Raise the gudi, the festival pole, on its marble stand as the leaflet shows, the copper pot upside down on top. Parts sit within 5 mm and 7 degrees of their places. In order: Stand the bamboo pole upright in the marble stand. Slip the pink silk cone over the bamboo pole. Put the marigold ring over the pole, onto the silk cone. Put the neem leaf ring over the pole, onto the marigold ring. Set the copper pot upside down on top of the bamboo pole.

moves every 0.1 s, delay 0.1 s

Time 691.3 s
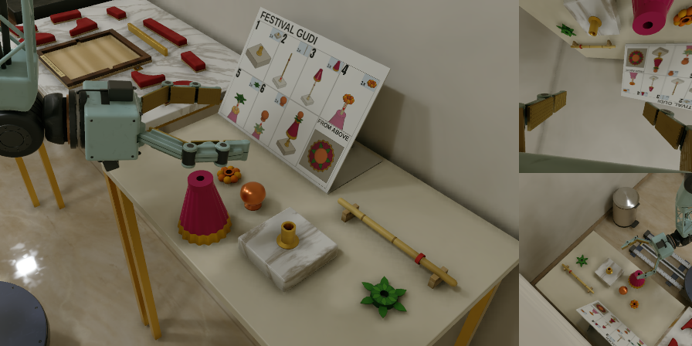C540 R490619428594519528471506595176e427486400

hold
B500496503
B500486512
B500471523
B500457534
B499447542
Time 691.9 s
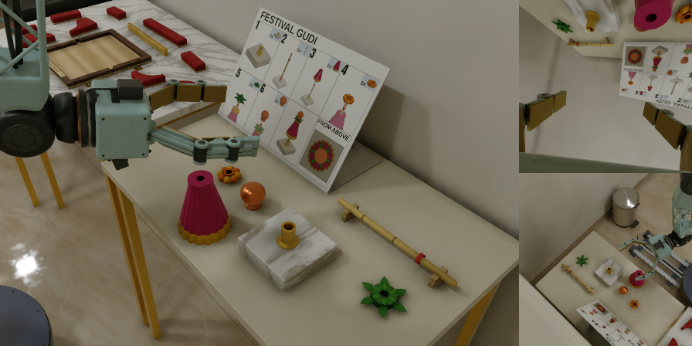C540 R494619431593519532467506594176e431486400

B497442547
B496442548
B494445545
B493453539
B493464530
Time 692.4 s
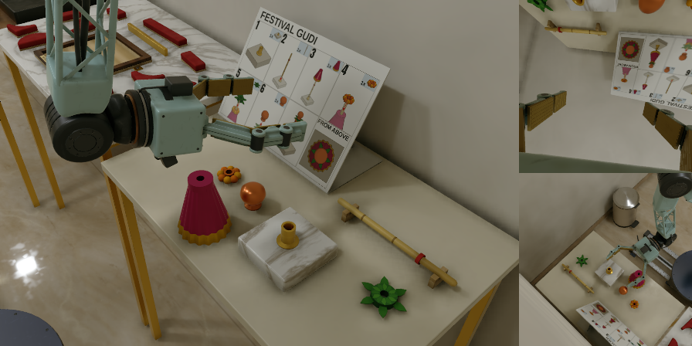C540 R509619440587519546452506587176e452486400

B496479518
B499492507
hold
hold
hold
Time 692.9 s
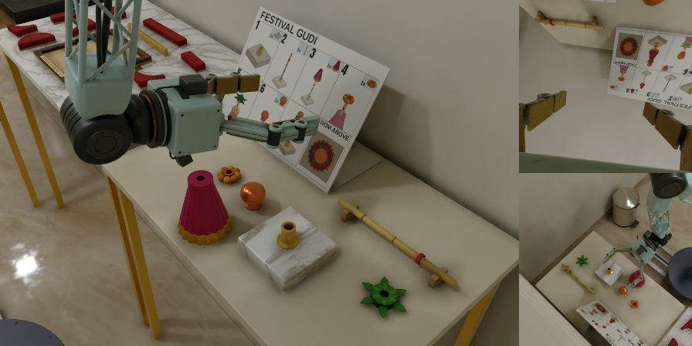C540 R512619443584519551448506585176e459486400

hold
hold
R507504498499498500460
R515509496498495501460
R524516492495488502460
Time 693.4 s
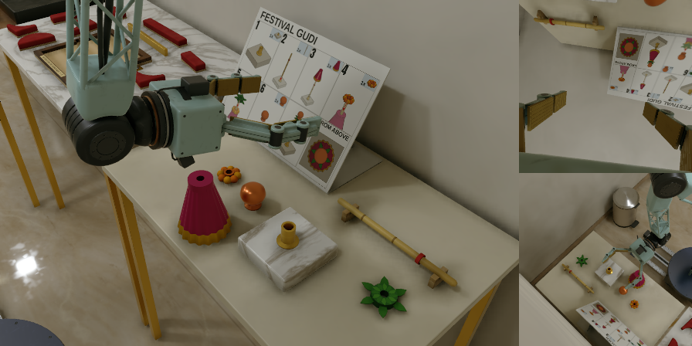C540 R514620443583519552446507584174e459487399

R529520491491480503460
R530521488488476503460
R528520488487475504460
R527520487487475504460
R528521487487476504460
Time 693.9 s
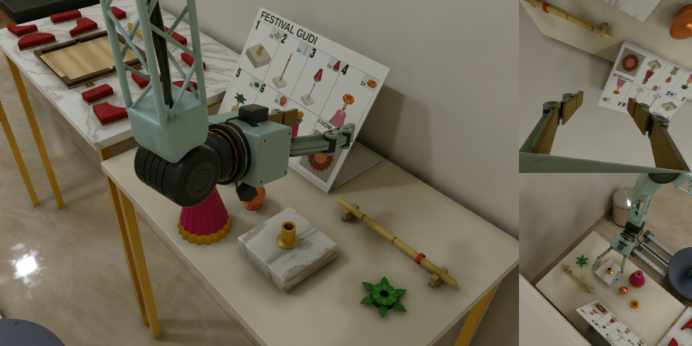C540 R528630439560531574420516558104e458488381

R528521487487478504460
R527521488487479503463
R527522488487479503500
R527523489488479503500
R527524490488478502500
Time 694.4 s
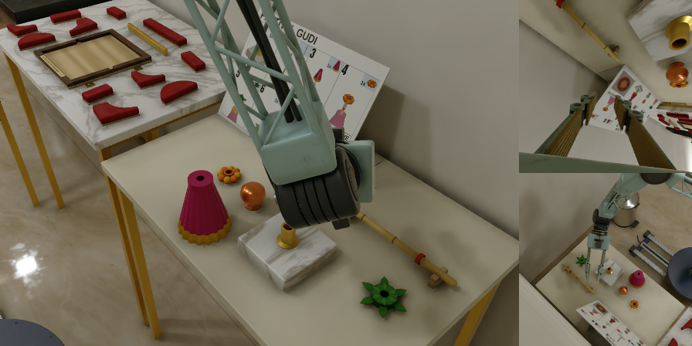C540 R542642432523550583403518516046e462496374

R526525490488478502500
R524524490488479502500
R522523490489479501500
R520522492490480501500
R517522493490480501500
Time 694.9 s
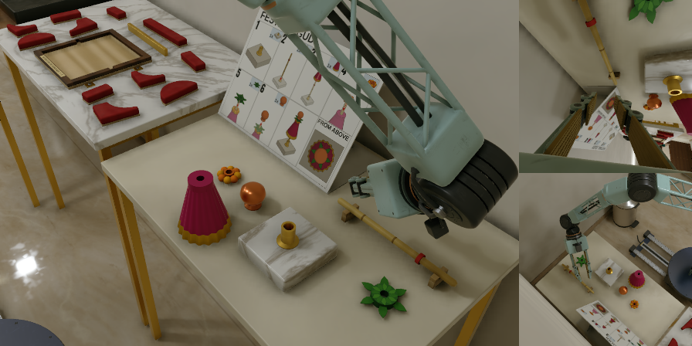C540 R555653426487567573405512472046e474519378

R515520493490481501500
R513518494492483501500
R512518495493484502500
R510518495494486501500
R507517496496491501500
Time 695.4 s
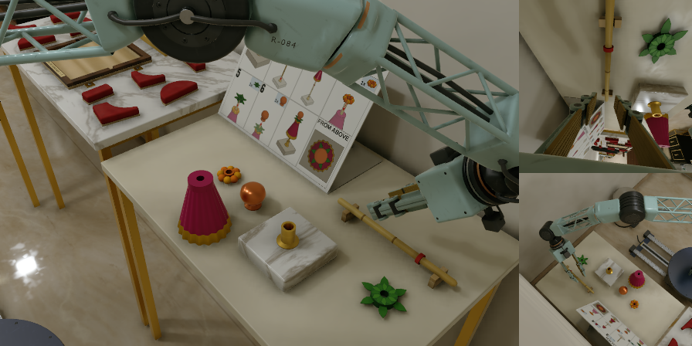C540 R563663422464576553419502442046e484550387

R503512496499495501500
hold
R500502501501499500500
hold
hold
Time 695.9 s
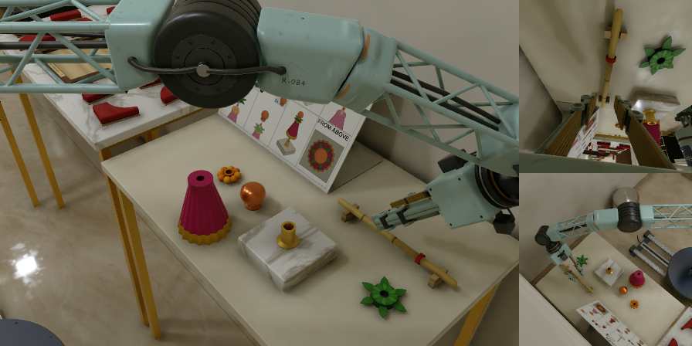C540 R565667420460578548423500436046e487566389

R499501501
hold
R499507501
R499514502
R499524503
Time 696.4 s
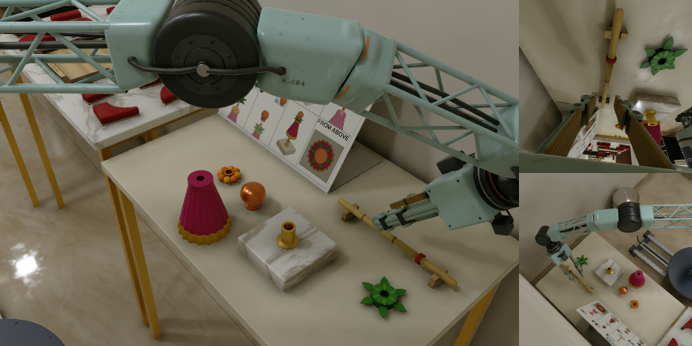C540 R565669420460578549423500436046e487566389

R498528504
R498525503
R498516502500500499460
R499508501500501499460
R500503501500501499460
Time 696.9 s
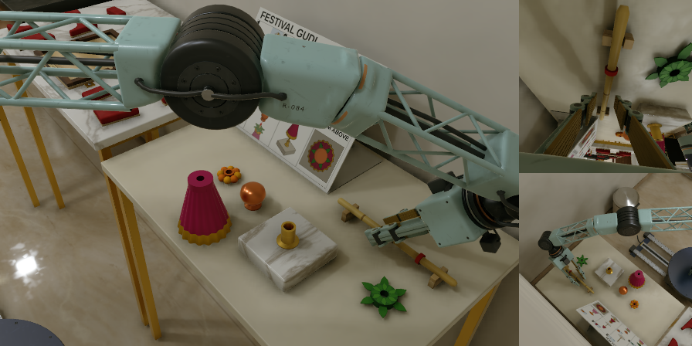C540 R564680422460577549423500436043e487574390

R501501500500500500463
hold
R500501500
hold
hold
hold
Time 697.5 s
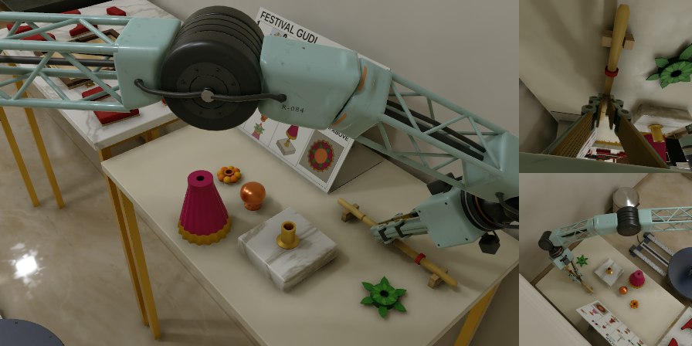C540 R564680422460577549423500437012e487574390

R500492500
R500483500499500499500
R498475500499501497500
R495474500499503496500
R493476499498504493500
R493480499496504491500
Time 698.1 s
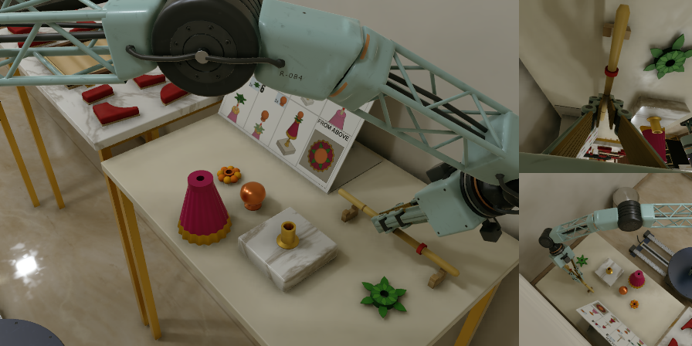C540 R563672422463578550421503438012e486559389

R491483499495503489500
R490484499494502488500
R489482499493502487500
R488481499492502486500
R486480499490501486500
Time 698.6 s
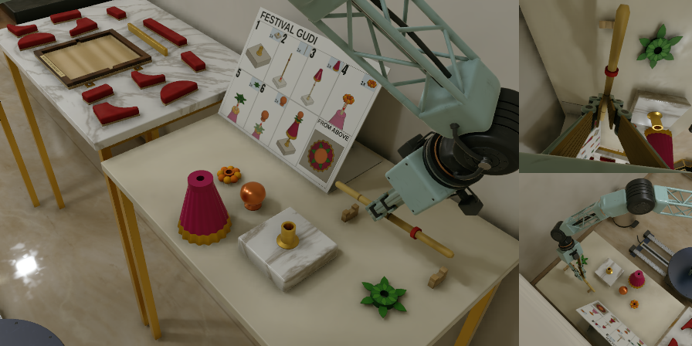C540 R558663422483587547419515443012e477522390

R484480499489501485500
R483479499488500485500
R481479499488499484500
R480479499487498485500
R480480499487498485500
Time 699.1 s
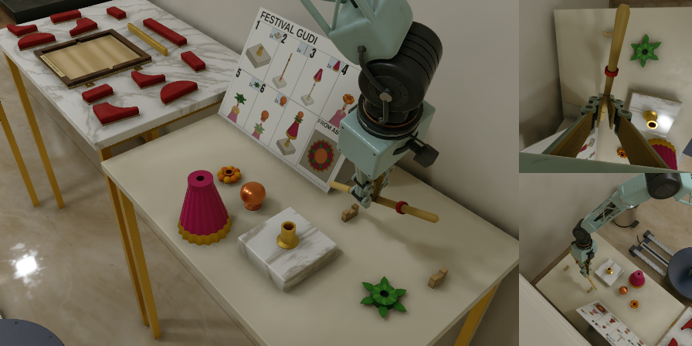C540 R550653421510594532425528441012e460488398

R481481499486497486500
R480481499486496486500
R480482499486496487500
R480484498485496487500
R480486498485496487500
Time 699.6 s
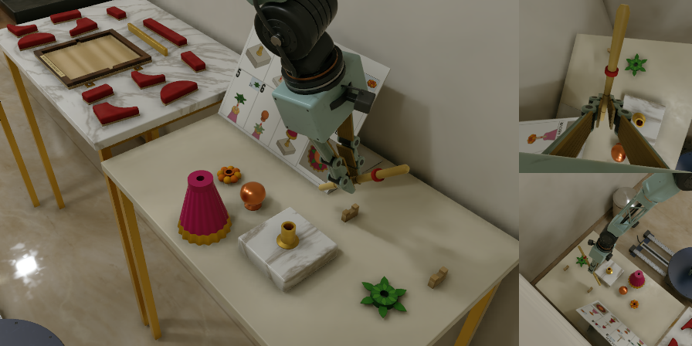C540 R539643420535593512437533430012e443467408

R479489498485495487500
R475493496485494488500
R480490496485494488500
R480492495483495489500
R482493496483495489500
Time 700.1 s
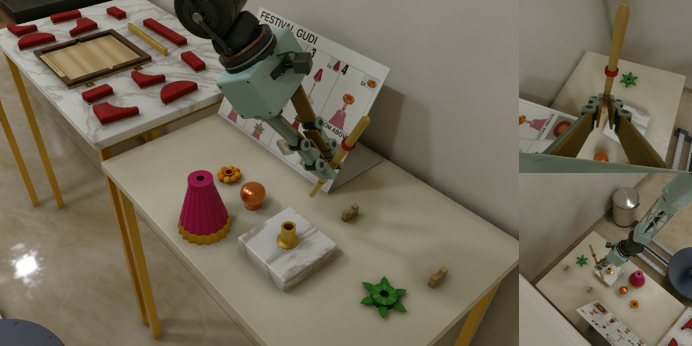C540 R529635419556583494452527417012e433458418

R482494497483495490500
R482495496483495491500
R481498496484495492500
R480502496486496494500
R482504496490498497500
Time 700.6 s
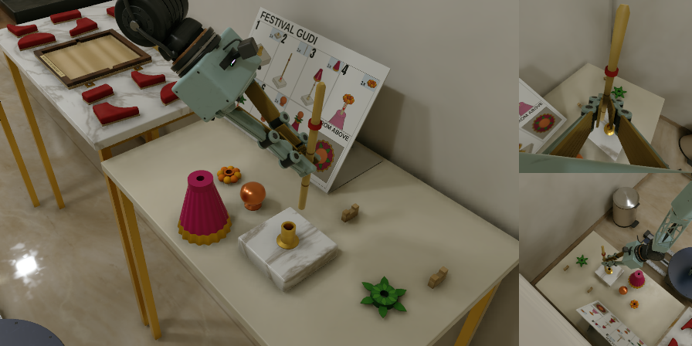C540 R518631417571568480465509407012e433459428

R487506497494499499500
R494505499
hold
hold
R501501500
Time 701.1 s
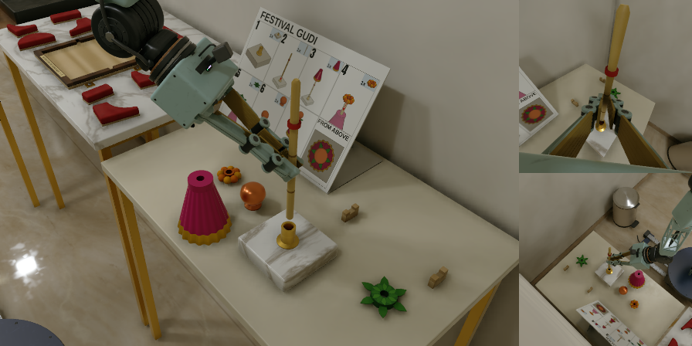C540 R512633415574563475468501405012e435462433

hold
hold
R500504500
R500510500
R500514500
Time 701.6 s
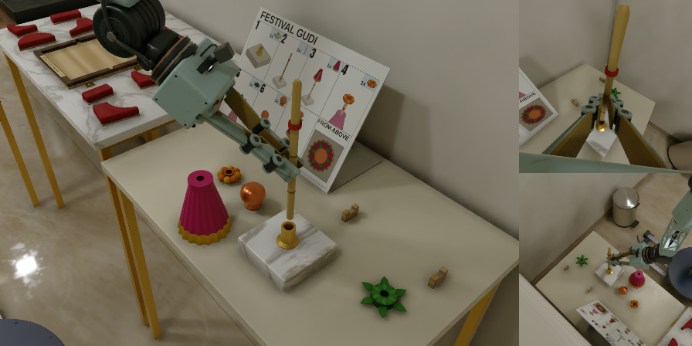C540 R512633415573563475467501405012e435463432

R500514500499501500500
R500513500
R500514501
R500517500
R500521500
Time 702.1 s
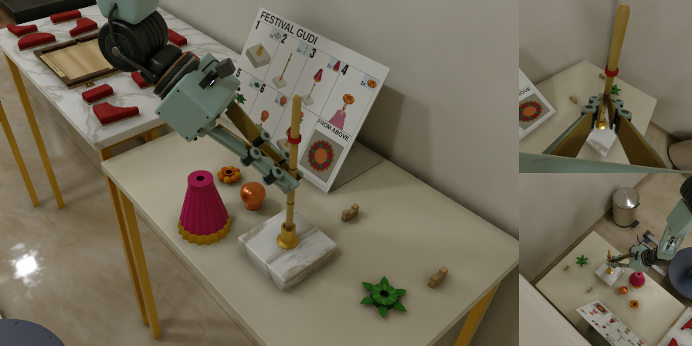C540 R512641416573563474467500406012e441469435

R501521500
R500514500
R500507500
hold
hold
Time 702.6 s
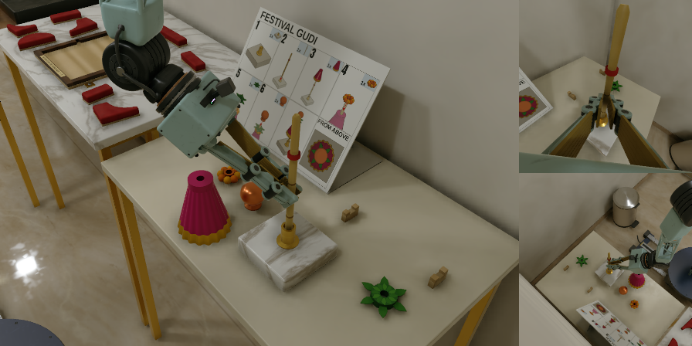C540 R512648416573563474467500406012e448477437

R500501500501500501511
hold
hold
hold
R499498500500500500540
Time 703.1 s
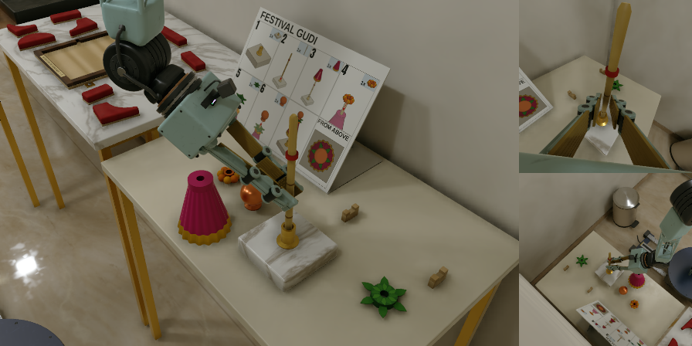C540 R512649416573564474467500406024e448477436

R493494502500500500540
R486488505500500500540
R478482508500500500530
R471480511500501501500
R461487515502506505500
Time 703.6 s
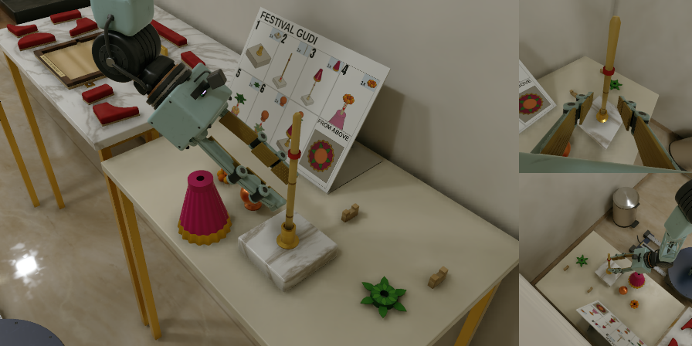C540 R507644417573564475467501406064e443472438

R453495520503510508500
R448503524504512510500
R447508525504512510500
R452510524504511510500
R459511521504509509500
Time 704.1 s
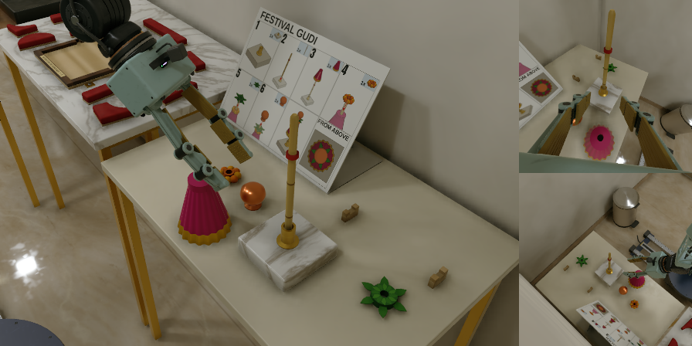C540 R484642427561573469453502412076e428462452

R471510516503506507500
R483508510
R493505505
R498502501500501502500
R500500500
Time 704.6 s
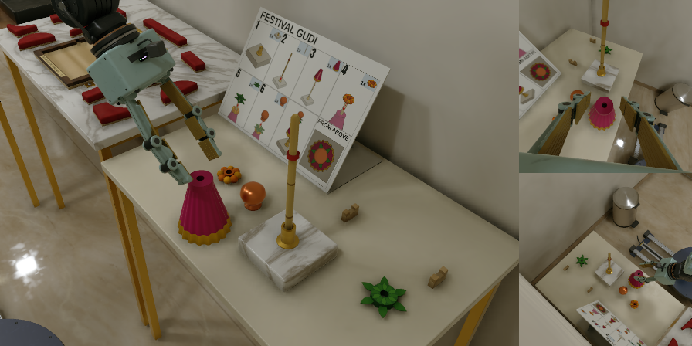C540 R470646435553578467446501416076e422462461

hold
hold
R501505500
R502510499
R503515498
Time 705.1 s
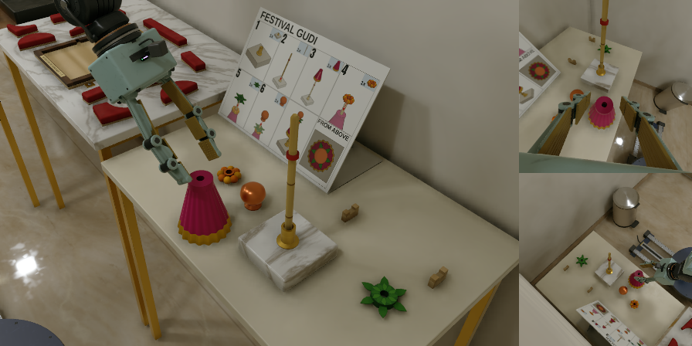C540 R470646435551579466445500416076e422462461

R502516498
R502513499
R501508500501500500469
R501504499
R500502499
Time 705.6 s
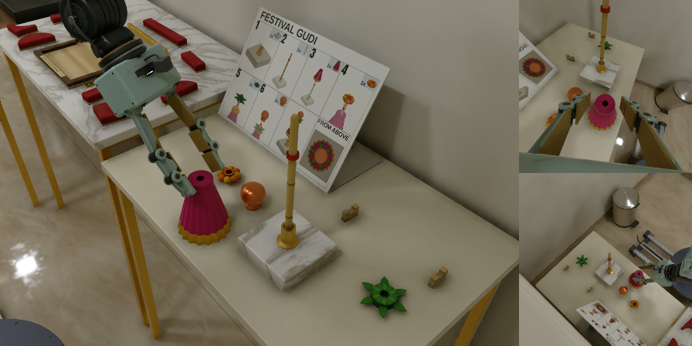C540 R472653434551579466445500417076e428468463

hold
hold
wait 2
R500500500
hold
hold
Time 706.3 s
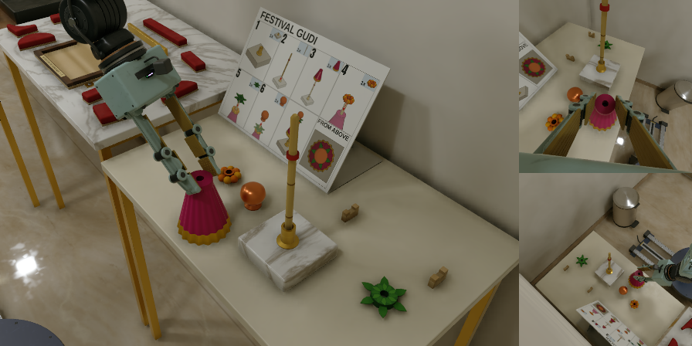C540 R472654434551579467445500416049e429469462

R500492500
R500481500
R501464500
R502451499
R503443498
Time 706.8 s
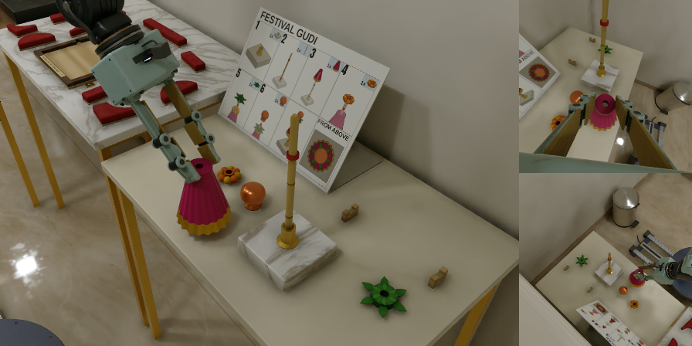C540 R472644434551579467445501416049e423461459

R505441498499499500500
R508443497
R510443496499499499500
R512442495500498499500
R513442495500497499500
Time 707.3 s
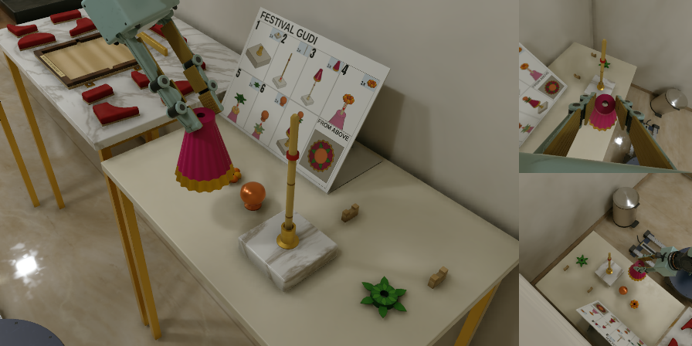C540 R475614432551580468447500415049e397438442

R516443494499496499500
R518444493499496499500
R520446491499496499500
R523447490500496499500
R528450489499496499500
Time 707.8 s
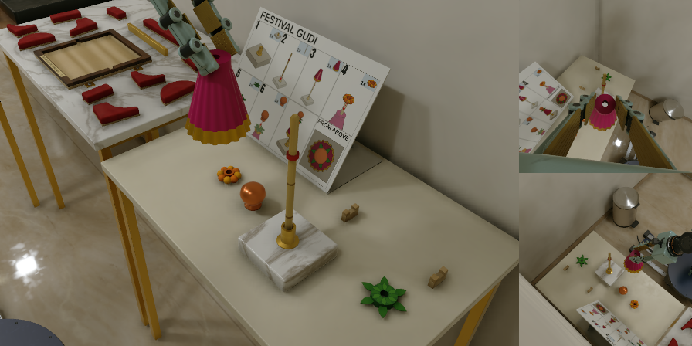C540 R484585429553580472453500412049e374425425

R532453487499495499500
R539461483499494498500
R544471479499494498500
R545487478499495498500
R541500480499496498500
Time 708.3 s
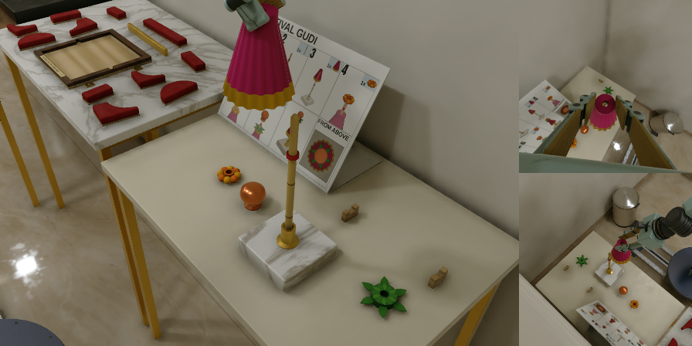C540 R503565421555580477461500408049e367422416

R530506485
R518506490
R508503496
R502502499
hold
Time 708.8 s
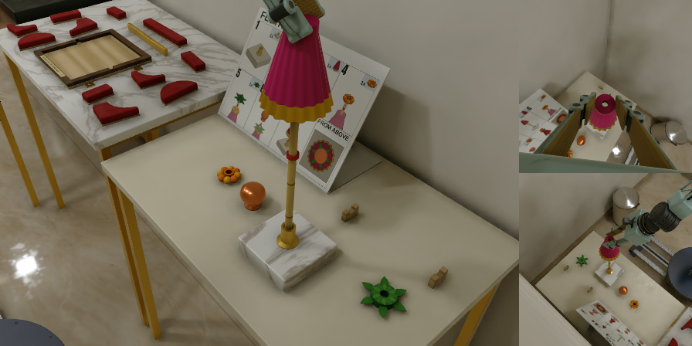C540 R514567415557579478464500407049e377425414

hold
hold
hold
R500508500
R500516500
R501527500
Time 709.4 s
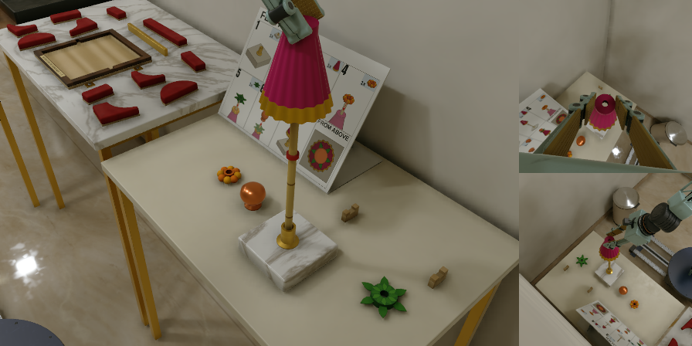C540 R514568415557579478464500407049e377425415

R500532500
R500535500
R499535500
R499534500
R500533500
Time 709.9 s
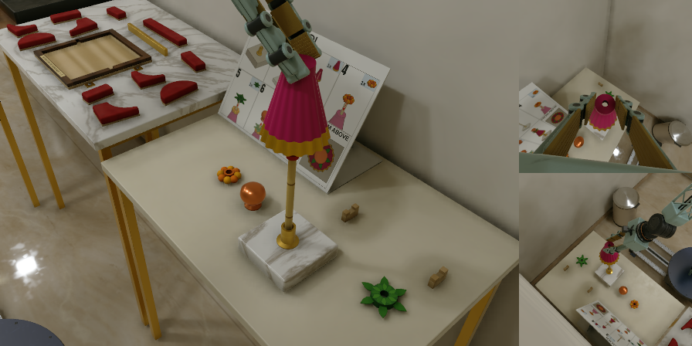C540 R514584415557579478464500407049e388430417

R500532500500500500500
R499529500
R499522500
R499515500
R500512500
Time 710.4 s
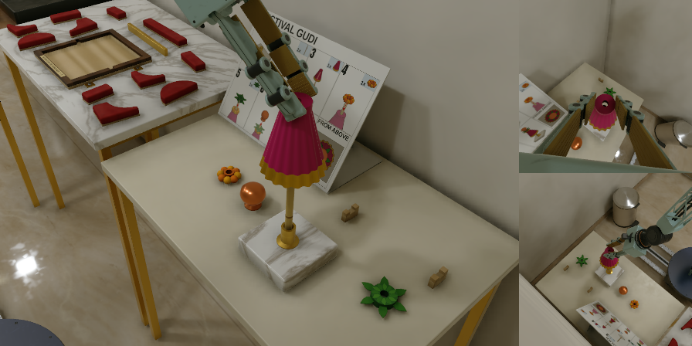C540 R514599415558579478464500407049e400435420

R500513500
R500518500
R500523500
R500527500
R500528500
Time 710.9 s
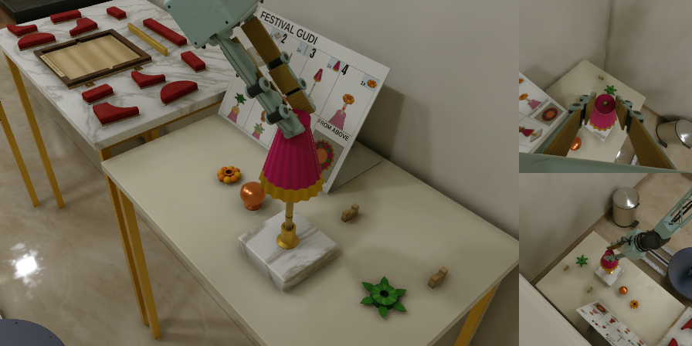C540 R514608415557579478464500407049e407439421

R499525500
R500520500
R500513499
R500507500
hold
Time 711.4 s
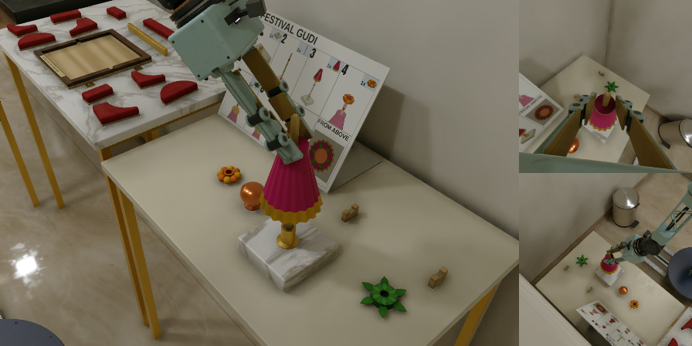C540 R514619415558579478464500407049e416446423

hold
R500501500
hold
R500501500500500500510
hold
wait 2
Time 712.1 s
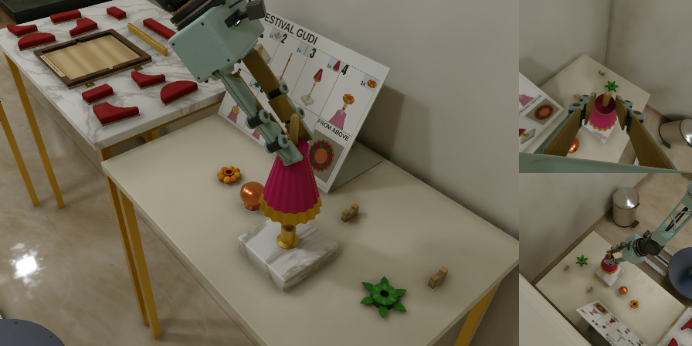C540 R514620415557579478464500407052e417446423

R499499500500500500521
R495494502
R491488504
R485481506
R482480509
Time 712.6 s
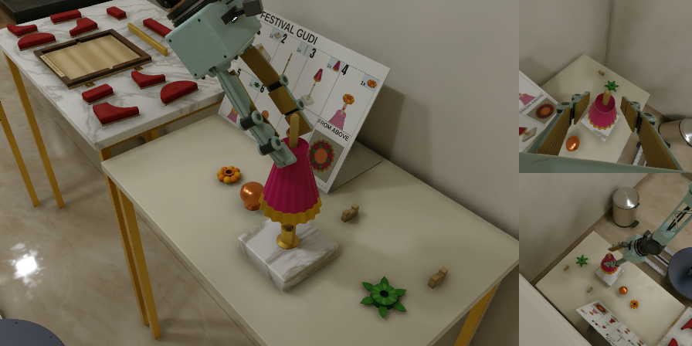C540 R512618416557579478464500407080e414444423

R478489517
R476502526
R475518534499497500500
R475526538499494500500
R478534540500490500500
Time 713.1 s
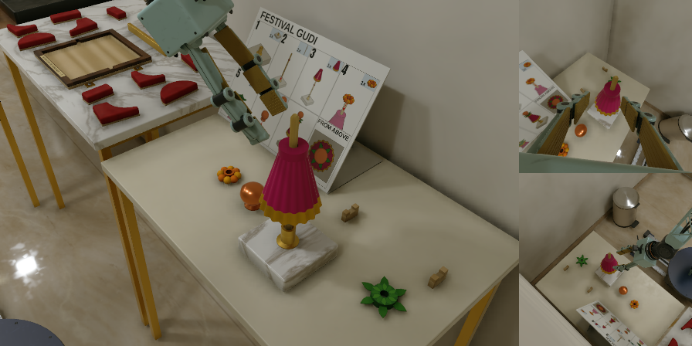C540 R501615426558578478465500406080e407441430

R480536540501488499500
R482538540501486499500
R484539540501486499500
R486540538501486500500
R488541537501486500500
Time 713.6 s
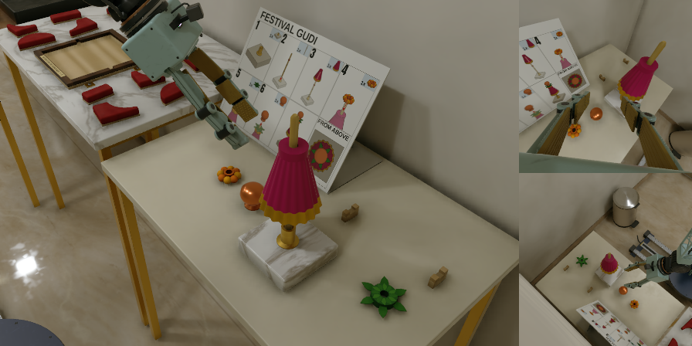C540 R491633446563577489484499401080e418452446

R488543536501486499500
R489545535501485499500
R490547532501484499500
R490547528502484499500
R491545522502486499500
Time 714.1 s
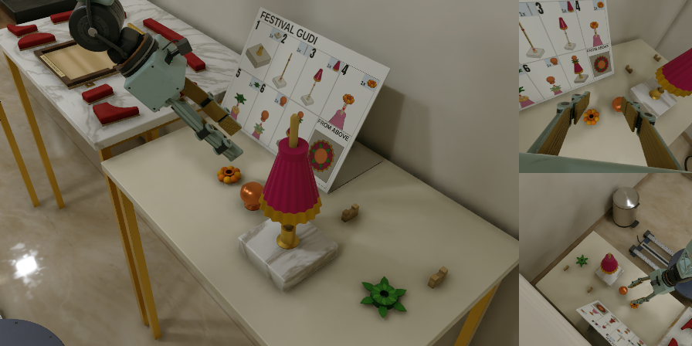C540 R485656465565575505509499400080e434474463

R492541515501488499500
R493530506501492500500
R495519501
R498509499501498500500
hold
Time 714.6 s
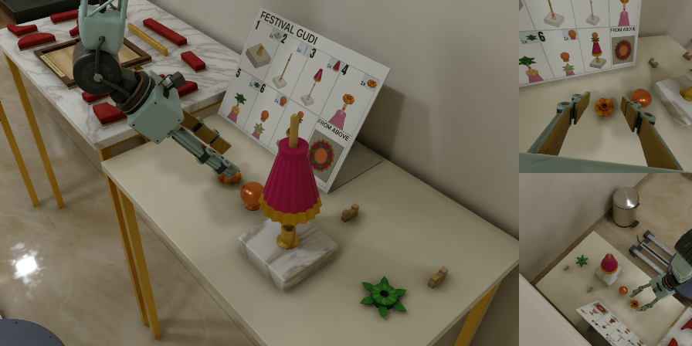C540 R480673471565574516525499403080e447495470

hold
hold
R502504500
R503509500
R504513500
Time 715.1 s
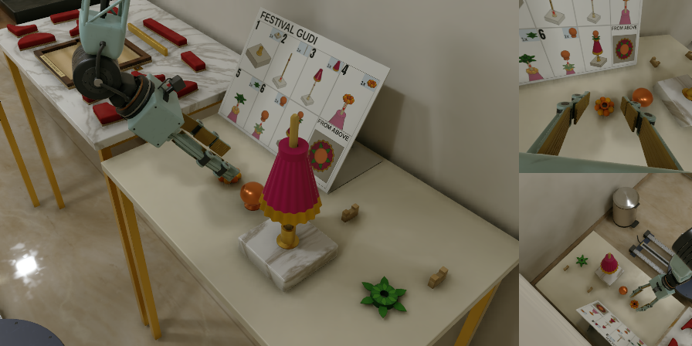C540 R481674471565574517526500403080e449497470

R503514500
R503511500
R502508501500500500472
R501504501
R500503501
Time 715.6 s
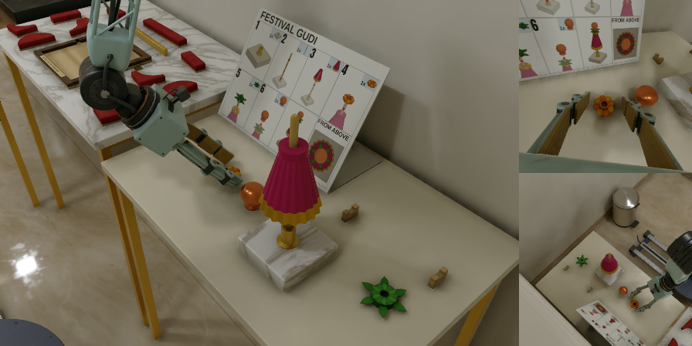C540 R482680471565574517526500403079e452503470

hold
hold
hold
R500500500500500501497
hold
hold
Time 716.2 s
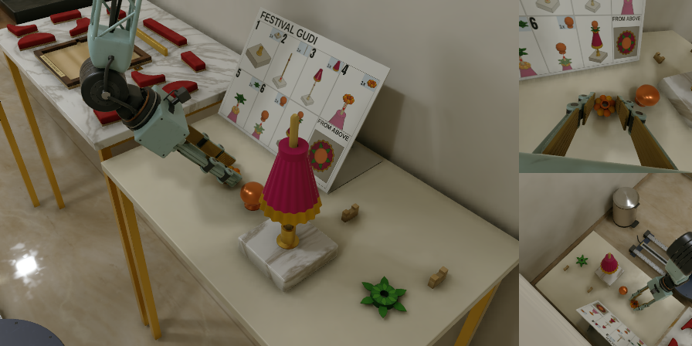C540 R482681472565574517525500403055e453503471

hold
R500493500
R501485499
R505472496
R511463492
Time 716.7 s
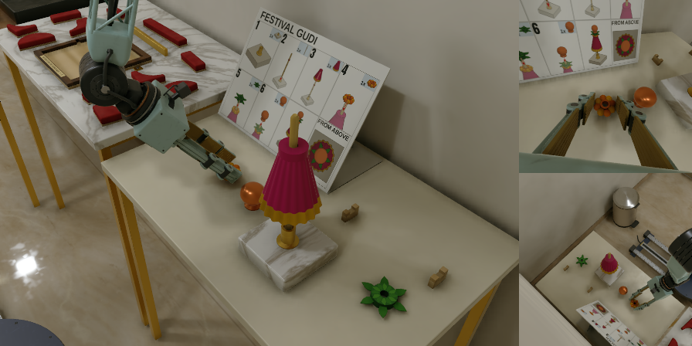C540 R482677471564575517525500403055e451500469

R515455488501499500500
R517450485
R518449483500499499500
R518449482500499499500
R517450481500499500500
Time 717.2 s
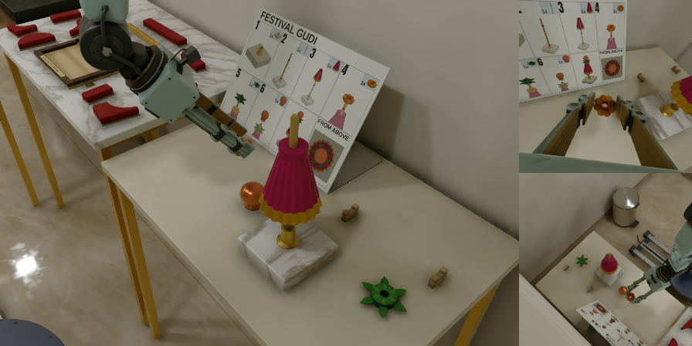C540 R490653464565574518527500404055e440475452

R517449480500499500500
R516449480
R516450478500499499500
R514451477
R514452476
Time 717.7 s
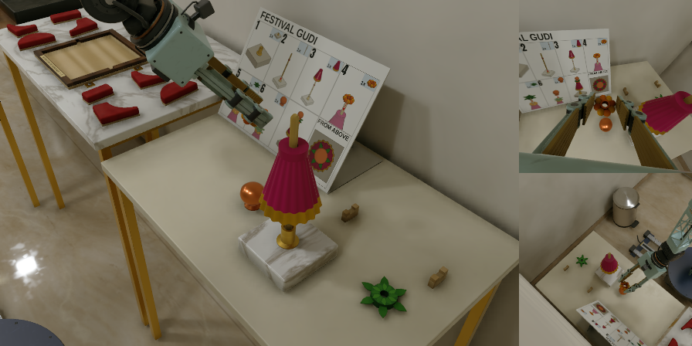C540 R499627454564574519529500404055e421451432

R514453474500499499500
R514454470
R514456467
R514459465
R514463461
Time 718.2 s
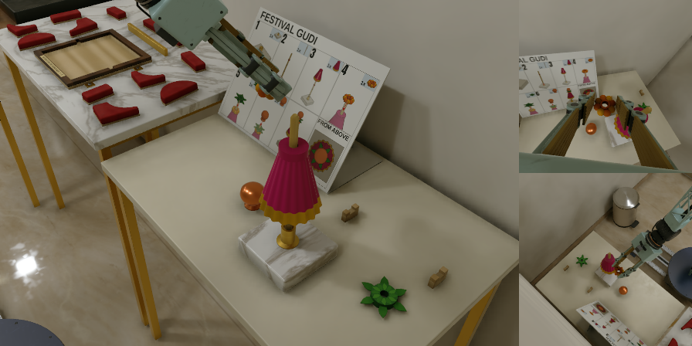C540 R506603439564574521530500405055e402436415

R515470457500500500500
R514480457
R513489460
R509495471
R506499482
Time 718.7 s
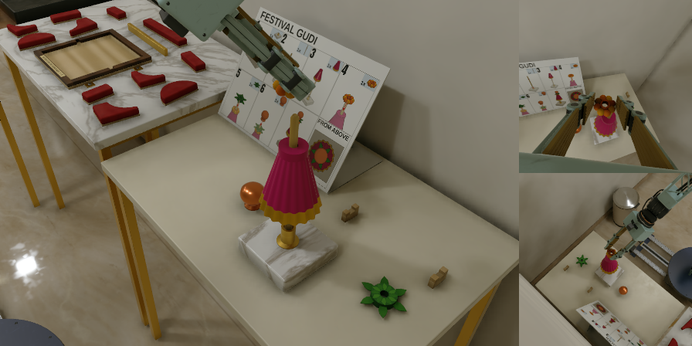C540 R512592418564574521531501405055e393431402

R503500492
R502500497
hold
hold
hold
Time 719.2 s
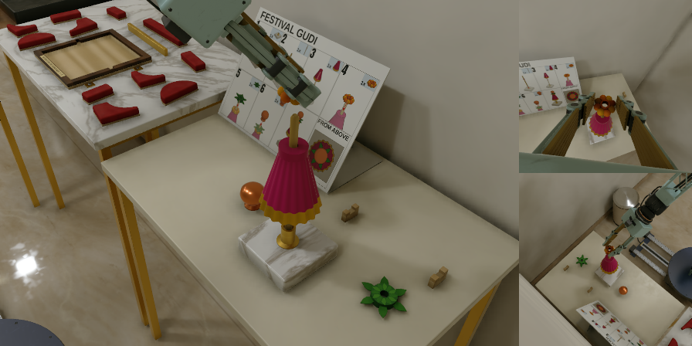C540 R514592414564574521530500405055e394431400

hold
R500508500
R500516499
R500519499
R500516500
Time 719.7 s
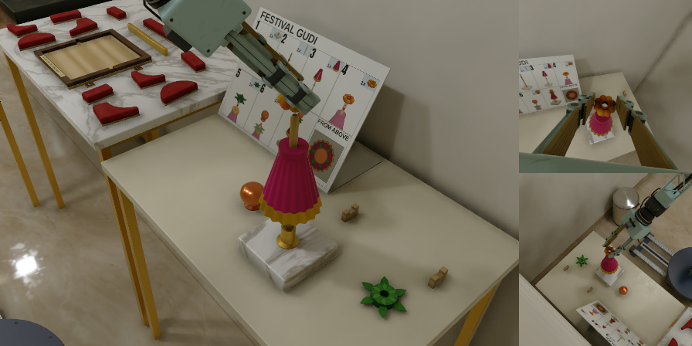C540 R514596414564574521530500405055e396433400

R499514500
R500515500
R499518500
R500524500
R501528501
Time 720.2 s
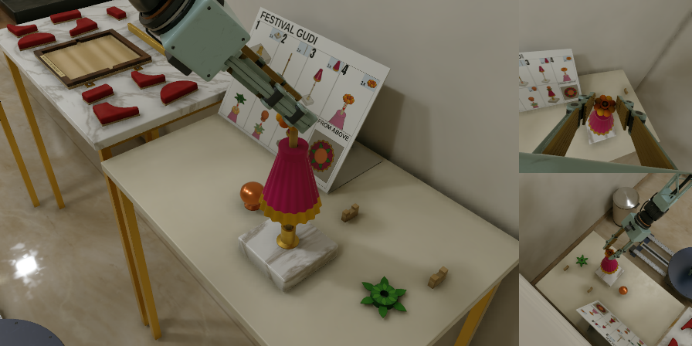C540 R513605414564574521530500405055e404437400

R500526500
R500519500
R500512500
hold
hold
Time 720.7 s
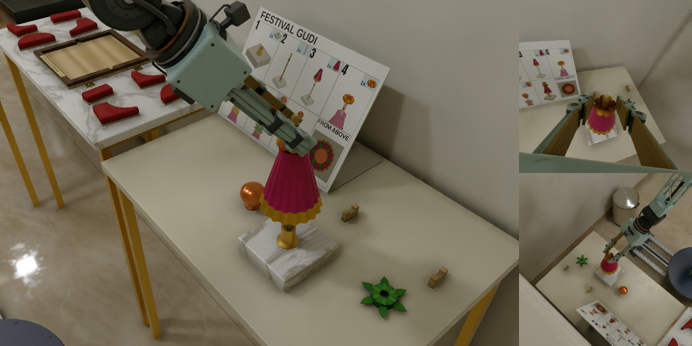C540 R514614414565573521530500405055e414443399

hold
R500501500
R500501500500500500510
hold
hold
hold
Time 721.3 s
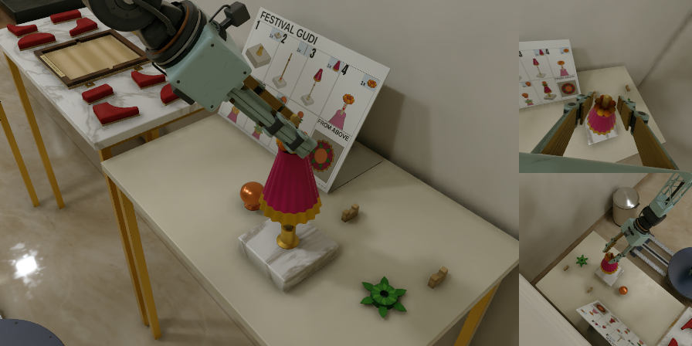C540 R514615414565574521530500405065e415443399

R499499500500500500506
R494494498
R488487496
R480478492
R475476487
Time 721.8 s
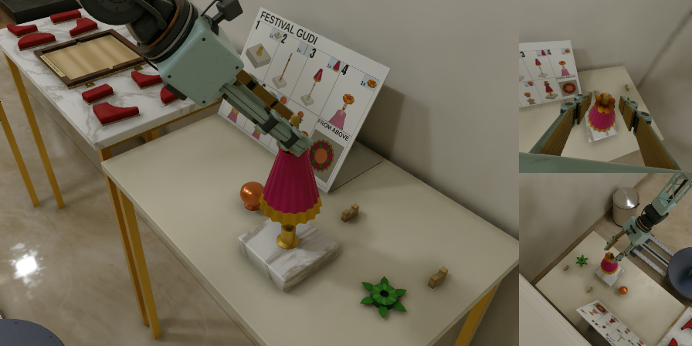C540 R510611413565573520530500405071e411441399

R475483477
R480496467500500500500
R491514459
R501527455501500500500
R512537458501501500500
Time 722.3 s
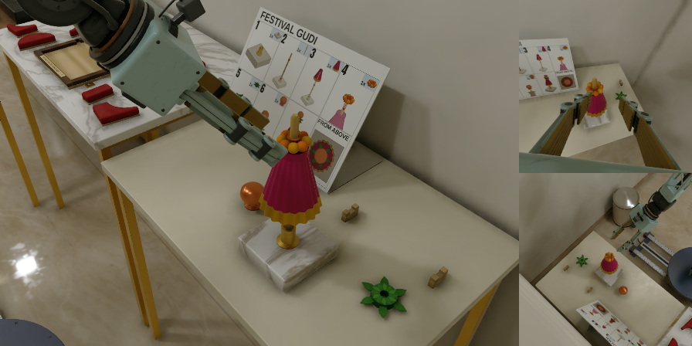C540 R501609398565573521530500405071e402436391

R520541465500501499500
R528542473
R533544479
R536544485
R537544490499502499500
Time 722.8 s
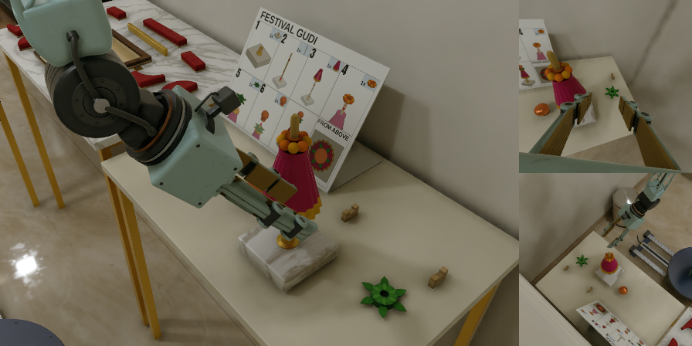C540 R513630383565572522531501405071e424453375

R539543494
R539543499
R540542502
R540543505
R540542508
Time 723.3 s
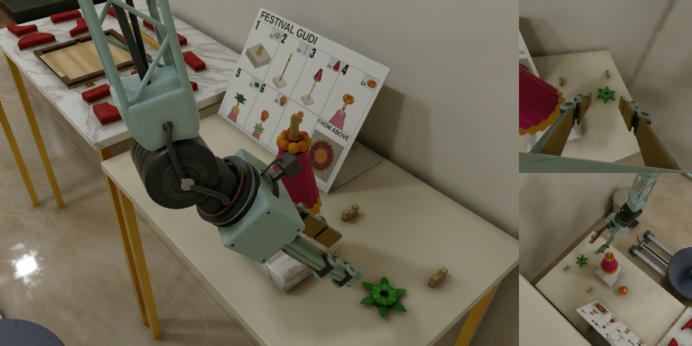C540 R533653381565572521530501405071e446475371

R539541509
R536538510
R532533510
R523523509
R514514507
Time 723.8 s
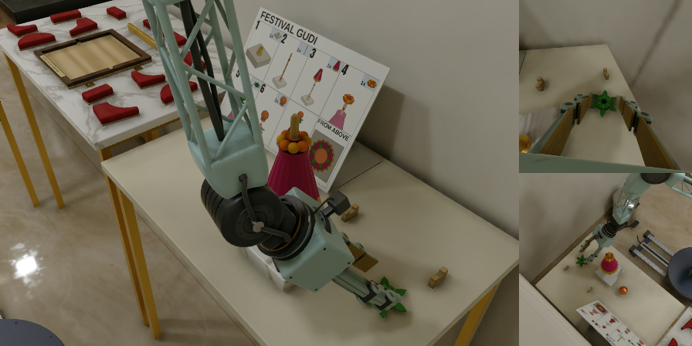C540 R551672385566573521530501405071e462496374

R507506504
hold
hold
hold
hold
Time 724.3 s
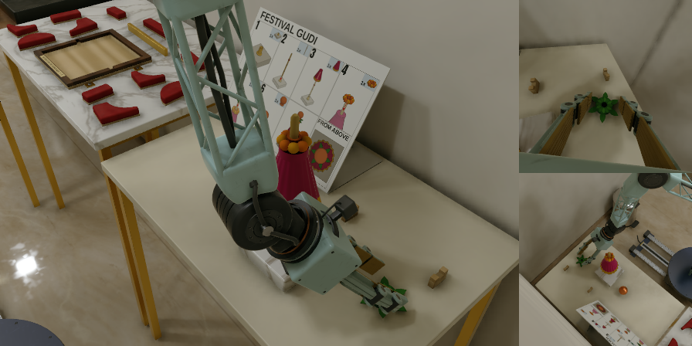C540 R554675386566572520529500404071e465501376

R502507501
R504513502
R505515502
R503511501500500499471
R502507500
R501504500
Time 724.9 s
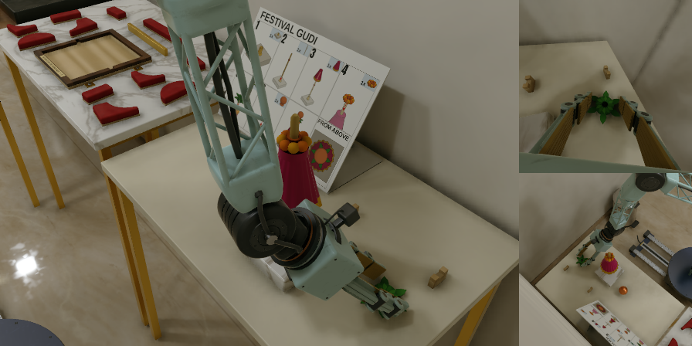C540 R555680387566572520529500404071e468506376

hold
R500500500
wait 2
R500500500500500500497
R500500500500500500497
R500500500500500500497
R500500500500500500497
hold
R500499500
R500492500
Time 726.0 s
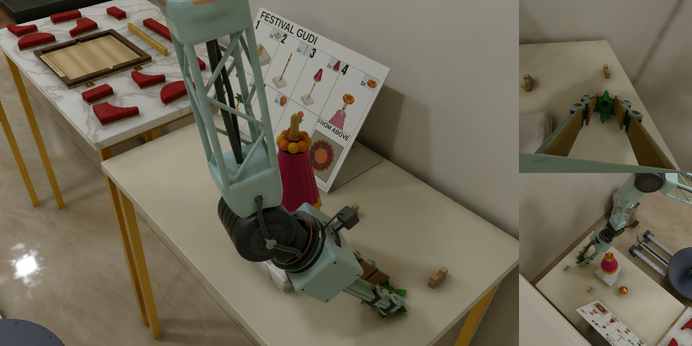C540 R556681387567572520529500404044e468507376

R500482501
R499465502500501500500
R497452504
R495444506500501501500
R493444508500501501500
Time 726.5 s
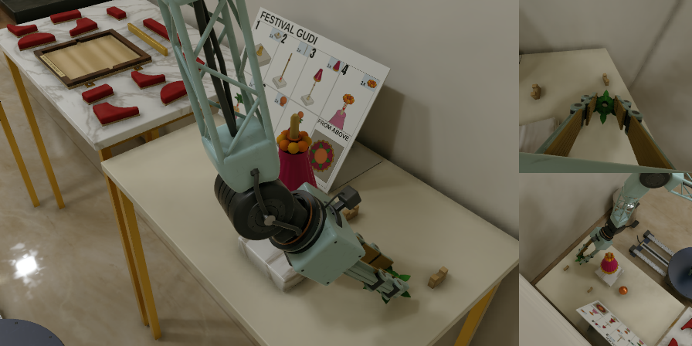C540 R555668388567571520528500404044e462496378

R492444511500502500500
R489444513500502500500
R488445514500502500500
R487446514500502500500
R485446516500502500500
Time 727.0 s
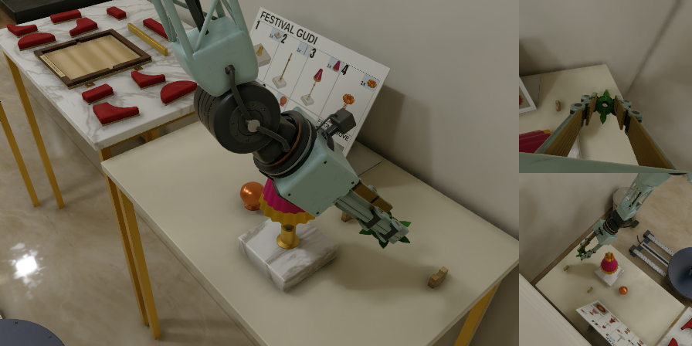C540 R550639393568571517525499403044e445471386

R483447517500502501500
R480449517501502501500
R478450518501502500500
R474452518500502500500
R471454520500502500500
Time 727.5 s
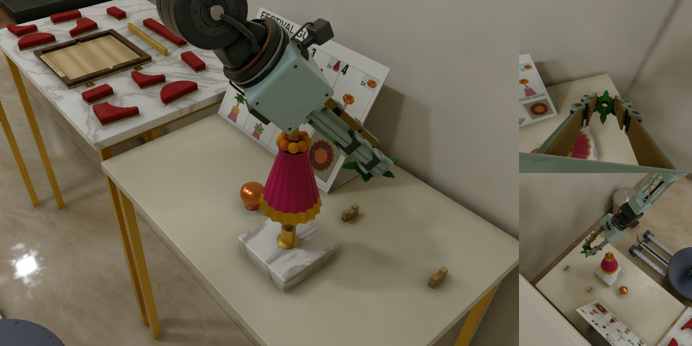C540 R541612401569571514520500402044e423450395

R465460520500502501500
R461467520500502501500
R458475519
R461484516
R471493512
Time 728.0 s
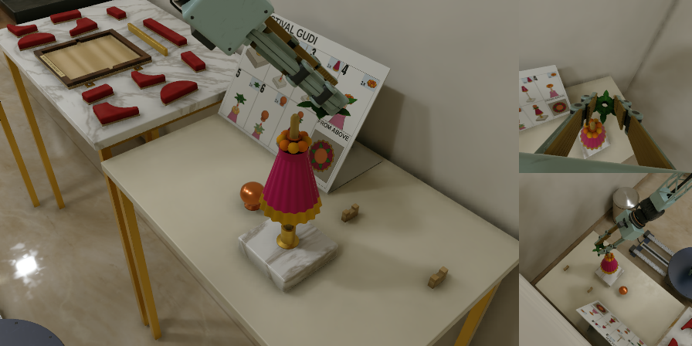C540 R522592411570571511516499401044e398434403

R481498508
R491502504
hold
hold
hold
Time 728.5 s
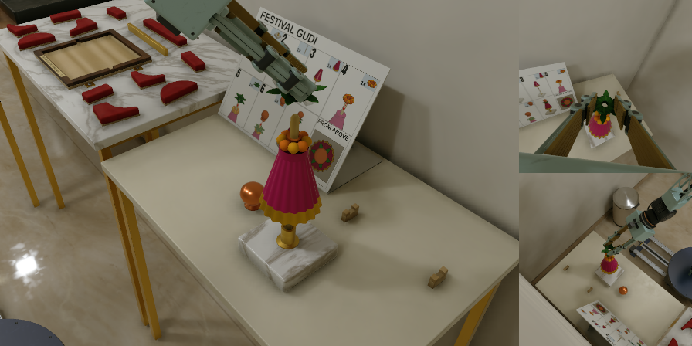C540 R513590414569571511516499401044e391430404

R500507500
R499514500
R500520500
R500520500
R500517500
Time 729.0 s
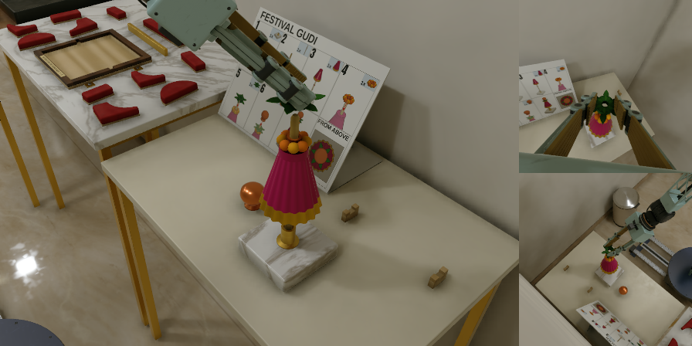C540 R513595415569571511517500401044e396432404

R500514500
R500513500
R500515500
R500520500
R500521500
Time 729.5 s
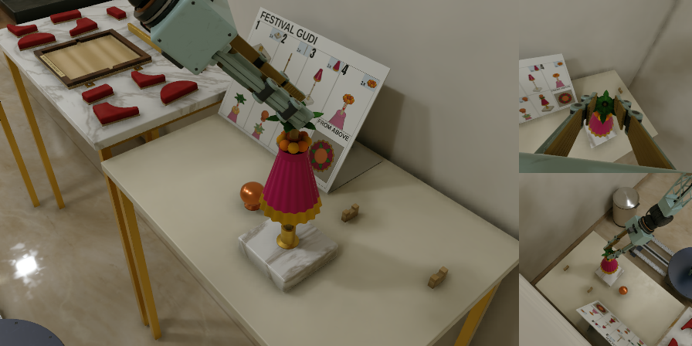C540 R513603414569571511517500401044e404436404

R499517500
R499510500
hold
hold
hold
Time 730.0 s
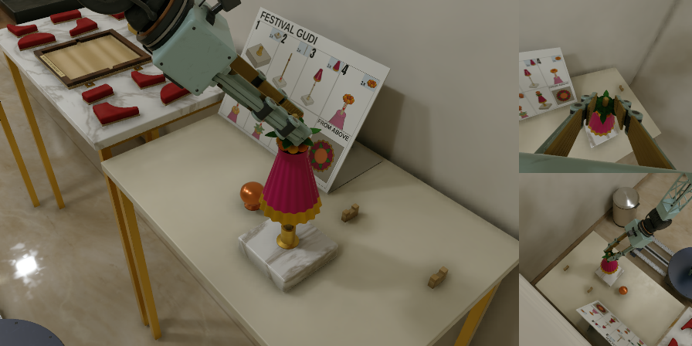C540 R513610414569571512517500401044e410440404

R501501500500500500510
hold
hold
hold
R497497500500500500526
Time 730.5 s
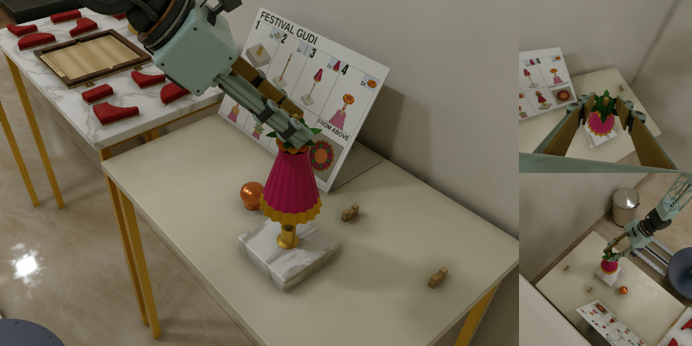C540 R513610414569571511517500401055e410440404

R491492499
R486486498
R483481498
R480482505500501501500
R477483517500502502500
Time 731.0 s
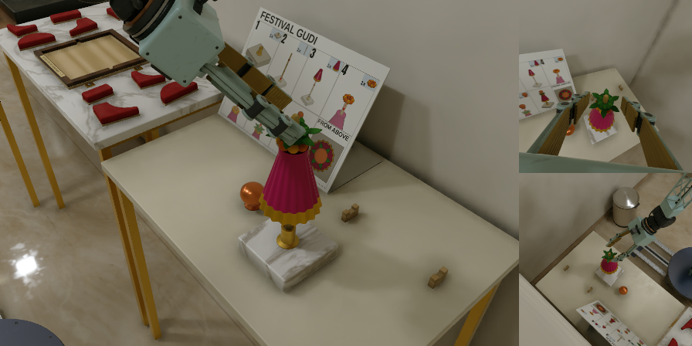C540 R508605414569571511517500401081e403436404

R475490532500503503500
R475499542500504503500
R479511547500504503500
R484524546500504503500
R489536539500503503500
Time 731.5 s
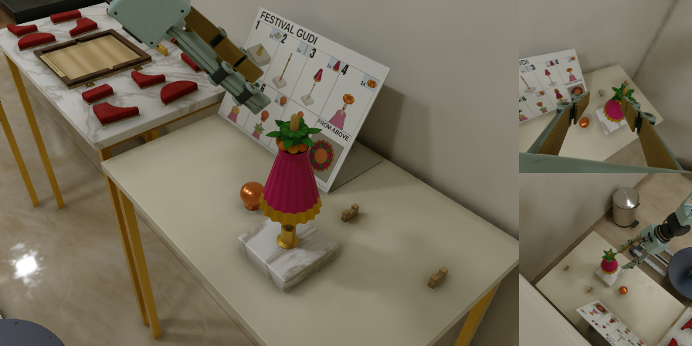C540 R496602430567574507511500401081e393432416

R493544532500502503500
R497550524501502502500
R500553519501501502500
R502555514501501501500
R502555510
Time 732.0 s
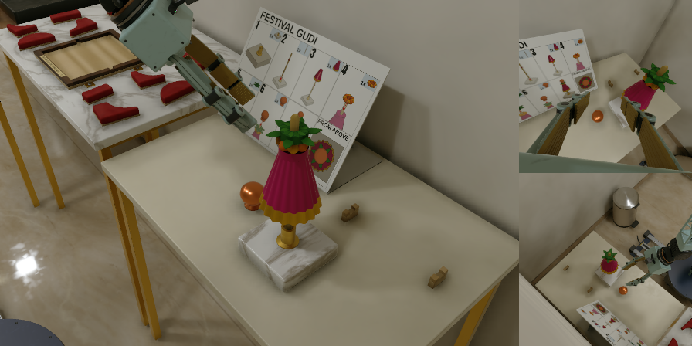C540 R493625446565576503505500400081e413445434

R502555507
R503555504
R503552502
R503548501
R501537501
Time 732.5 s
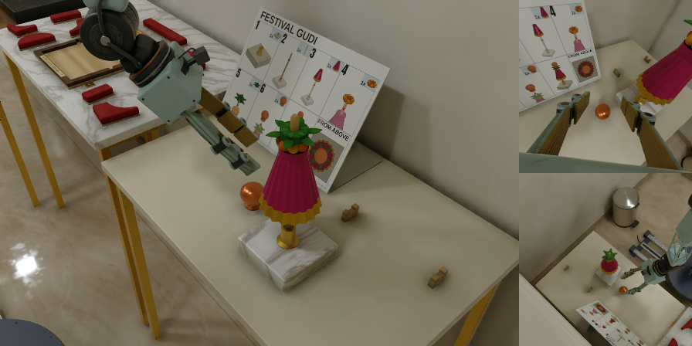C540 R494653449565576503504500400081e439471446

R501525500
R500513500
R500505500500500501500
hold
hold
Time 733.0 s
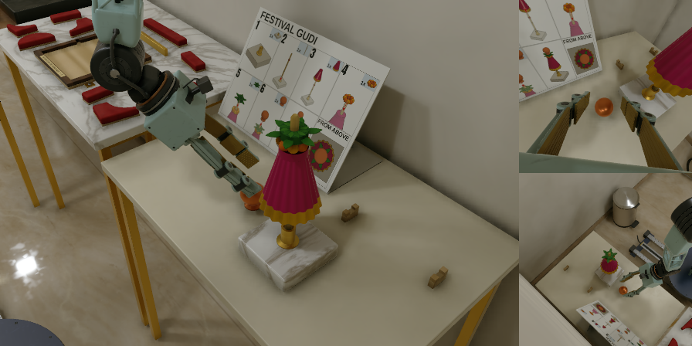C540 R495665449564576503505500400081e448483449

hold
R501508499
R502516499
R504524500
R503525500
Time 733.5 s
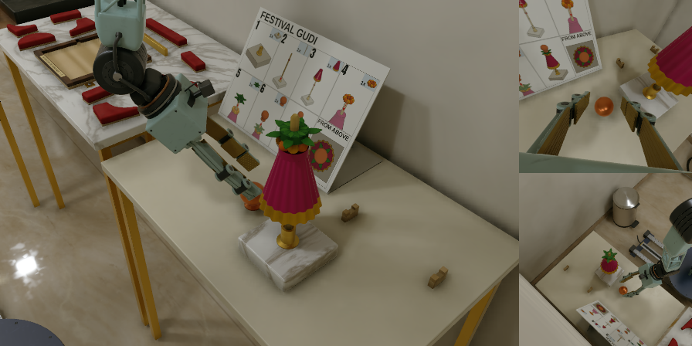C540 R495668449564577503505500400081e450486450

R502521500
R502514500500500500469
R501506500
hold
R500501500
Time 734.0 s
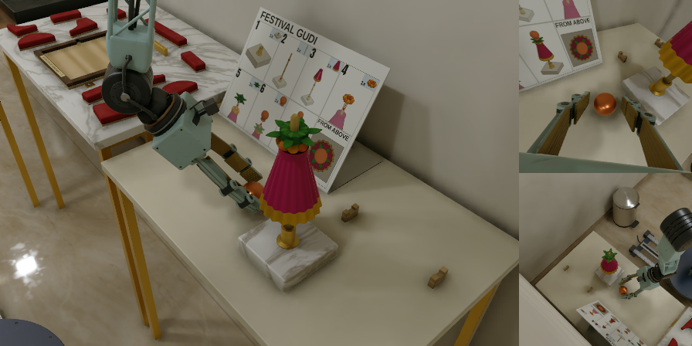C540 R496677449564577503505500400079e456495451

hold
hold
hold
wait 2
R500493500
R500482500
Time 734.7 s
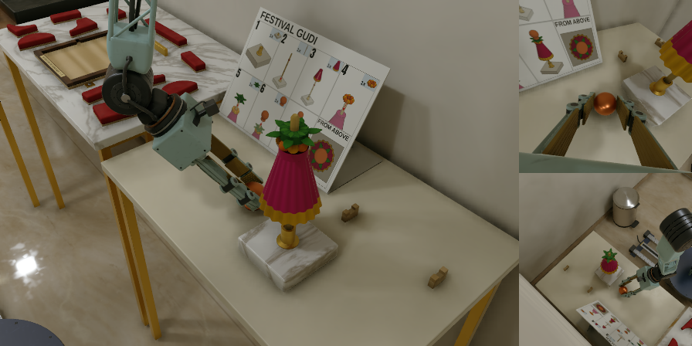C540 R496677449564577503505500400055e456495451

R499466500
R500453500500501500500
R500446499500503500500
R499443498500504500500
R500444496499505500500
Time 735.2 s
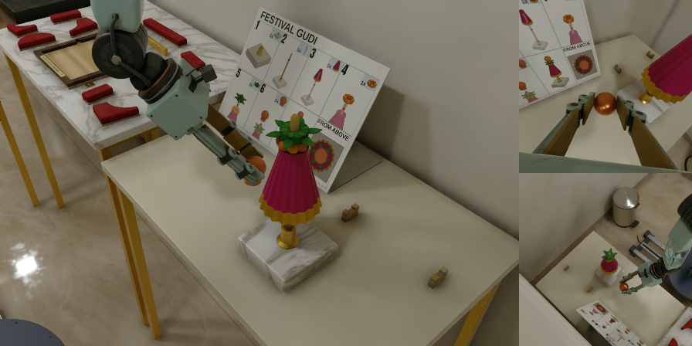C540 R496656449564577502502501400055e444476447

R500443495499506500500
R501444494500507501500
R502443492500507500500
R502445488500507500500
R504446486499507500500
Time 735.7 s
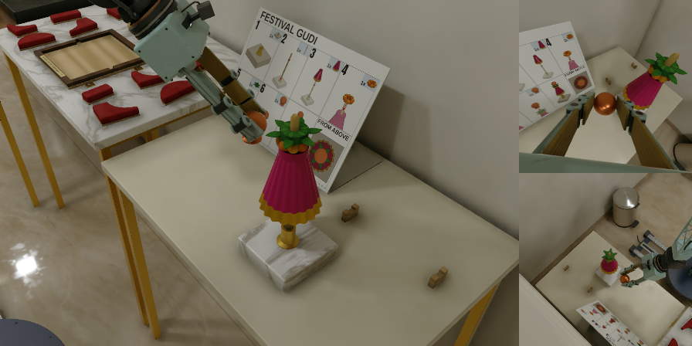C540 R496627446563577496492501400055e418450440

R506446482499507500500
R508448479499507500500
R510451475500508500500
R513455472500508499500
R517461467499509499500
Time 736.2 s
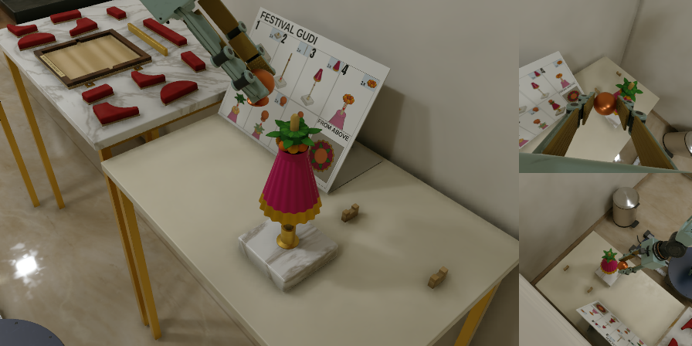C540 R500601435561578488480501402055e394433427

R521468463499509500500
R525479463499508500500
R526489466499506499500
R520497475
R513501485498502499500
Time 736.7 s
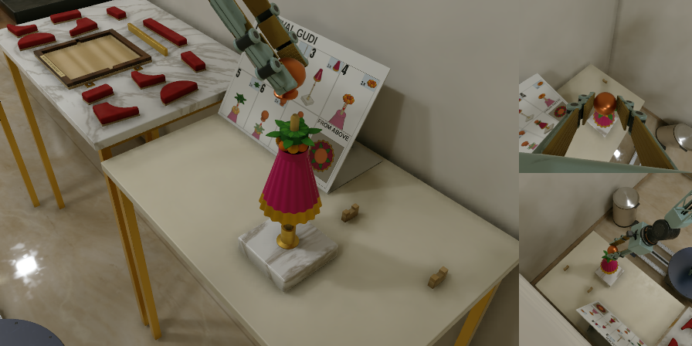C540 R511589418559579481468501405055e389430418

R506501494
R502502499
hold
hold
hold
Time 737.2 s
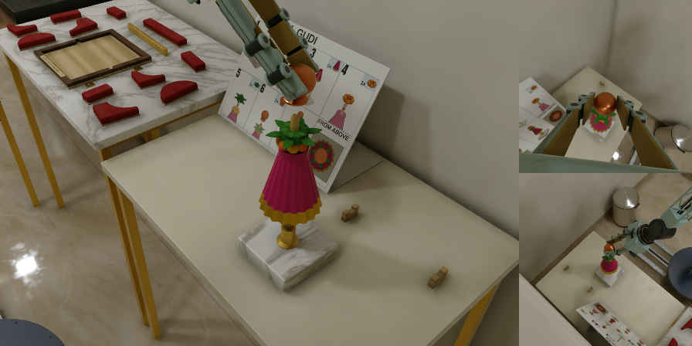C540 R514589415559578479467500406055e392431417

hold
R500505499500500499500
R500510500
R500514500
R499515501500500499500
R500515500
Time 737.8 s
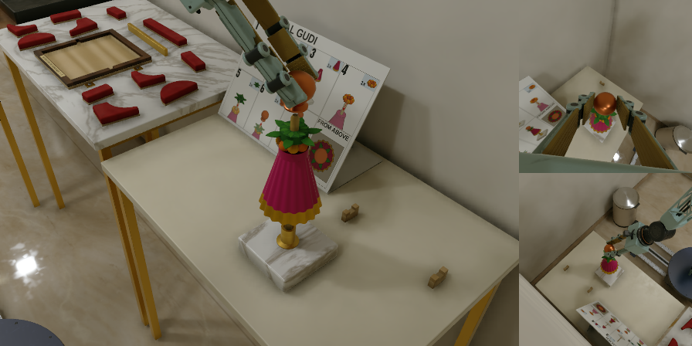C540 R514593415560577479467500406055e394432418

R500515500
R500515500
R499515500
R500513500
R500509500
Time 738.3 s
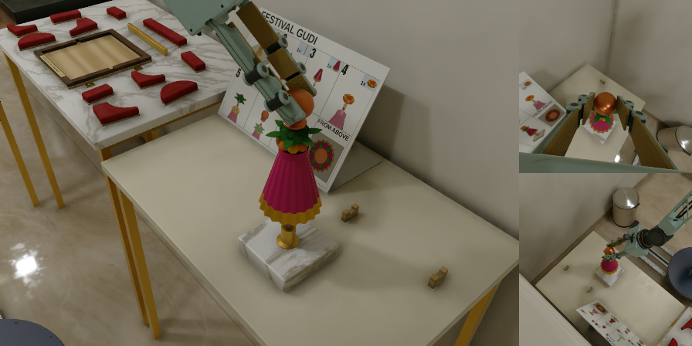C540 R514601415561577479467501406055e401436419

hold
R499501500
hold
hold
hold
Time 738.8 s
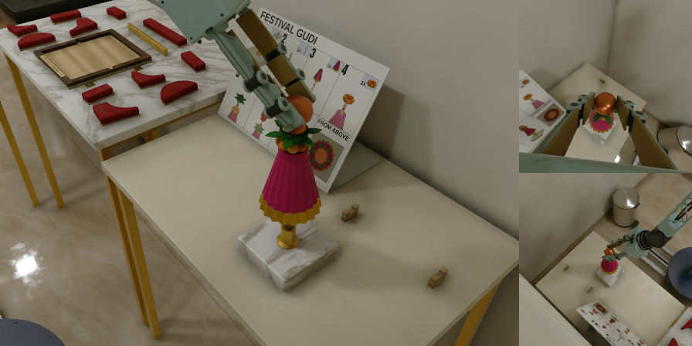C540 R514603415561577479467501406055e402437420

R500501500500500500511
hold
hold
hold
R500500500500500500524
R497496501
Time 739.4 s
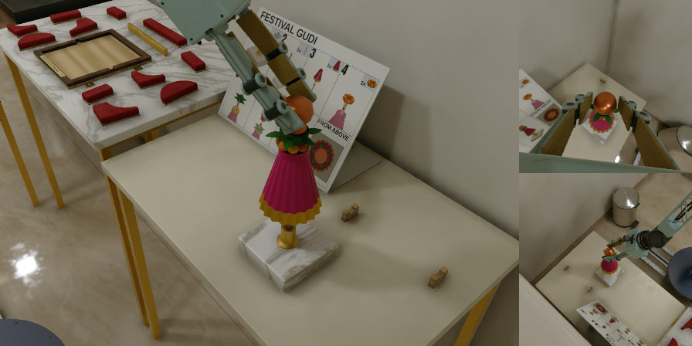C540 R514603415561577479467501406066e403437420

R492489503
R482476506
R472465509
R468460510
R469461511
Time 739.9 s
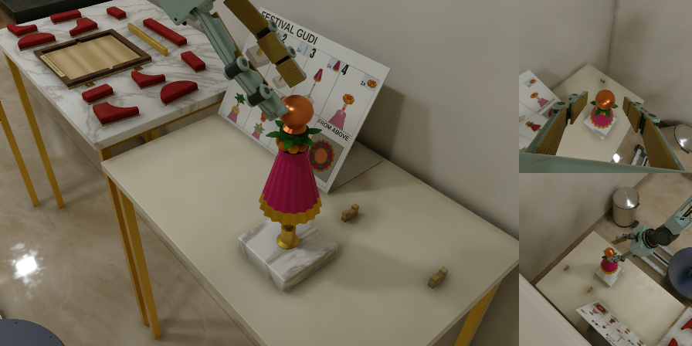C540 R507594417561576479467501405090e392431419

R476471508
R483480506
R492490503
hold
R500500500
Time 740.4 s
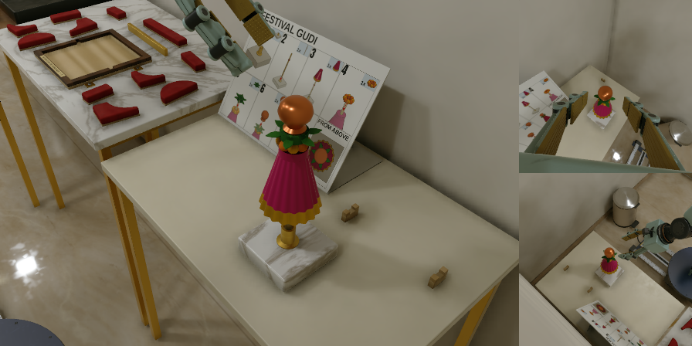C540 R496580421561576479467501405090e373424417

hold
hold
hold
hold
hold
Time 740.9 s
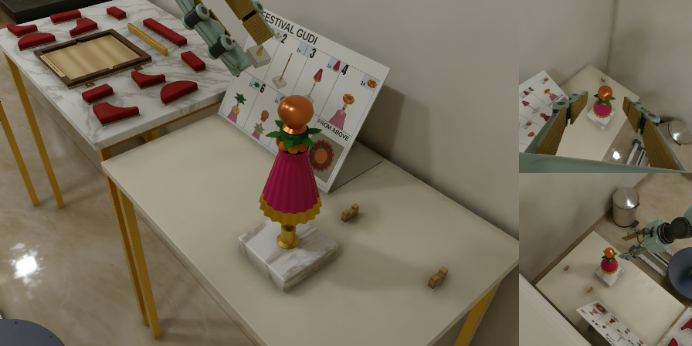C540 R496580421561577479467501406090e373424417

hold
hold
hold
hold
hold
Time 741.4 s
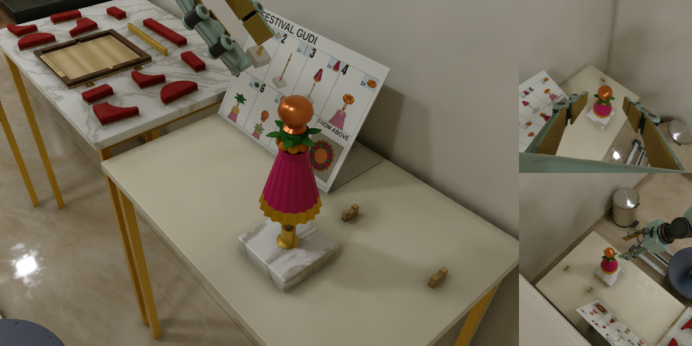C540 R496580421561577479467501406090e373424417

done
